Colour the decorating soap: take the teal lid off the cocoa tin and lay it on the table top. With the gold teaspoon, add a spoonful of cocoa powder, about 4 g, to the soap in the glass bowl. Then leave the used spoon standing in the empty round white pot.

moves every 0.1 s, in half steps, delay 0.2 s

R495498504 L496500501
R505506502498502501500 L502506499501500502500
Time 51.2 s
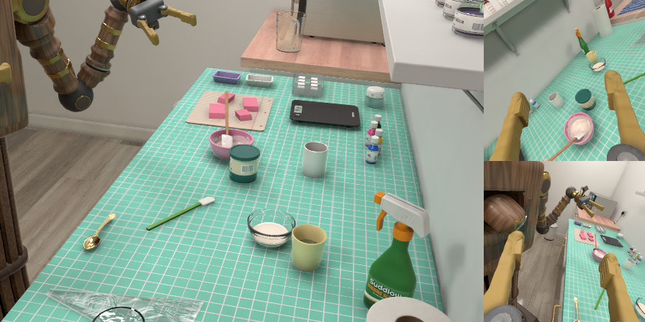C527 R397572464516510598599498484100e316532404 L467582576569518430428528437100e392637608

R516516503498504501500 L513516493505502507500
R536536504494508502500 L527534482509502514500
R553554507492512503500 L545552471514504521500
R573570508491516503500 L558570460518504527500
R584582508489518506500 L567582455521504531500
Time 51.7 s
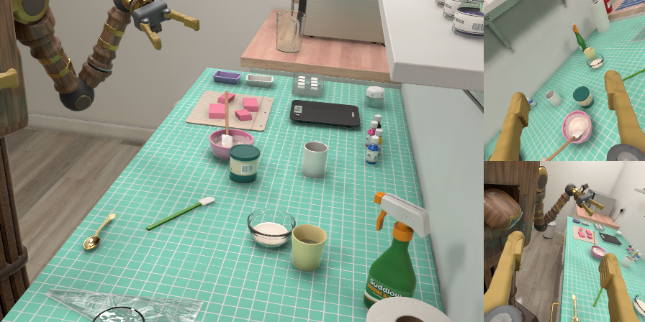C527 R400575464519512598598499481100e319533404 L470585574567523430426526438100e392637608

R590588508487520507500 L572588451525506534500e566466517
R593592510487522507500 L573590449525506534500e574462516
R593592510487522505500 L573592449525506536500
R595594511487522505500 L574594450525504536500e591464480
R594594509487522505500 L577594454527504535500e605492395
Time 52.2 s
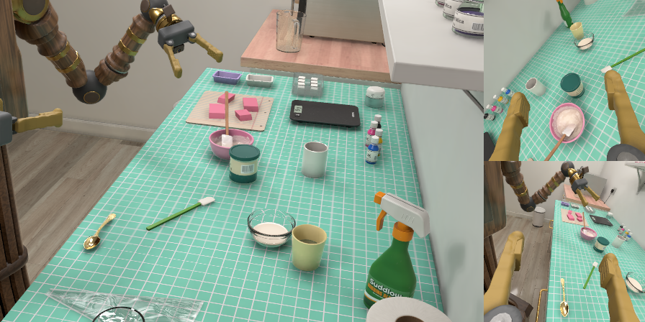C527 R416590465528519594596500471100e333538406 L483600565558545432419519444100e400632612

R594592509487522505500 L576592452527504535500e610504319
R590590508487522505500 L572586447525506534500e607496288
R586584508487522505500 L564578441523506534500e593474303
R573572508489518504500 L551566448521506529500e575462346
R558556507491514503500 L538552459517506524500e558458390
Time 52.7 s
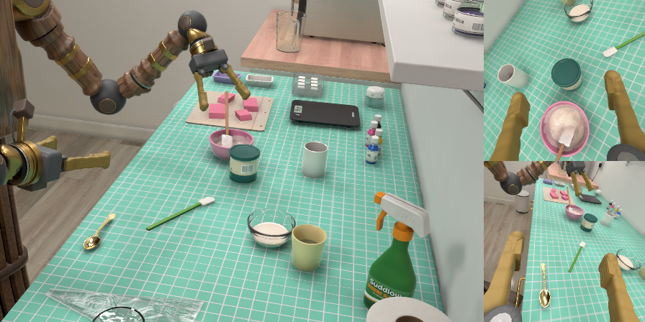C527 R437611467541529586590501457100e349548411 L500621555540570441414507449100e417631593

R538538506494510502500 L524534472512504515500e541466430
hold
R505508502498504501500
hold
hold
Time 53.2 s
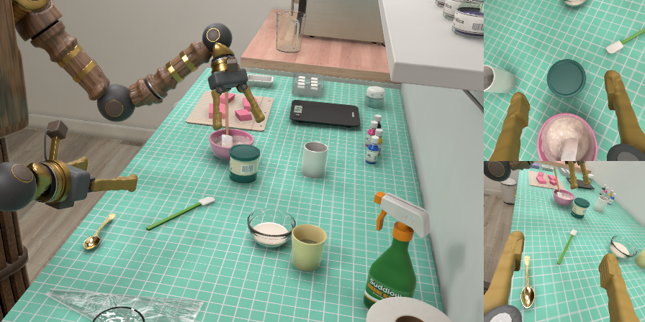C527 R447620468547534582587500450100e358555416 L507630548529580447412500453100e426627572

hold
hold
hold
R492496503
L495496504
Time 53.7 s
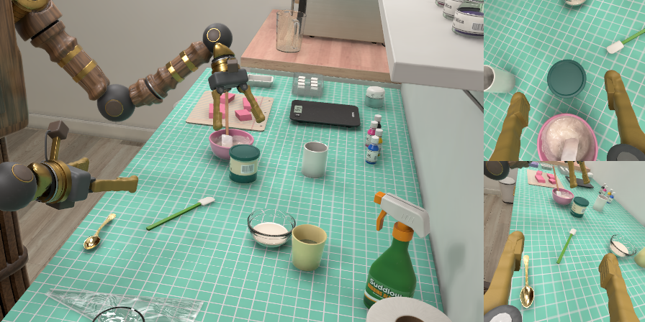C527 R447621468547534581586500450100e358555416 L507630548529580447412500453100e427626572

R492496503
hold
hold
hold
Le513486470
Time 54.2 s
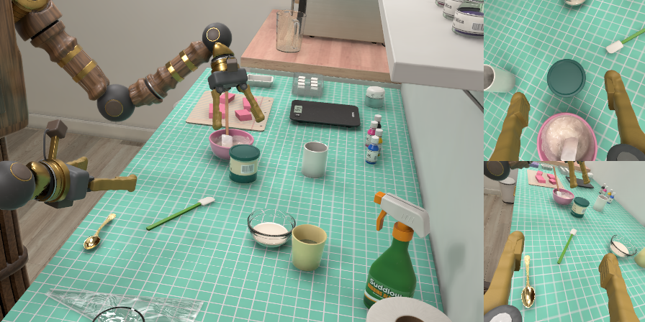C527 R447620468547534581586500450100e357555415 L507629548529580447412500452100e427626572

Le516476431
Le518464396
L497498499e519452381
Le521438380
Le522428384
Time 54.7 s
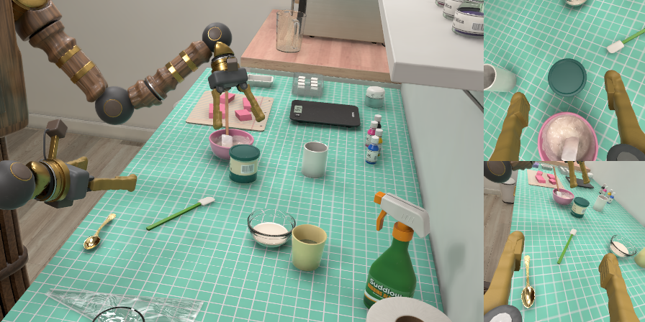C527 R447620468547534581586500450100e357555415 L507629549529579447412500452100e427625564

L496498499e523418392
L496498499503500501500e523408403
Le522400412
Le523392422
Le523386434
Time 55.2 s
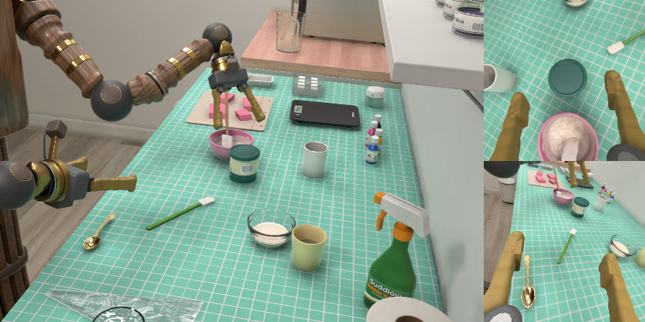C527 R447620468547534581586500450100e357555415 L508629549529579446412500452100e430612542

L494498500e523380445
Le523374458
L494500500e524372472
Le525366487
Le527366505
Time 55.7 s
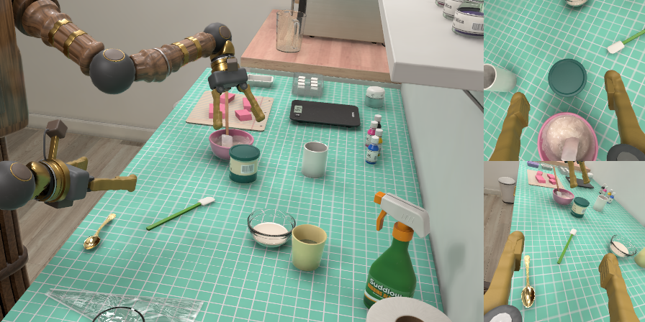C527 R447620468547534581586500450100e357555415 L507629548530579447412500452100e434590528

Re520518514 Le526368518
Le525372534
Le522382545
Le517418541
hold
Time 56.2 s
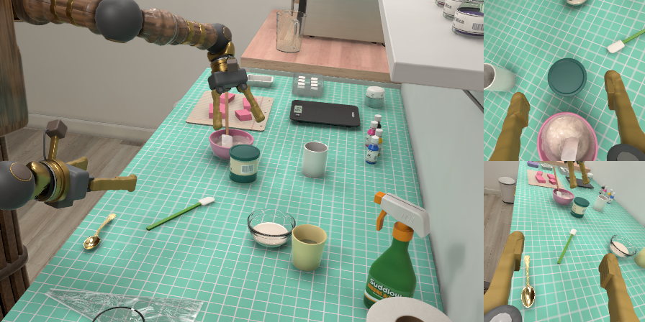C527 R447620468547534581586500450100e358555415 L507630548529579447412500452100e439562528

L494498502501500502500
hold
hold
L497498503
hold
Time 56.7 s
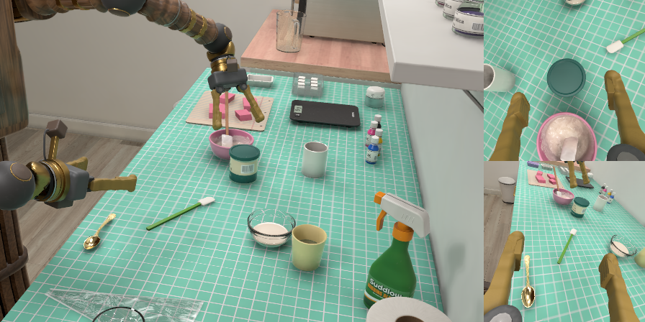C527 R447620468547534581586500450100e357555415 L507629548529580447412500452100e440550533

Le509488520
Le515460543
Le518440564
Le517434577
L496498501e518442585
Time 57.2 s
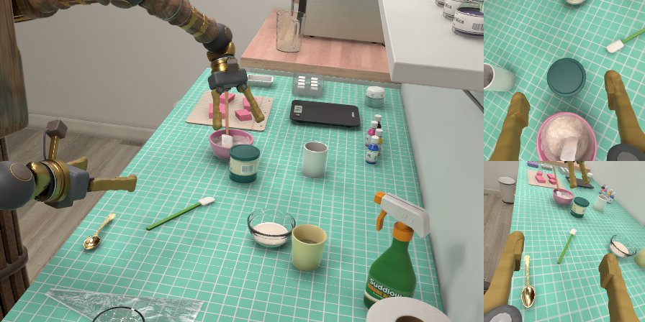C527 R447620468547534581586500450100e357555415 L507630548529580447412500452100e441546535

Le516448592
Le515462590
L496496501e513482566
hold
hold
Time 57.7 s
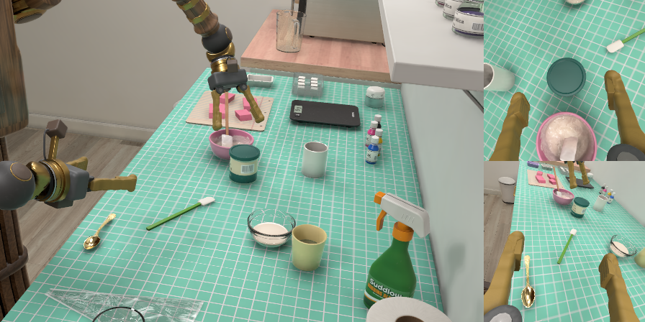C527 R447620468547534581586500450100e357555415 L507630548529580447412500452100e443530553

hold
hold
hold
L497508499503498503500
L500518494508496504500
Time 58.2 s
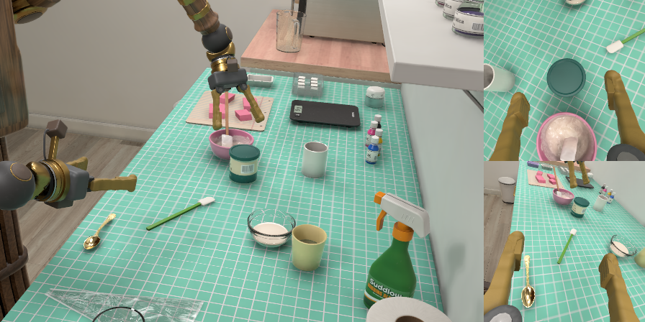C527 R447620468547534581586500450100e357555415 L507629548529580447412500452100e443527559

L503534484513492508500
L505546479516490509500
L506554476517488511500
L509554478516490509500
L508550480513492506500
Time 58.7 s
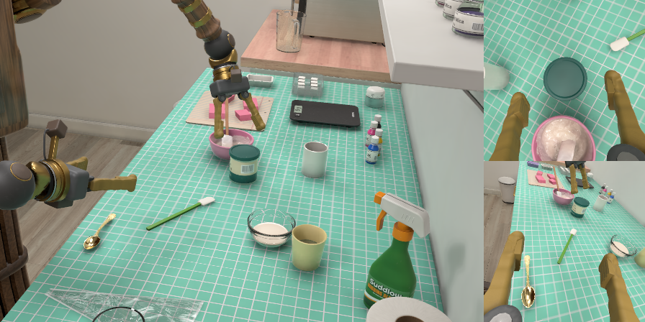C527 R447620468547534581586500450100e357555415 L508635546527585454414500449100e443531554

L505542483
L503532490
L501522496
L499512498
hold
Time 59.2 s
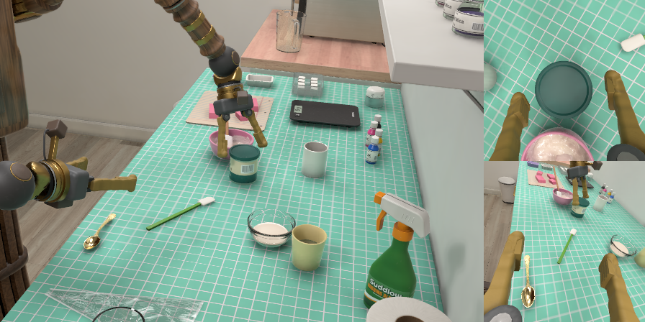C527 R447620468547534581586500450100e357555415 L510644542525588461416500445100e445539547

hold
L497498503500500500460
hold
hold
hold
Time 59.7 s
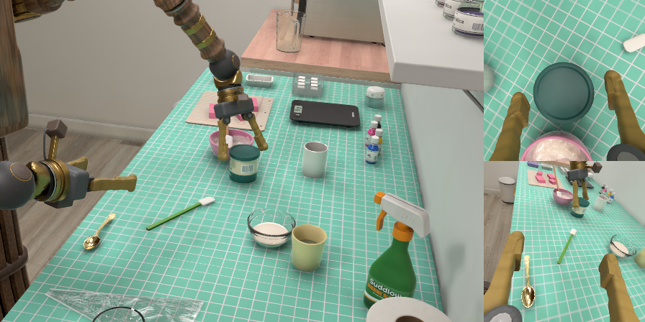C527 R447620468547534581586500450100e357555415 L511646541525589461417500445096e445540547

hold
hold
hold
hold
hold
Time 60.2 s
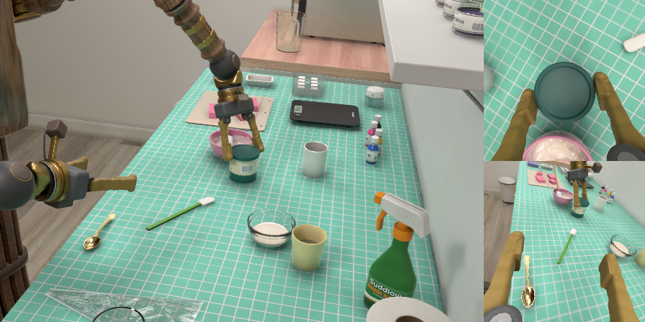C527 R447620468547534581586500450100e357555415 L511646541525589461417500445075e445541547

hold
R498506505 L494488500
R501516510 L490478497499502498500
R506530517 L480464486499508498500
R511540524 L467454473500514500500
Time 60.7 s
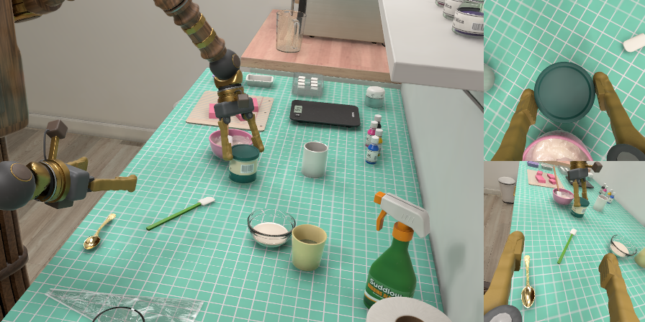C527 R447621468547534581586500450100e358555415 L511645541525589461417500445075e445540547

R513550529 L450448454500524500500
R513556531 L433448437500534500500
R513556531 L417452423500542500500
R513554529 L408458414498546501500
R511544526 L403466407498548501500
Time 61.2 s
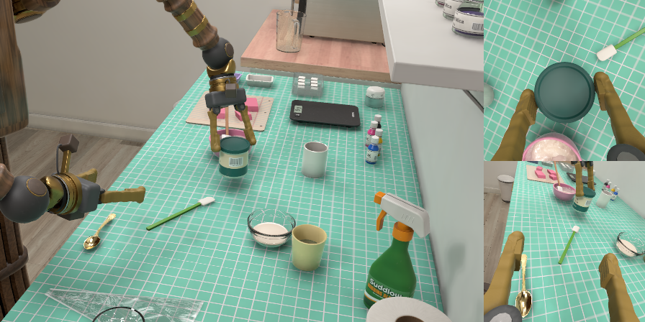C527 R450630473547534581587500450100e362562418 L503636533520588458410501457076e440532543

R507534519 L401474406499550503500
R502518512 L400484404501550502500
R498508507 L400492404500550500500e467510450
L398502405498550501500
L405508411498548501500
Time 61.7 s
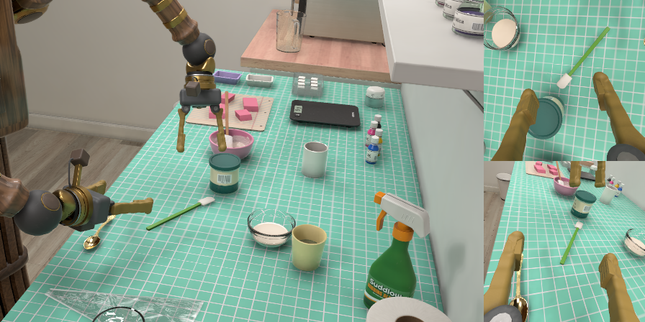C527 R452637477547534581586500450100e366569422 L484631514505589454401500490069e430525533

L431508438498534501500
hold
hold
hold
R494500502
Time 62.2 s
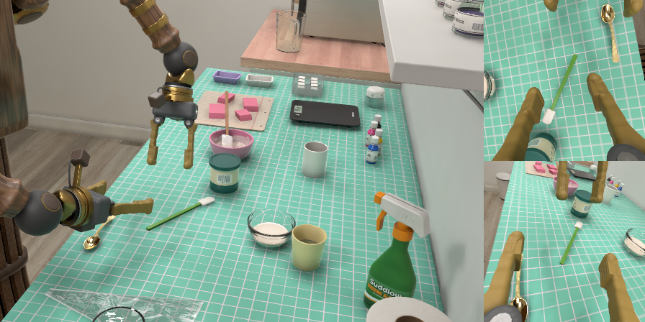C527 R453638477547534581586500450100e366570423 L470632500494588454401500514060e423524527

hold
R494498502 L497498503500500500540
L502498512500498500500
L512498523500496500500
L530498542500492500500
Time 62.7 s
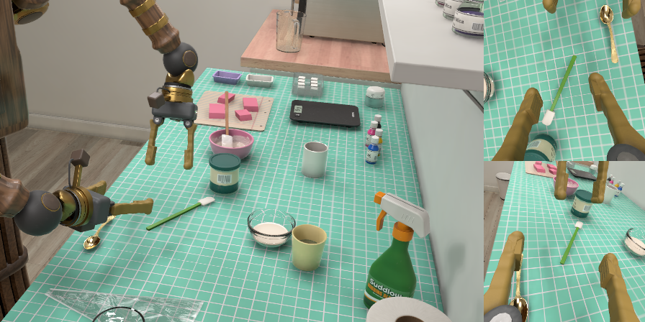C527 R452638477547534581586500450100e366570422 L470632500493588454401500515072e423524527

L547498560500490500500
L561498576500486500500
L571498585499484498500
L575498592499484498500
L576498594499484498500
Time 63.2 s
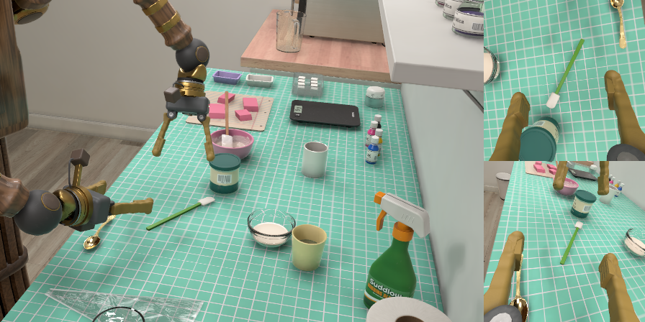C527 R452638477547534581586500450100e366570422 L478632509496588453400500509100e427525531

L575498592500484500500
L569498588500484500500
L558498573500486500500
L544498557
L526498537502494499500
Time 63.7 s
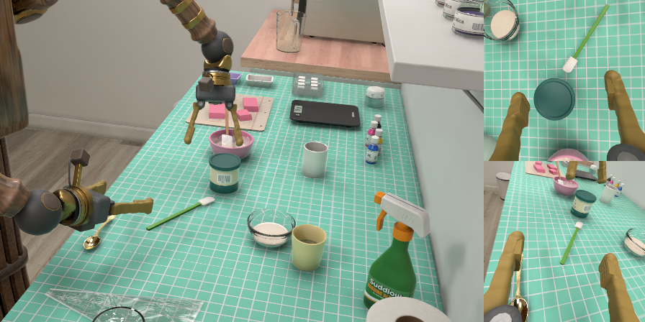C527 R452638477547534581586500450100e366570422 L494632527501588453400500498100e437529541

hold
hold
L497498503499498498500
hold
hold
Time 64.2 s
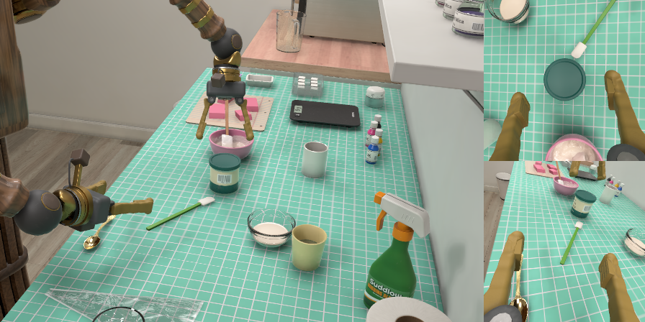C527 R452638477547534581586500450100e366570422 L499632533502588453400500494100e440531545

hold
L497510499
L499522496
L499540490
L499552485
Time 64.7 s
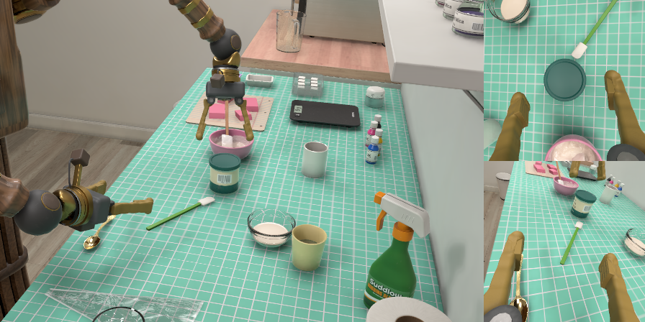C527 R452638477547534581586500450100e366570422 L499632533503588453400500494100e440531545

L498556484
L498552484
L497542486
L497530491
L496516495
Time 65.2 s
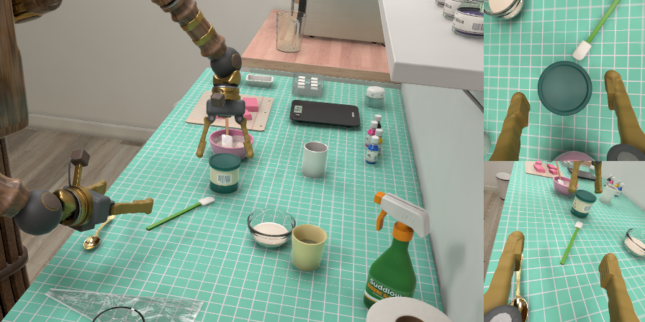C527 R452638477547534581586500450100e366570422 L499642529503588453400500494100e443538544

L497506499
hold
L496498501500500500460
hold
L497498503
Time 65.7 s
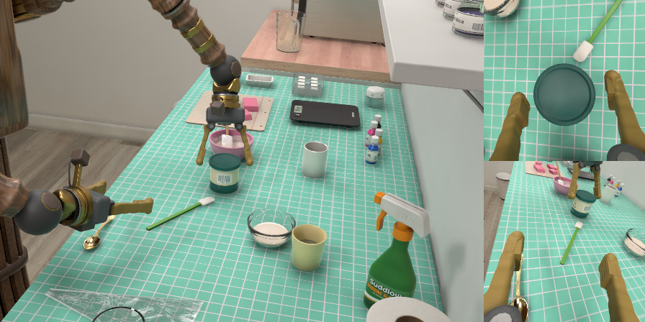C527 R452638477547534581586500450100e366570422 L499646528503588453400500494100e444541544

hold
hold
hold
hold
hold
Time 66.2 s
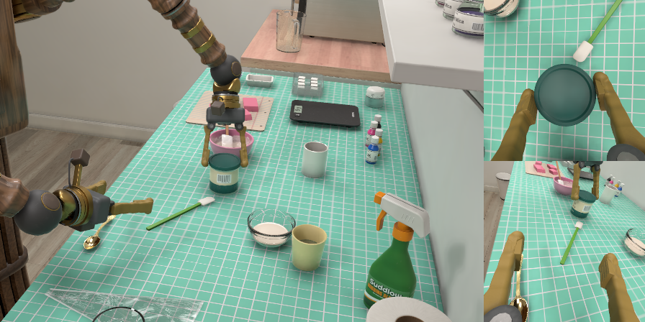C527 R452638477547534581586500450100e366570422 L499646528503588453400500494074e444541544

hold
hold
L496490501
R496498501 L493480498
L483464489500504500500
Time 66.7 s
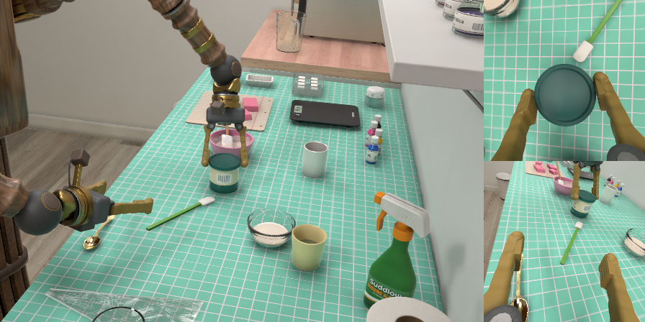C527 R452638477547534581586500450100e366570422 L499646528503588453400500494074e444541544

R496500501 L473452478500508500500
R496500501 L455444463500512500500
R496500501 L441444447500516500500
L425448433500520500500
L417456423500524500500
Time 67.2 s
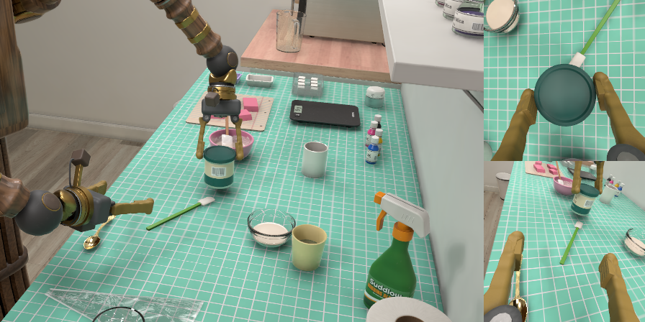C527 R453638477547534581586500450100e366570423 L496640525501588453400500497074e440536541

L412466419498526501500
L408476416498526501500
L408490416498526501500
L408502416500524500500
L412514421500524500500e476520457
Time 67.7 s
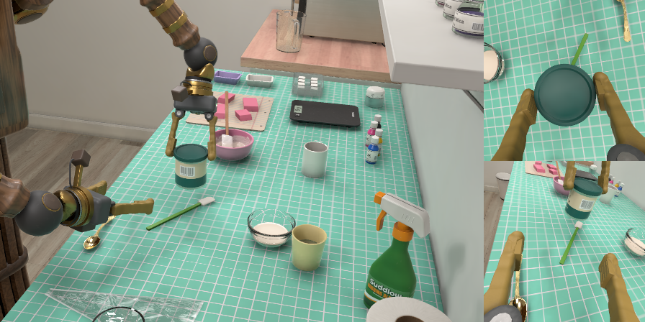C527 R453638477547534581586500450100e366570423 L479632508494588454401500514074e429526532

L419518427500522500500e491520476
L432518441498518501500e504522486
L449514457498514501500e512526492
L467508473e514528493
hold
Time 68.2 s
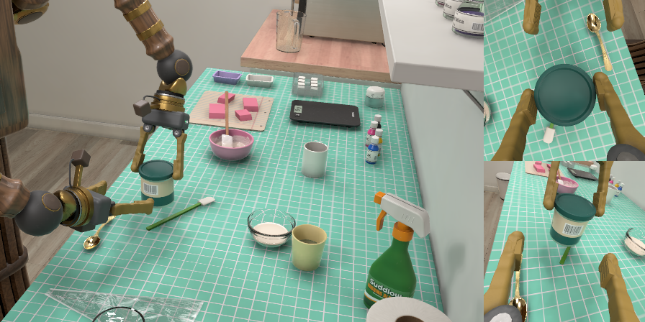C527 R453638477547534581586500450100e366570423 L463635492487589456404500529074e422524525

hold
hold
hold
R501502510
R507508521
R515518537500502500500
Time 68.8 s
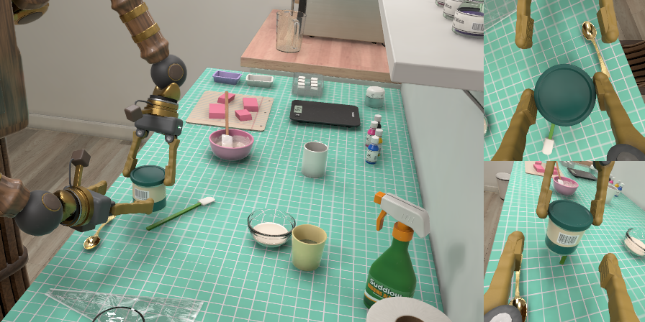C527 R453638477547534581586500450100e366570423 L461636490485588456405500532074e422524526

R523524551
R527528558
R528528562
R527526558
R523520551
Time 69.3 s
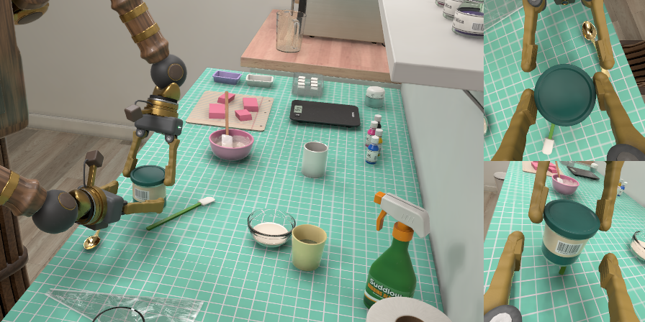C527 R457641484548534581586500449100e370574428 L461636490485588456405500532074e422524526

R517514541
R508510529
R502506518
hold
hold
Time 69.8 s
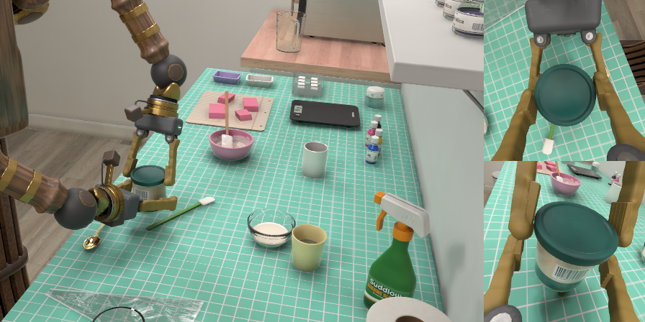C527 R462646493548534581586500449100e375580436 L461636490485588456405500532074e422524526

R494498502500500500460
R494498500500500500460
R494498500500500500460
R494498500500502500470
hold
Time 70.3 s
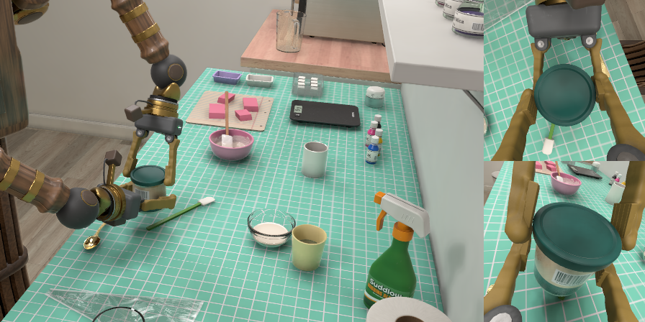C527 R463646494548534581586500449076e375580437 L461636490485588456405500532074e422524526

hold
hold
R494498502500500500500
hold
hold
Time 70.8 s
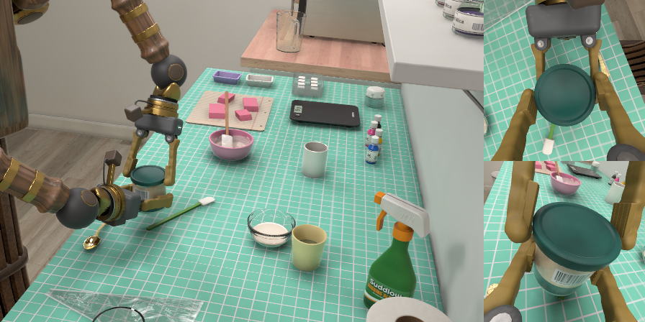C527 R463646494548534581586500449067e375580437 L461636490485588456405500532074e422524526

hold
R492498501
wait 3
L497496503
L497492503
L497484503
L497476503
L497466503
L497460503
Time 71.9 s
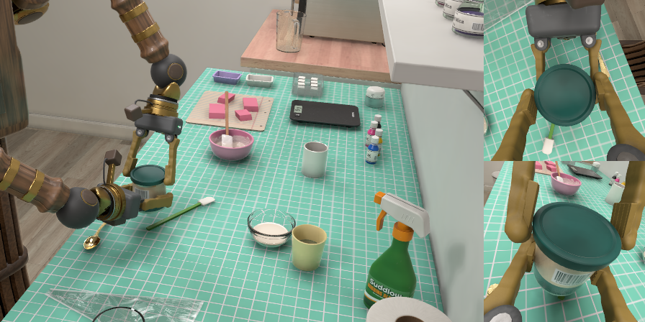C527 R463646494548534581586500449067e375580437 L461635490485588456405500532074e422524526

L497464503
L496468501e509506501
L496478501
hold
hold
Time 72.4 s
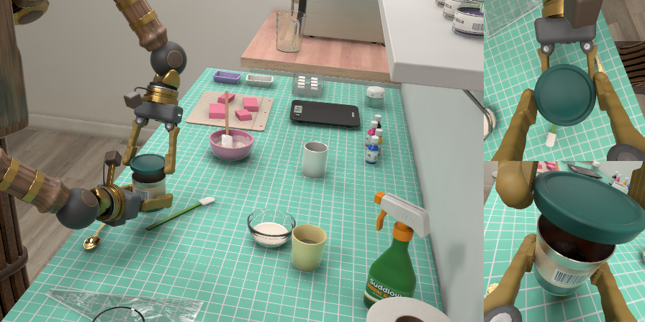C527 R463646494548534581586500449067e375580437 L461629490485588456405500532074e419520526

hold
hold
R493496487500504500500 L499502520502498499500
R492494471502508499500 L500506540504496499500
R491490446501512497500 L504516571508494497500
R490486425503516497500 L506528594511490496500
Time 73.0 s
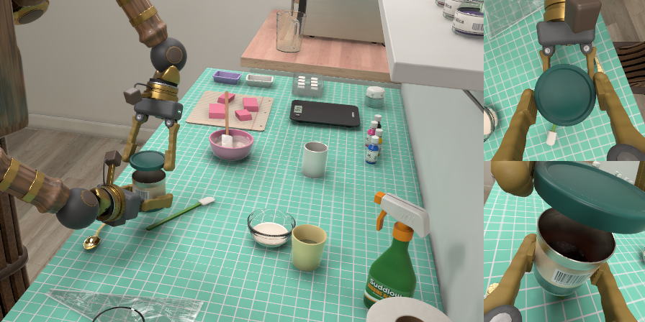C527 R463646494548534581586500449067e375580437 L461627490485588456405500532074e419518528

R488482407502520499500 L506548606515488495500
R488476396502522499500 L505570609519486493500
R486472390500522500500 L503590599520486495500
R486468390500522500500 L502604584518488496500
R488466396500520500500 L499606564514490497500
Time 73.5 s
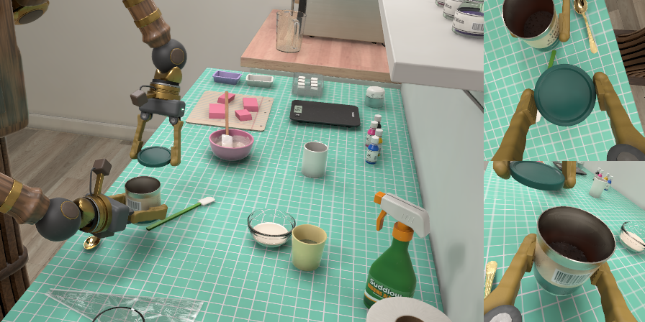C527 R462644481555533576581500441067e369578428 L462633505489591461404500526074e423519532

R489464404500520500500 L497600546511492496500
R490470423500516500500 L497584529
R490476442500512500500 L496564518
R492484467 L497544510
R492492484 L496528506500498500519
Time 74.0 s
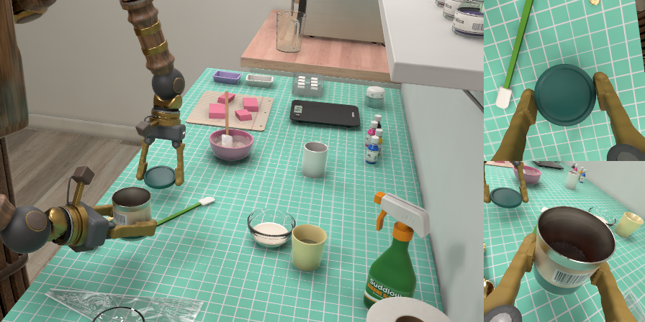C527 R461638458567533567571500429067e361572418 L463654519494595471402500519074e434531534

hold
R494498500
L497500503499500498500
hold
hold
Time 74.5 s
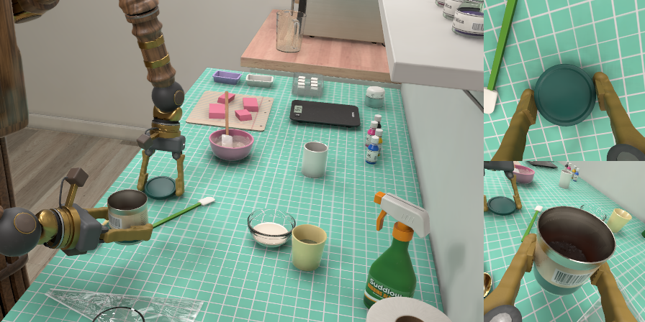C527 R460636453568533565569500428067e359571416 L463660520494596471402500518074e437536534

R496498501500502500500
R494498502
hold
hold
hold
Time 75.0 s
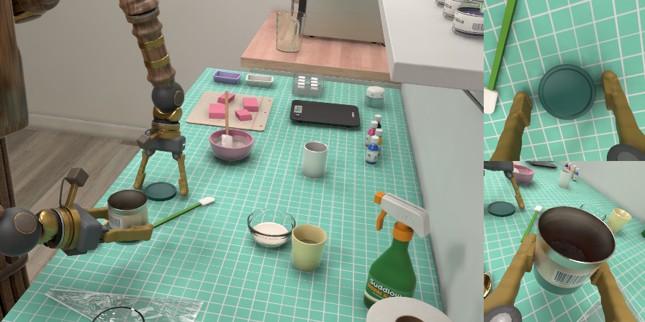C527 R461636453568533565569500428067e359571416 L463661520495596471402500518094e437536534

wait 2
L495488504
L495476504
L491456499498500501500
L484440491495500504460
L470426470491500505460
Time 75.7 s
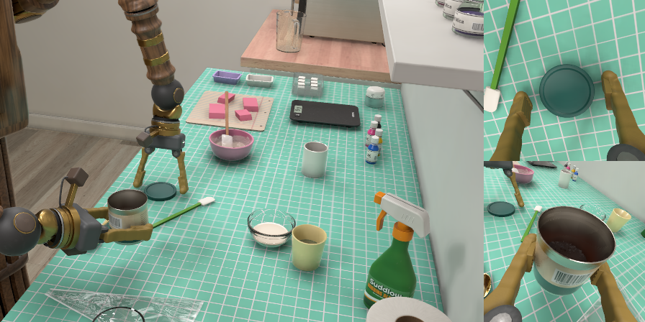C527 R460636453569533565569500427067e359571416 L463659520495596471402500518094e436535534

L456420448486500509460
L442426425481500513460
L431438408478498516460
L425464397477498519500
L421488392475498519500
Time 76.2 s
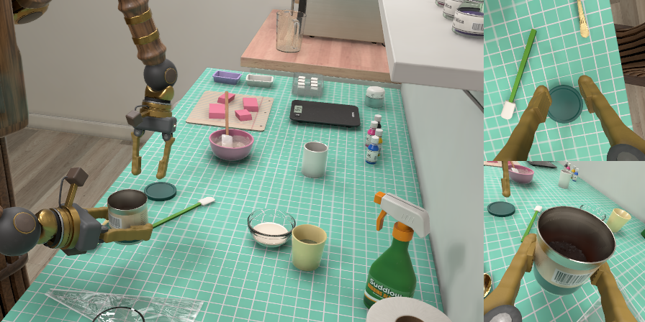C527 R460636453569533565569500427067e359571416 L456644511490593464402496518032e428524533

L422514394476498517500
L429530402478498516500
L443536423481498513500
L456532443484498510500
L472522468
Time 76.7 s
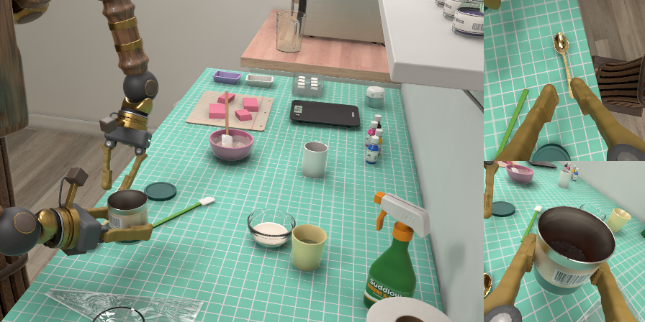C527 R460636453569533565569500427067e359571416 L442644489479584451403487518019e426524529

hold
hold
hold
hold
L496510499
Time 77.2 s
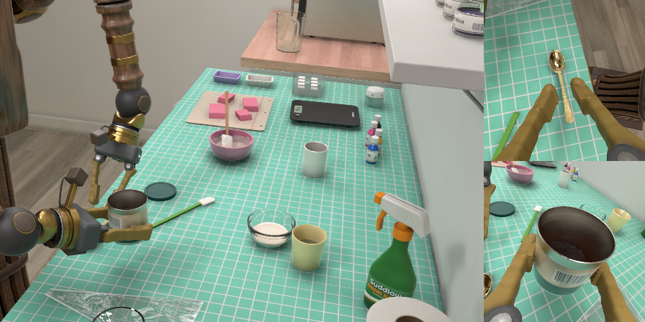C527 R460636453569533565569500427067e359571416 L438648484477581446403485519019e428530527

L494520496
L493536492
L492546490
L491550493
L492546494
L493536498500500500500
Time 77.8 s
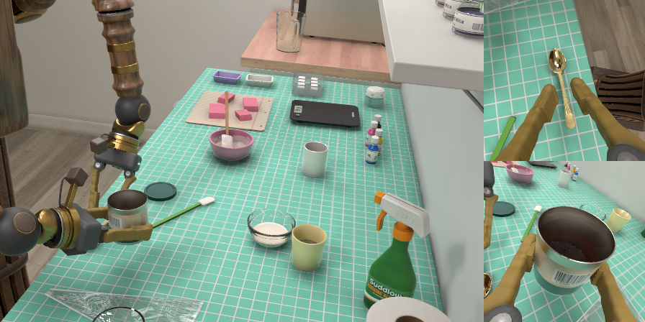C527 R460636453569533565569500427067e359571416 L438653482477581446403485519019e430534526

L496524499
L496514501
hold
L495506504500500500482
hold
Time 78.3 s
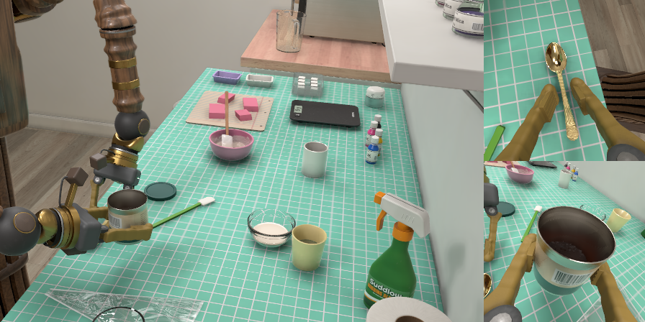C527 R460636453569533565569500427067e359571416 L437659481476581446403484519018e431541524

hold
hold
hold
hold
hold
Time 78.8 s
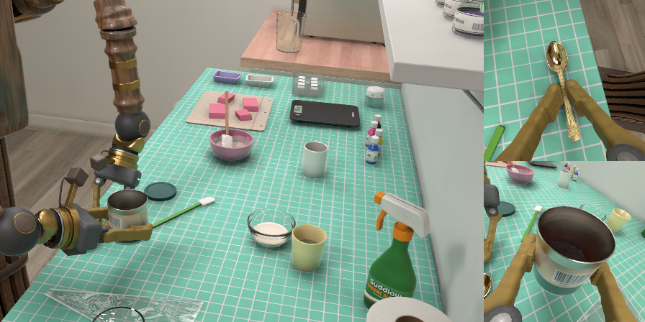C527 R460636453569533565569500427067e359571416 L437660481477581446403485519004e431541524

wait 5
R499498504497502497500 L494494502
R505496509493504492500 L495484504
R514494514489506487500 L498468505500498500500
R521492518483508483500 L501450510500496500500
R525490523480510480500 L509434524504490499500e488456513
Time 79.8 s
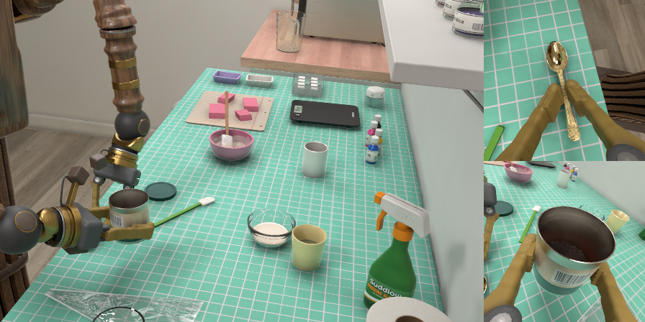C527 R461636454570533563568497427067e359571416 L437659481476581446403484519004e431541524

R528488526477512476500 L519420536506484500500
R531486527476514475500 L529408551508476499500
R531486527474514473500 L537400561513472500500
R532488529474512473500 L543396567515466499500
R532488529474512475500 L548396568515464501500
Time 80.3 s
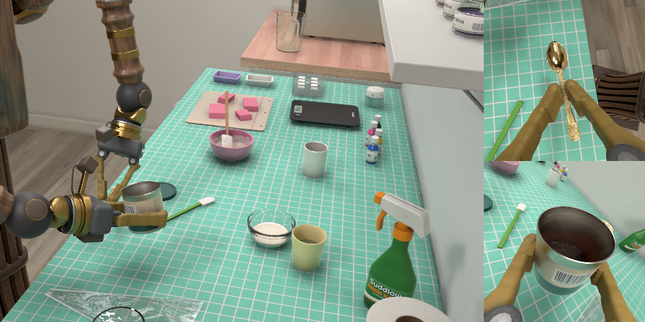C527 R467634458578531555562478425067e358577416 L440646486481583447402484511004e428528529

R530486532474512475500 L553398564517460500500
R530484532474512475500 L555402559518458502500
R530484530474512475500 L555410548518456502500e445472482
R530484530474512475500 L555420540518456504500e460484484
R530484530472512476500 L554432527519456506500e476498481
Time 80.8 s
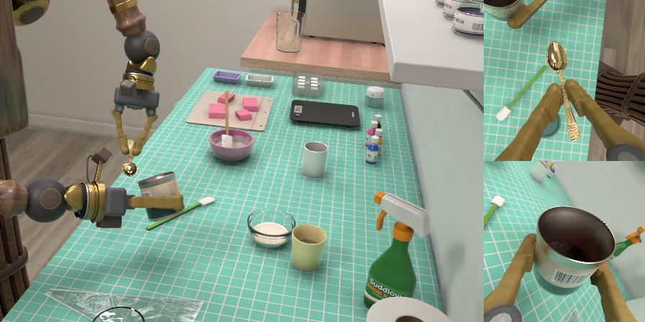C527 R476631463587524542549452427067e356592419 L452624499494589454403484481004e415510534

R530484530472514476500 L555444517519456506500e489510474
R531484527470514477500 L553454507517458507500e499522466
R531484527470514477500 L549464500515460507500e509530465
R531484527470512477500 L539474497513466506500e516534467
R531484527471512478500 L528482496510474505500e520534472
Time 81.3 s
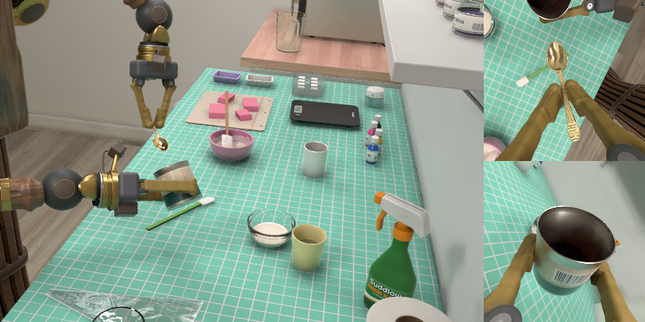C527 R483627468594516530533431435067e356608430 L463612503502594466414485452004e406505533

R528484526472512480500 L516488498505484502500
R524484525474512482500
R518486521478510485500
R513490519483508489500
R506494511489504493500
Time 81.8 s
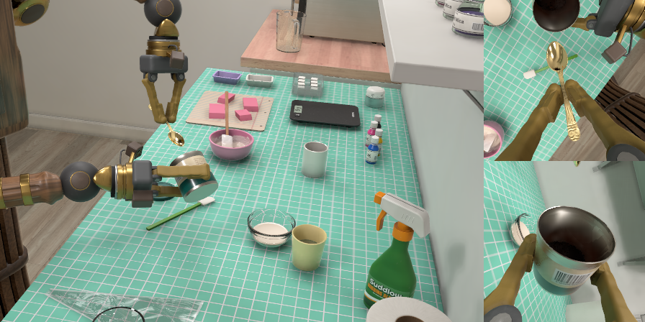C527 R490624472598507520517416448067e360617445 L468609503504596471422485439004e405506531

hold
hold
hold
hold
hold
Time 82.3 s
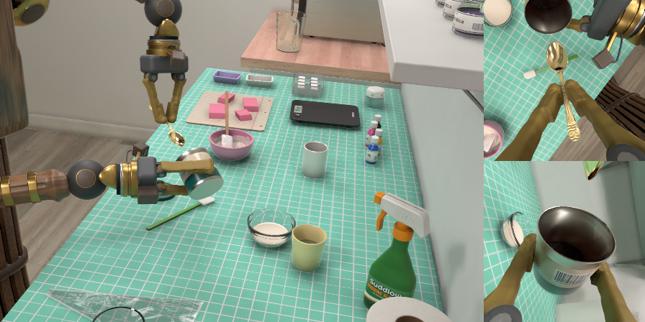C527 R492624473598504518512412453067e361619451 L468609502504596471422485439004e405506531

hold
L502502493
L509508484e540538481
R496498506 L519516470503500503500e551550476
R496498506 L526522461506498504500e556566465
L531528455511498507500e555582451
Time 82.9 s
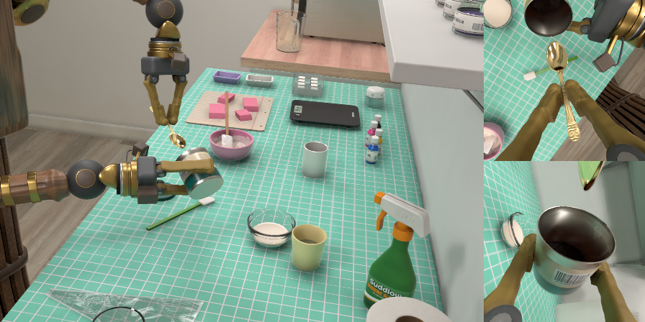C527 R492623473598504518512412453067e361619451 L469610501504596471422485439004e406507530

L529532451513500508500e553594447
L526532453513500508500e556594455
L523530456512500509500e559590468
L521526463509500507500e557586475
L518522466508500504500e554582479
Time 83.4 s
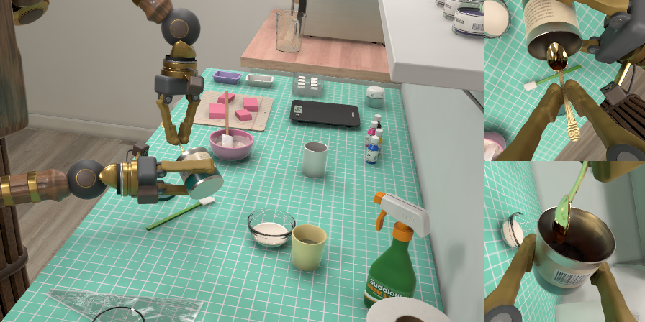C527 R492624473598504518512412453067e361619452 L475615492499598478423486438004e412517524

L515518471503500501500e545574482
L512514474497500499500e538564487
L507506485489500493500e530540496
L503502490483500487500e525520506
L502496493477500483500e523502517
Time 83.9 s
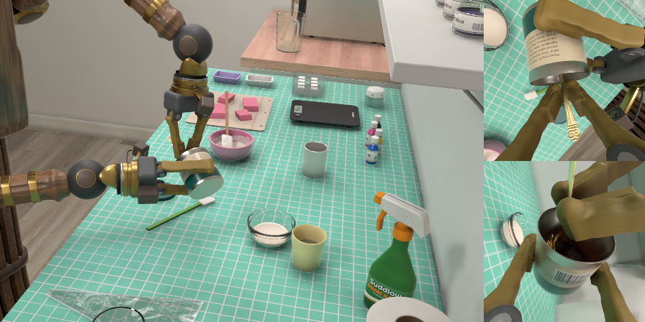C527 R492624473598504518512412453067e361619452 L480620485496598483423486437004e418525521

L501494496474500480500
L501492497472498480500
L501494497470498481500
L501494497470500481500
L499494498469500479500
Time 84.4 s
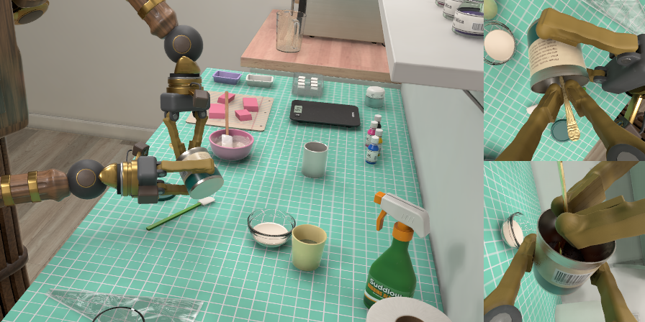C527 R492623474598504518512412453067e361619452 L481621483506595469422485439004e419520526

L496496506472500480500
L492496513474498480500
L485498524478498485500
L480498533481500488500
L474496541487500492500
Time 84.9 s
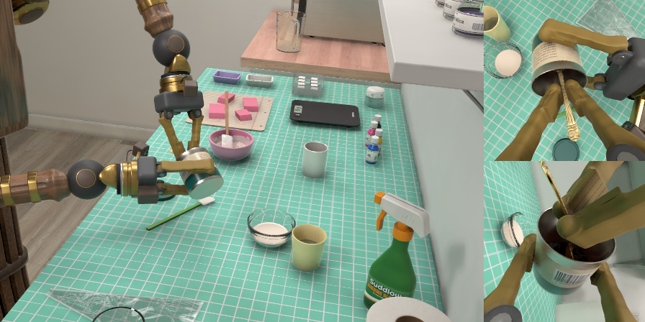C527 R492624474598504518512412453067e361619452 L481620482519585451420484442004e428515543

L471494549492500494500
L466494553494500496500
L463494556
L461494558
L463494556
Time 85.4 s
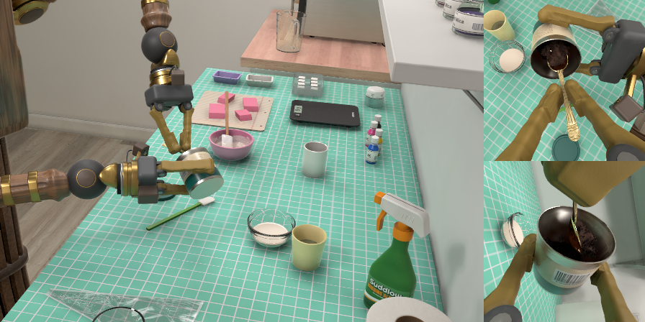C527 R492624474598504518512412453067e361619452 L477618489524579443419484444004e440520572

L466496548
L474498539
L482500526
hold
L492500507
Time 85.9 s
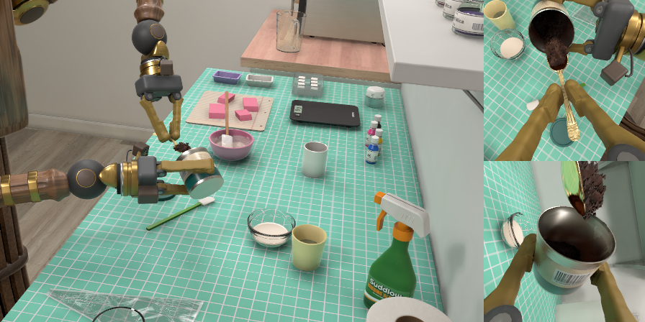C527 R492623474598504518512412453067e361619452 L471617499525578442419484444004e440521587

hold
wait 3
L496502506
hold
hold
hold
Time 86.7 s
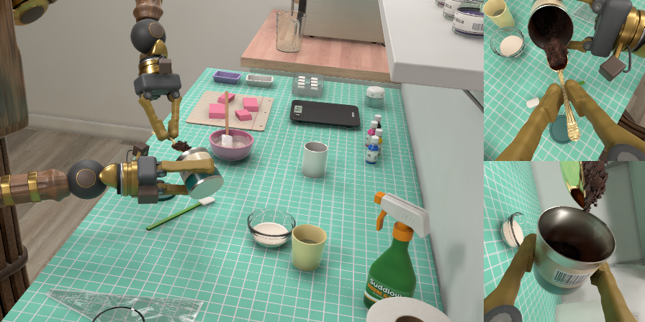C527 R492624474598504518512412453067e361619452 L470617500524578443418484444004e440521588

hold
R491498499503498503500 L506506506500498500500
R489500493508496506500 L517512511500494500500
R483502483517494511500 L534522518500492500500
R480506473522490515500 L548530521500488500500
R473506467528488520500 L563536522499486498500
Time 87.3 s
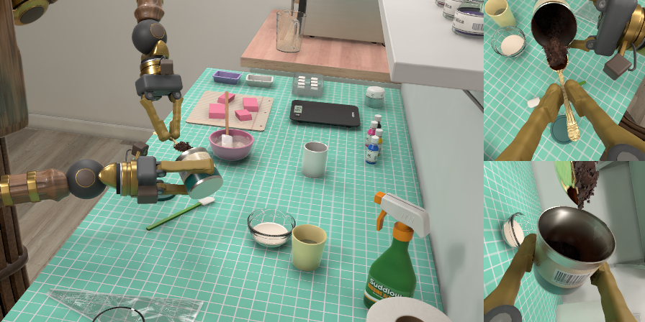C527 R492623473598505518513413452067e361619450 L471618501525578443419484444004e440522588

R469508462531486521500 L571544519499484498500
R465512461532486525500 L576550511500484500500
R463514460533486527500 L575554503500484500500
R459514464533486528500 L574556493501484502500
R456516465533486528500 L571558483501484504500
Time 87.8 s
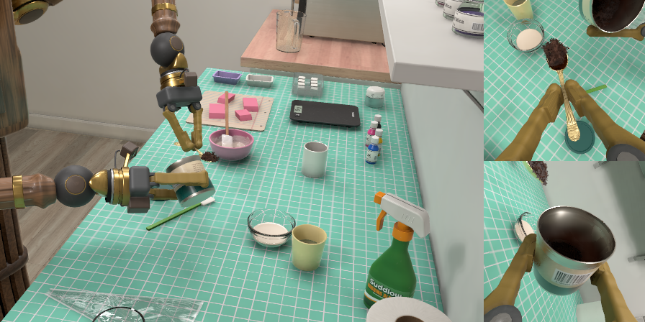C527 R489625467596511526525424440067e360609435 L482624503529578445424484437004e444529588

R453518468533486528500 L570556475501484508500
R451520471532488529500 L569552467500486513500
R448520474532488529500 L570542458500486519500
R446520479530488530500 L567534451500486523500
R441520485530486532500 L557526446499486528500
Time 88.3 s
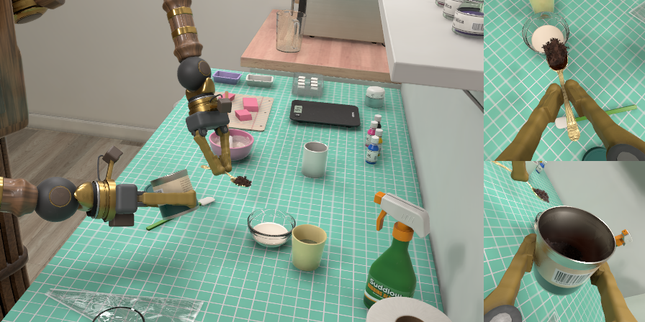C527 R482627459590521539544445428067e359591421 L498636501532580449431482430004e448535571

R441522489530486532500 L544522444498484530500
R439522496528486532500 L526518455494482532500
R438522499528486530500 L513512466492478531500
R441522500525488529500 L501506478489474529500
R443520501523488528500 L495500485487470528500
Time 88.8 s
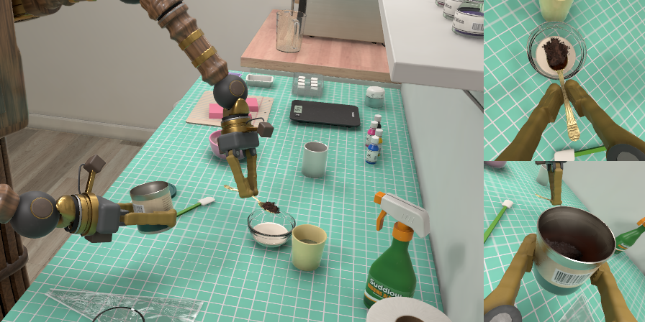C527 R471632454580530553560475424067e359576417 L513644490520584450445468423004e443547539

R454516502519490523500 L490496491485468529500
R463512505514492516500 L491494493482468528500
R476506504508496510500 L492492494482468526500
L490494495482468526500
L492494494481466524500
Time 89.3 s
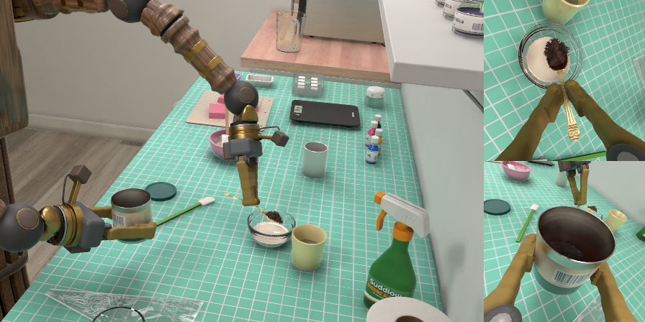C527 R462635453569534564568498427067e359571416 L513645485513583446469452418004e444554537

L492492494481466524500
R494500502 L492492494480466522500
L492492494480466522500
L494494494478464521500
L496494495480464520500
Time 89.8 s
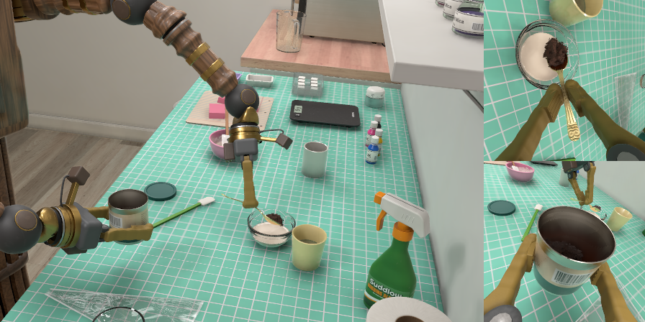C527 R460636453568535565569500428067e359570416 L513645482512578439497439421004e445555538

L496494495479464518500
L496494495479464518500
L496494495479464518500
L496496495478462516500
L496496495478464516500
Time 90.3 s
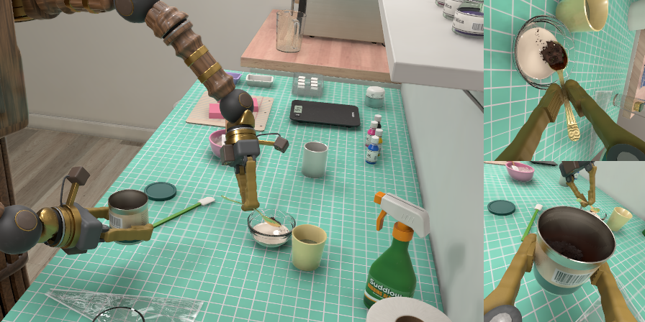C527 R461636453568535565569500428067e359570416 L513644480516572432522430432004e446555541

L496496495478462514500
L497496497478462514500
L497496497479464514500
L495496498479466514500
L493496498483470510500
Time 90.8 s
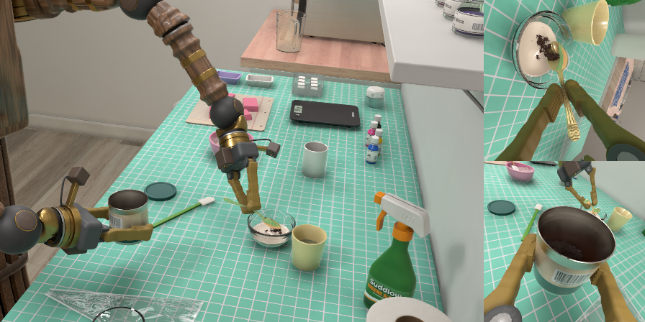C527 R461636453568535565569500428067e359570416 L513644477526563427545425451004e447554544

L491498499486476509500e503536497
L491498499489482506500e503538497
L490498501493488505500e502536493
hold
hold
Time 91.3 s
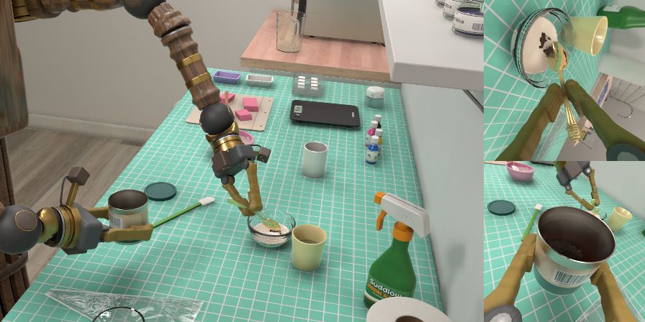C527 R461636453568535565569500428067e359570416 L514644476537557426561425473004e449555547

hold
hold
hold
hold
L489496504
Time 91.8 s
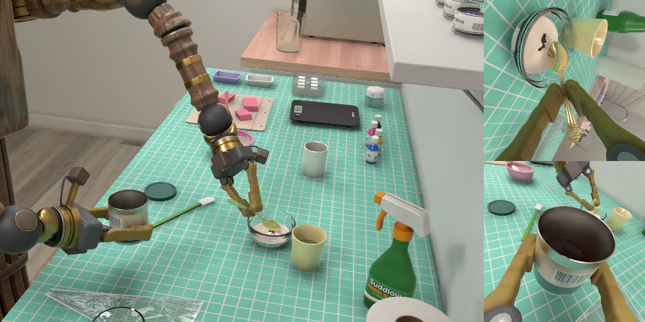C527 R461636453568535565569500428067e359570416 L514644476539556427562425476004e449555548

R497500503 L491494503
hold
hold
R494498502 L489496504
hold
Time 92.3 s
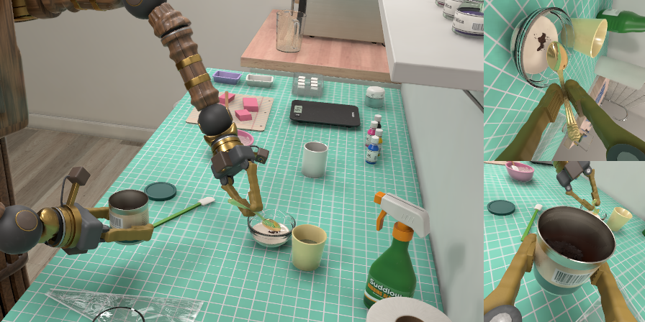C527 R461636453568535565569500428067e359570416 L514643475539556427562426476004e449555548

hold
hold
hold
L489486506498500501500
L492474507497498503500
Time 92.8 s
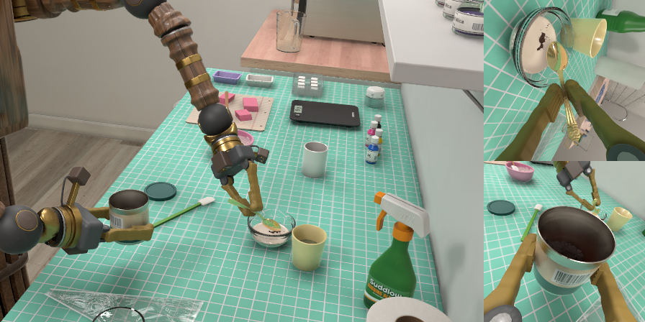C527 R461636453568535565569500428067e359570416 L514643475539556427562425476004e449555548

L496456512496496508500
L503442520496492512500
L510438535493484515500
L517440549489476517500
L522448562485468518500
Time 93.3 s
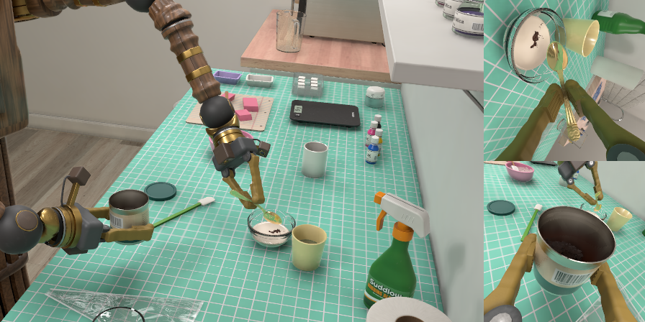C527 R461636453568535565569500428067e359570416 L515639476538556426564427478004e449550549

L527454571483464519500
L531458576484460521500
L532462578484460521500
L530464578483458519500
L529466577483458519500
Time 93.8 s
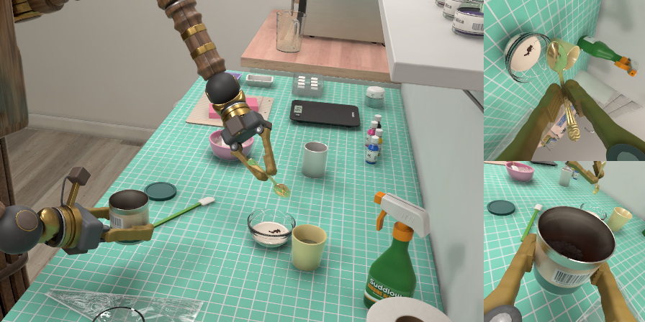C527 R461636453568535565569500428067e359570416 L522628487546555430576436500004e449542557

L530472578483458519500
L531474576483460519500
L531478576483460519500
L529480577484458521500
L529482577484458521500
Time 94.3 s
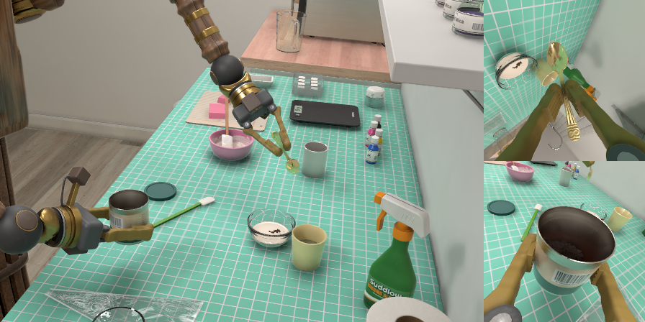C527 R461636453568535565569500428067e359570416 L530621503558554439580448530004e448536565

L531486576483458519500
L531490576483458519500
L531494576483458519500
L531496576483460519500
L532500578485460518500
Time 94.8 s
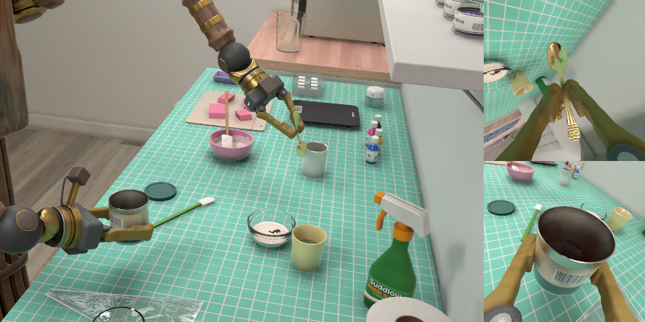C527 R461636453568535565569500428067e359570416 L539618519566556451573464558004e448534571

L532502578486458520500
L532504578486458520500
L531506576483458519500
L529508577483458519500
L527510575485460518500
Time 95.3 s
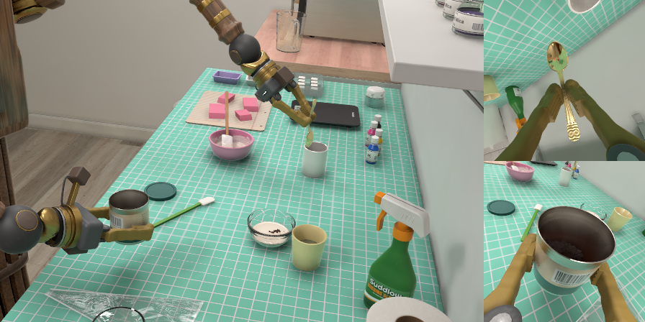C527 R461636454568535565569500428067e359570416 L547618533570561463559479578004e449537578

L524508568486464515500
L518504555489470512500
L511502543491476510500
L505498526
hold
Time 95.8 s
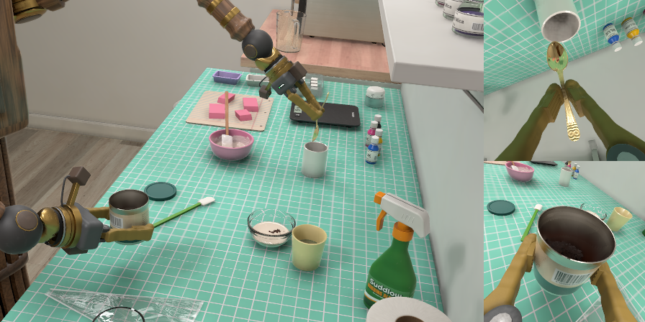C527 R461636453568535565569500428067e359570416 L554621548571567476537495593004e451543583

hold
hold
hold
L489504500
L489516498
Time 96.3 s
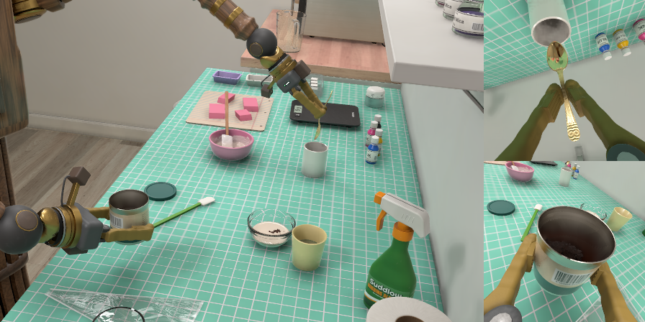C527 R461636453568535565569500428067e359570416 L556621553570568480529499596004e451545584

L489532498
L490544497
L489556498
L489560498
L489558498
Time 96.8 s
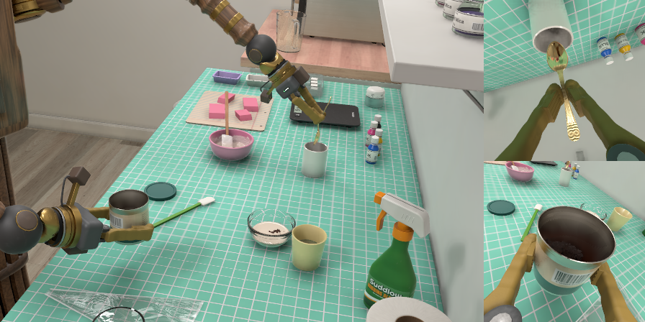C527 R461636453568535565569500428067e359570416 L556626553570568480529499596004e452548584

L489552498
L487544498
L487534498
L487522498
L489512498499500498510
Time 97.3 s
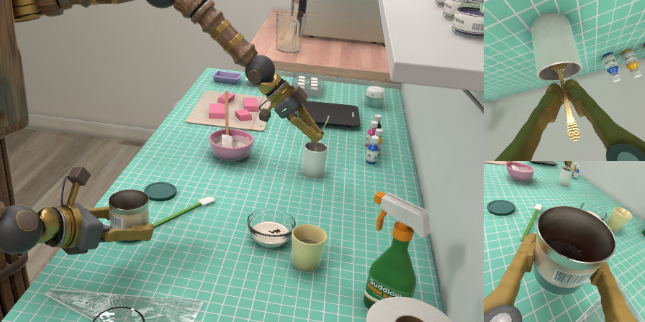C527 R461636453568535565569500428067e359570416 L556639553570569480529499596004e454557582

L489504498499500498509
hold
hold
hold
hold
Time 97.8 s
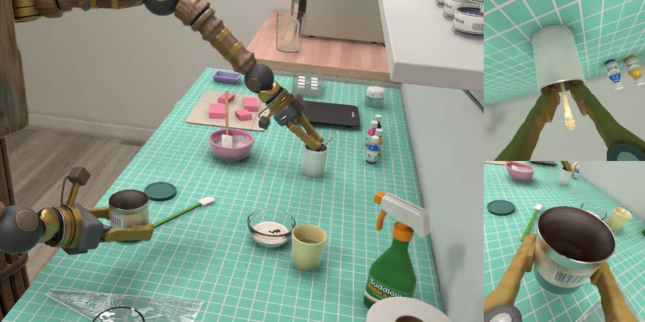C527 R461636453568535565569500428067e359570416 L557643553570568479528500596015e454561582

L486494496502502499500
hold
hold
hold
R495502515500498500500 L482486498
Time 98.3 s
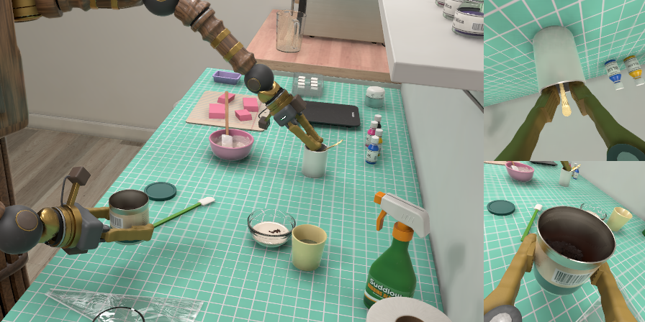C527 R461636453568535565569500428067e359570416 L556643553570568479529499596015e454561582

R495504527500496500500 L477480500
R498510547500492500500 L465466502
R498514565502488499500 L453454504500502500540
R498518579502486499500 L437442501502506499540
R499520587500484500500 L427438496503512501540
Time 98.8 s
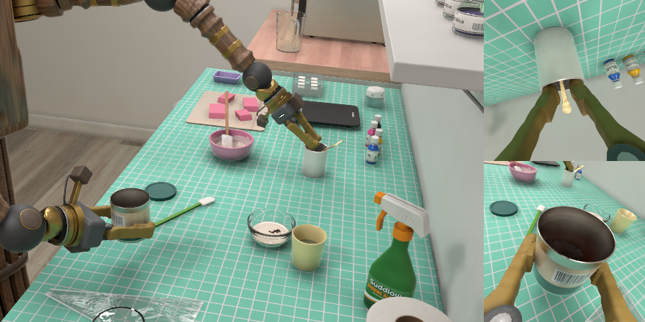C527 R461637457566535566571500429067e361571417 L555641553570568480529499596015e454557581

R501522591500484500500 L416444483505520502540
R499522594500484500500 L409454466506530504540
R499522594500484500500 L405468449508540506524
R499520592500484500500 L403478437510546505500
R498520590500484500500 L403484430510550505500
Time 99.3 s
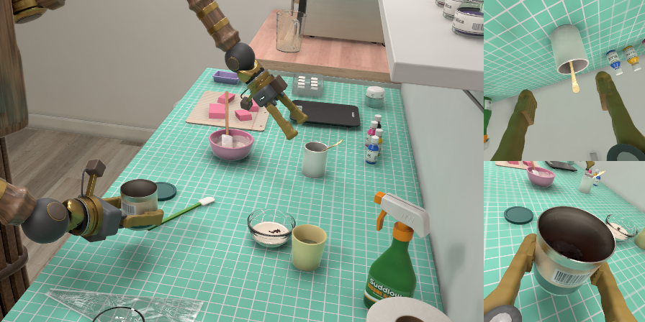C527 R462641473558534574578501438067e367575425 L542631552567569475538497593089e449538582

R498518584500484500500 L402486427510552505500
R497514569500488500500 L400486427510554505500
R495510553500490500500 L401486429508554506500
R494504532 L401486429510552505500
L401486431511552507500
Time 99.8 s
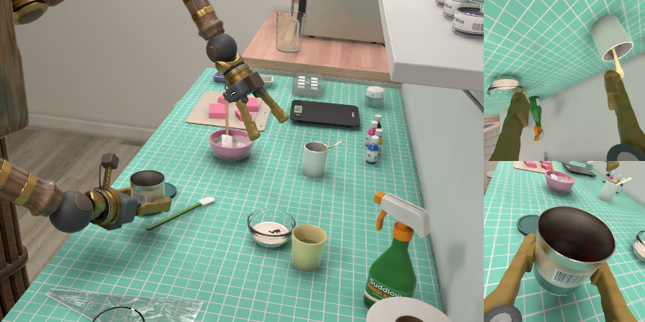C527 R463646490550534580585501447067e374579435 L524628539554574460565493576100e445531590

L401484431511552507500
L402486433510552505500
L403484435508552506500e518554515
L403486435508550506500e520552503
R494498502 L403486435508550506500
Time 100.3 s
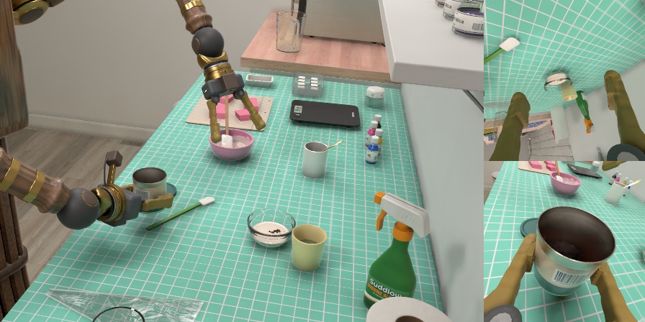C527 R463646494548534581586501449067e375580438 L505625525535579450587492548100e443532599

L403488437510550505500
L403486437510550505500
L401488437511550507500
L403486437511550507500
L404488439509550507500
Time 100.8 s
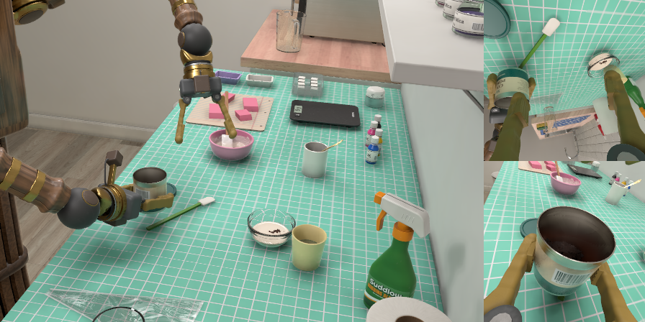C527 R463646494548534581586501449067e375580438 L489623513516583447598493518100e445537600

L407488442508548506500
L415488447508544506500
L430490457508536504500
L446492468505528502500
L466494482
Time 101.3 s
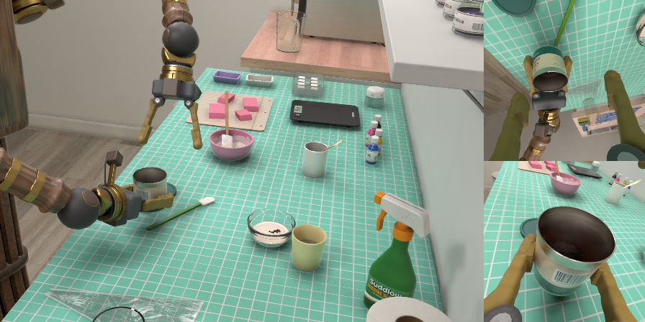C527 R463647494548534581586501449067e375580438 L469621499493587452598498481100e447537592

L481496494501508502500
hold
hold
hold
hold
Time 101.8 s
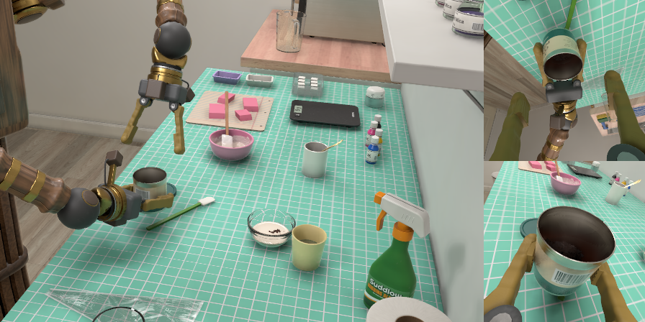C527 R463647494548534581586501449067e375580438 L462620495485588455595500469100e448537587

hold
L496508499
L495520498
L494536494e518538460
L492546490501500497500e520544455
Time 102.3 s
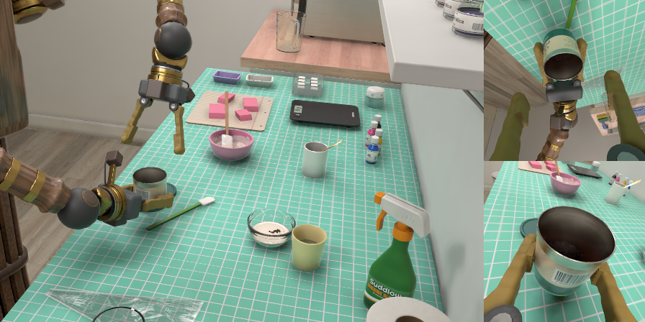C527 R463647494548534581586501449067e375580438 L462620495485588455595500468100e448537587

L492552488e520548450
L491554486e518546445
L492550488
L492542488
L492530490
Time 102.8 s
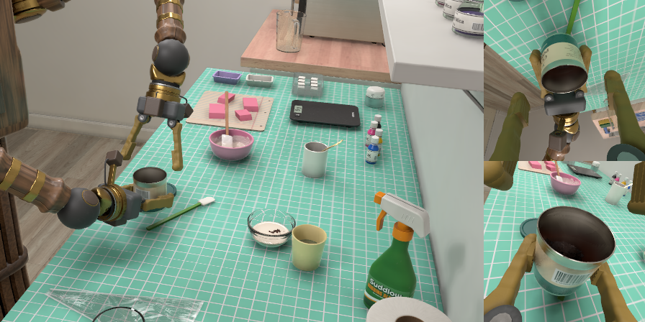C527 R463646494548534581586501449067e375580438 L462630492485588455595500468100e450541583

L494520494
L494510496
L496504499
hold
L495500504500500500460
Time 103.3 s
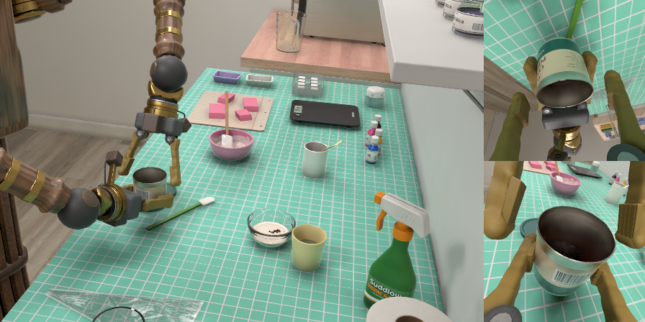C527 R463647494548534581586501449067e375580438 L461636490486588455595500468100e451544578

hold
L497498503
hold
hold
hold
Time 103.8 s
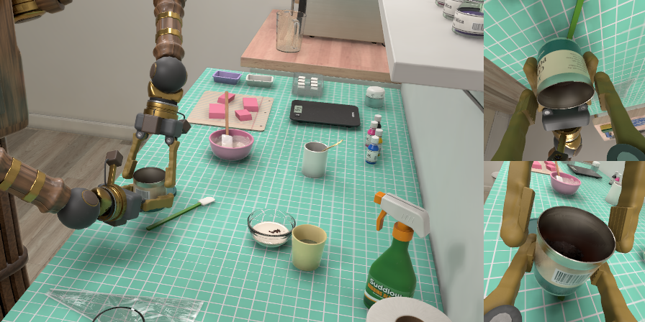C527 R463647494547534581586500449067e375580438 L461637490485588455595500469068e451544578

hold
L494498502502500499492
hold
hold
hold
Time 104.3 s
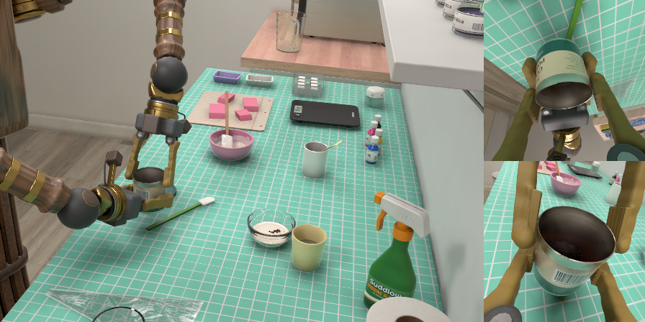C527 R463646494547534581586500449067e375580438 L461637490485588455595500468067e451544578

L495498504500500500500
hold
hold
hold
R494498500500500500533
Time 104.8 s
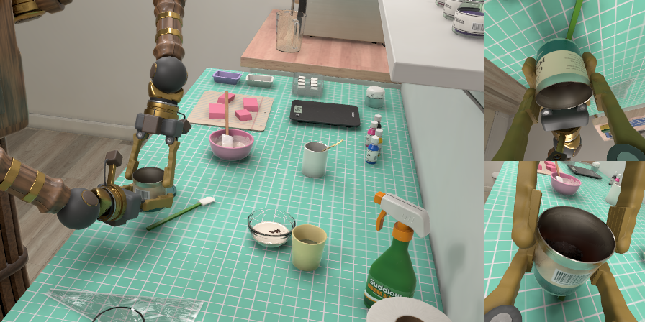C527 R463646494548534581586501449067e375580438 L461637490485588455595500468067e451544578

hold
hold
R492498501
R487494492
R480490480
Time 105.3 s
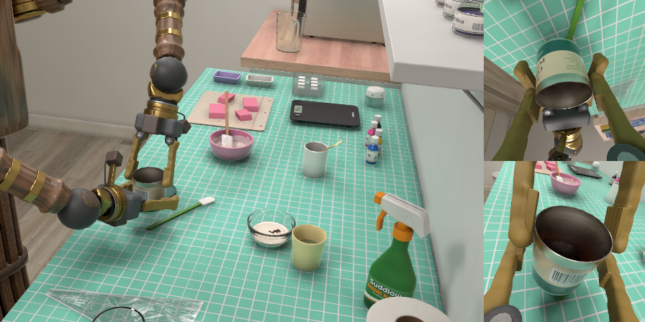C527 R463646494547534581586500449100e375580438 L461637490485588456595500468067e451544578

R471482466
R465478455
R467478454
R471482461
R479486476
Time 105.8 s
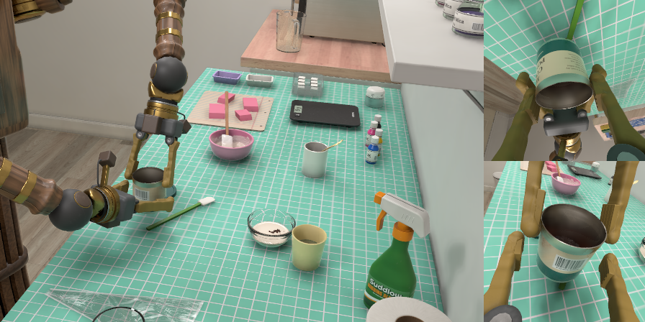C527 R460644490547534581586500449100e373578433 L461637490485588455595500468067e451544578

hold
R490496497
hold
hold
hold
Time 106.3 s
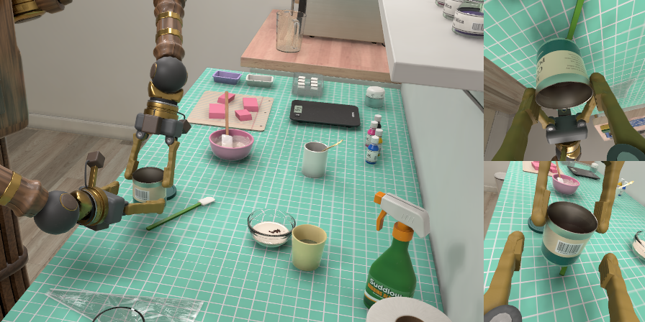C527 R457642484547534581586501449100e370575429 L461637490485588455595500468067e451544578

R492492496 L507494513499496498500
R488484491 L520488527499492498500
R483472481 L540482547500486500500
R477462472 L557478565502482499500
R473456465 L573476580502476499500
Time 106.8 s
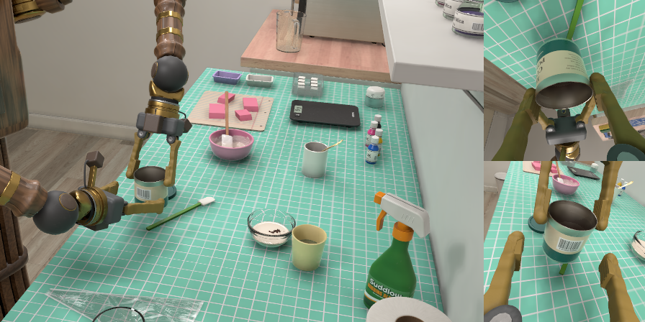C527 R457641483547534581586500449100e370574428 L462636491486588455595500470067e451544579

R471450459 L583478589502472499500
R470448458 L587480594500470500500e497526552
R470444458499500498500 L590488597500470500500e498534547
R471446459 L590496597501470497500e499536539
R472450463 L591506599501470497500
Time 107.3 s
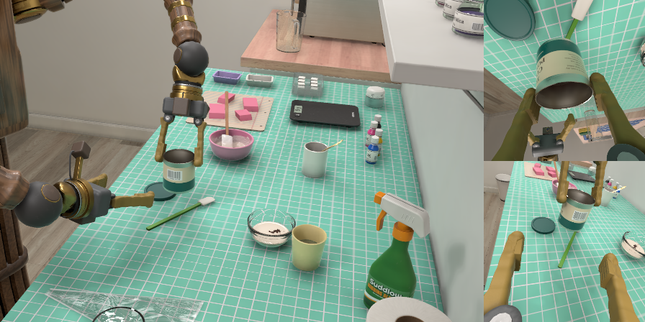C527 R453633476548534581586500449100e365566422 L477632506493588454599500486067e449544593

R477460470500500500500 L588514598501470497500
R481470477 L586524599502470499500
R487480488 L585530595502472499500
R492490494 L579536591502472499500
L569540580502476499500
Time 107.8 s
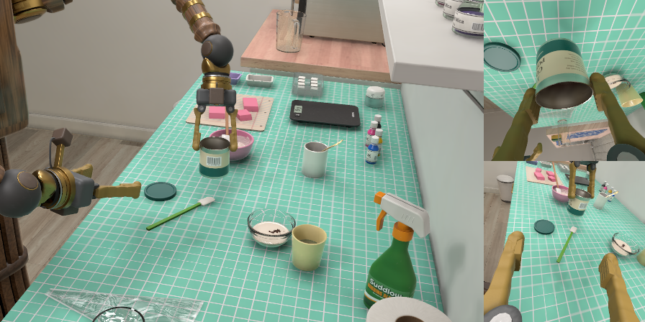C527 R448624469548534581586499449100e359558416 L493633523502588453600500504067e447549605

L555544565502480499500
L536542547501486497500
L519538529
L505526515
L501518508500498500529
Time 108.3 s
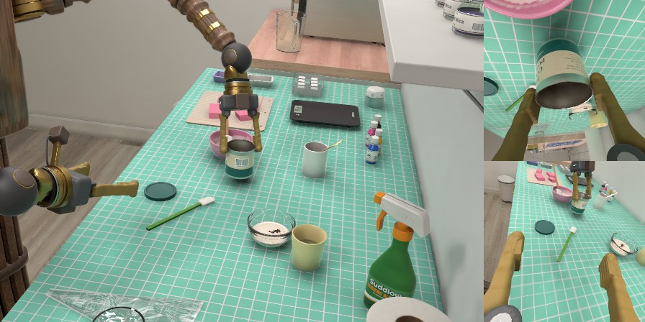C527 R448623468548534581586500449100e358557416 L509643539510589455598500521067e447556607

L498508505
hold
hold
hold
hold
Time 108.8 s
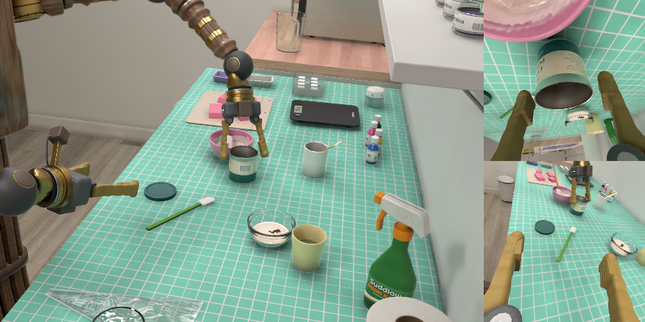C527 R448623468548534581586500449100e359557416 L511647541511588454597500523086e448559606

hold
hold
hold
hold
L494488506
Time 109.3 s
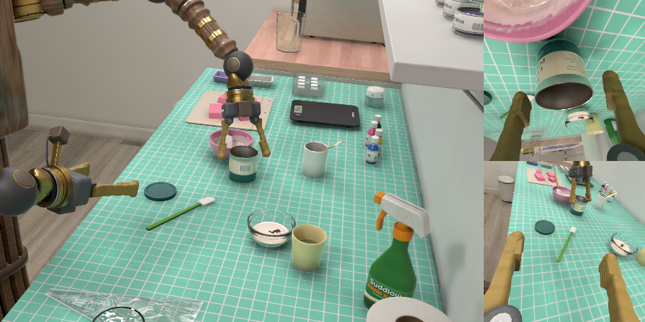C527 R448623468548534581586500449100e359557416 L511647541511588454597500523096e448559606

L493476511
L492458518
L490440525
L489420529
L489404534e490478514
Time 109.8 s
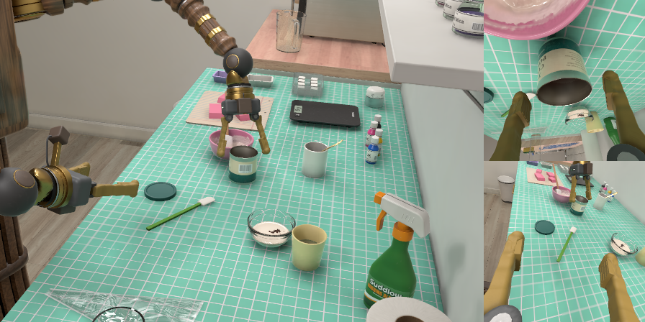C527 R448623468548534581586500449100e359557416 L510645542511588454597500523096e447558607

L487396536
L487396536
L490410531
L490428525
L492456518
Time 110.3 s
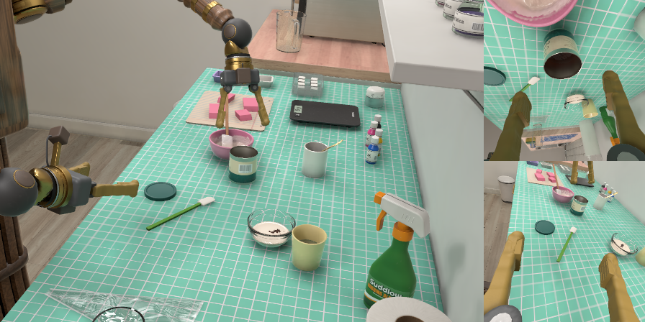C527 R448623468548534581586500449100e359557416 L509627547511588454597500523096e441552617

L493476511
hold
hold
hold
hold
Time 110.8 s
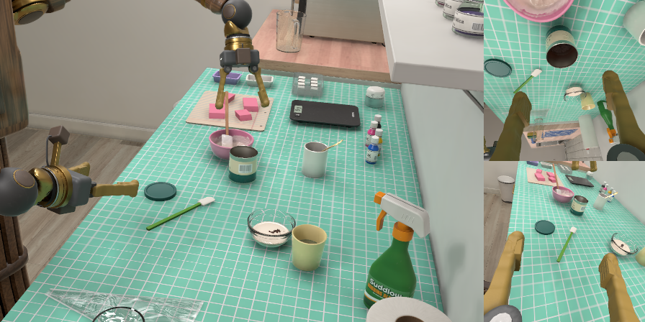C527 R448623468548534581586500449100e359557416 L508619550511588455597500523096e439550620

hold
hold
hold
hold
hold
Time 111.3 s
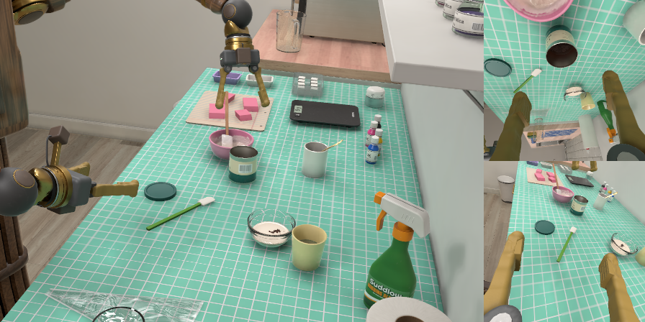C527 R448623468548534581586500449100e359557416 L509618550511588455597500523096e439550620

hold
hold
hold
hold
hold
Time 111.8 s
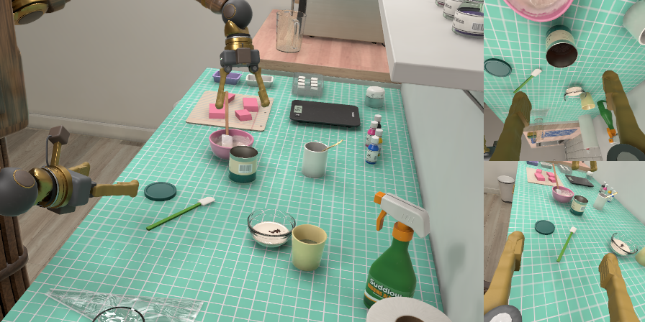C527 R448623468548534581586500449100e359557416 L509618550511588455597500523096e439550620

hold
hold
hold
hold
hold
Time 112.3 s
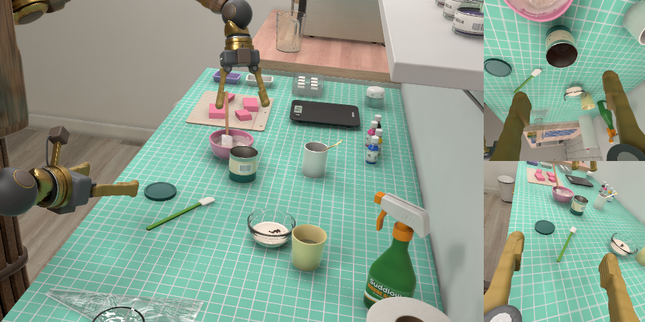C527 R448623468548534581586500449100e359557416 L509618550511588455597500523096e439550620

done
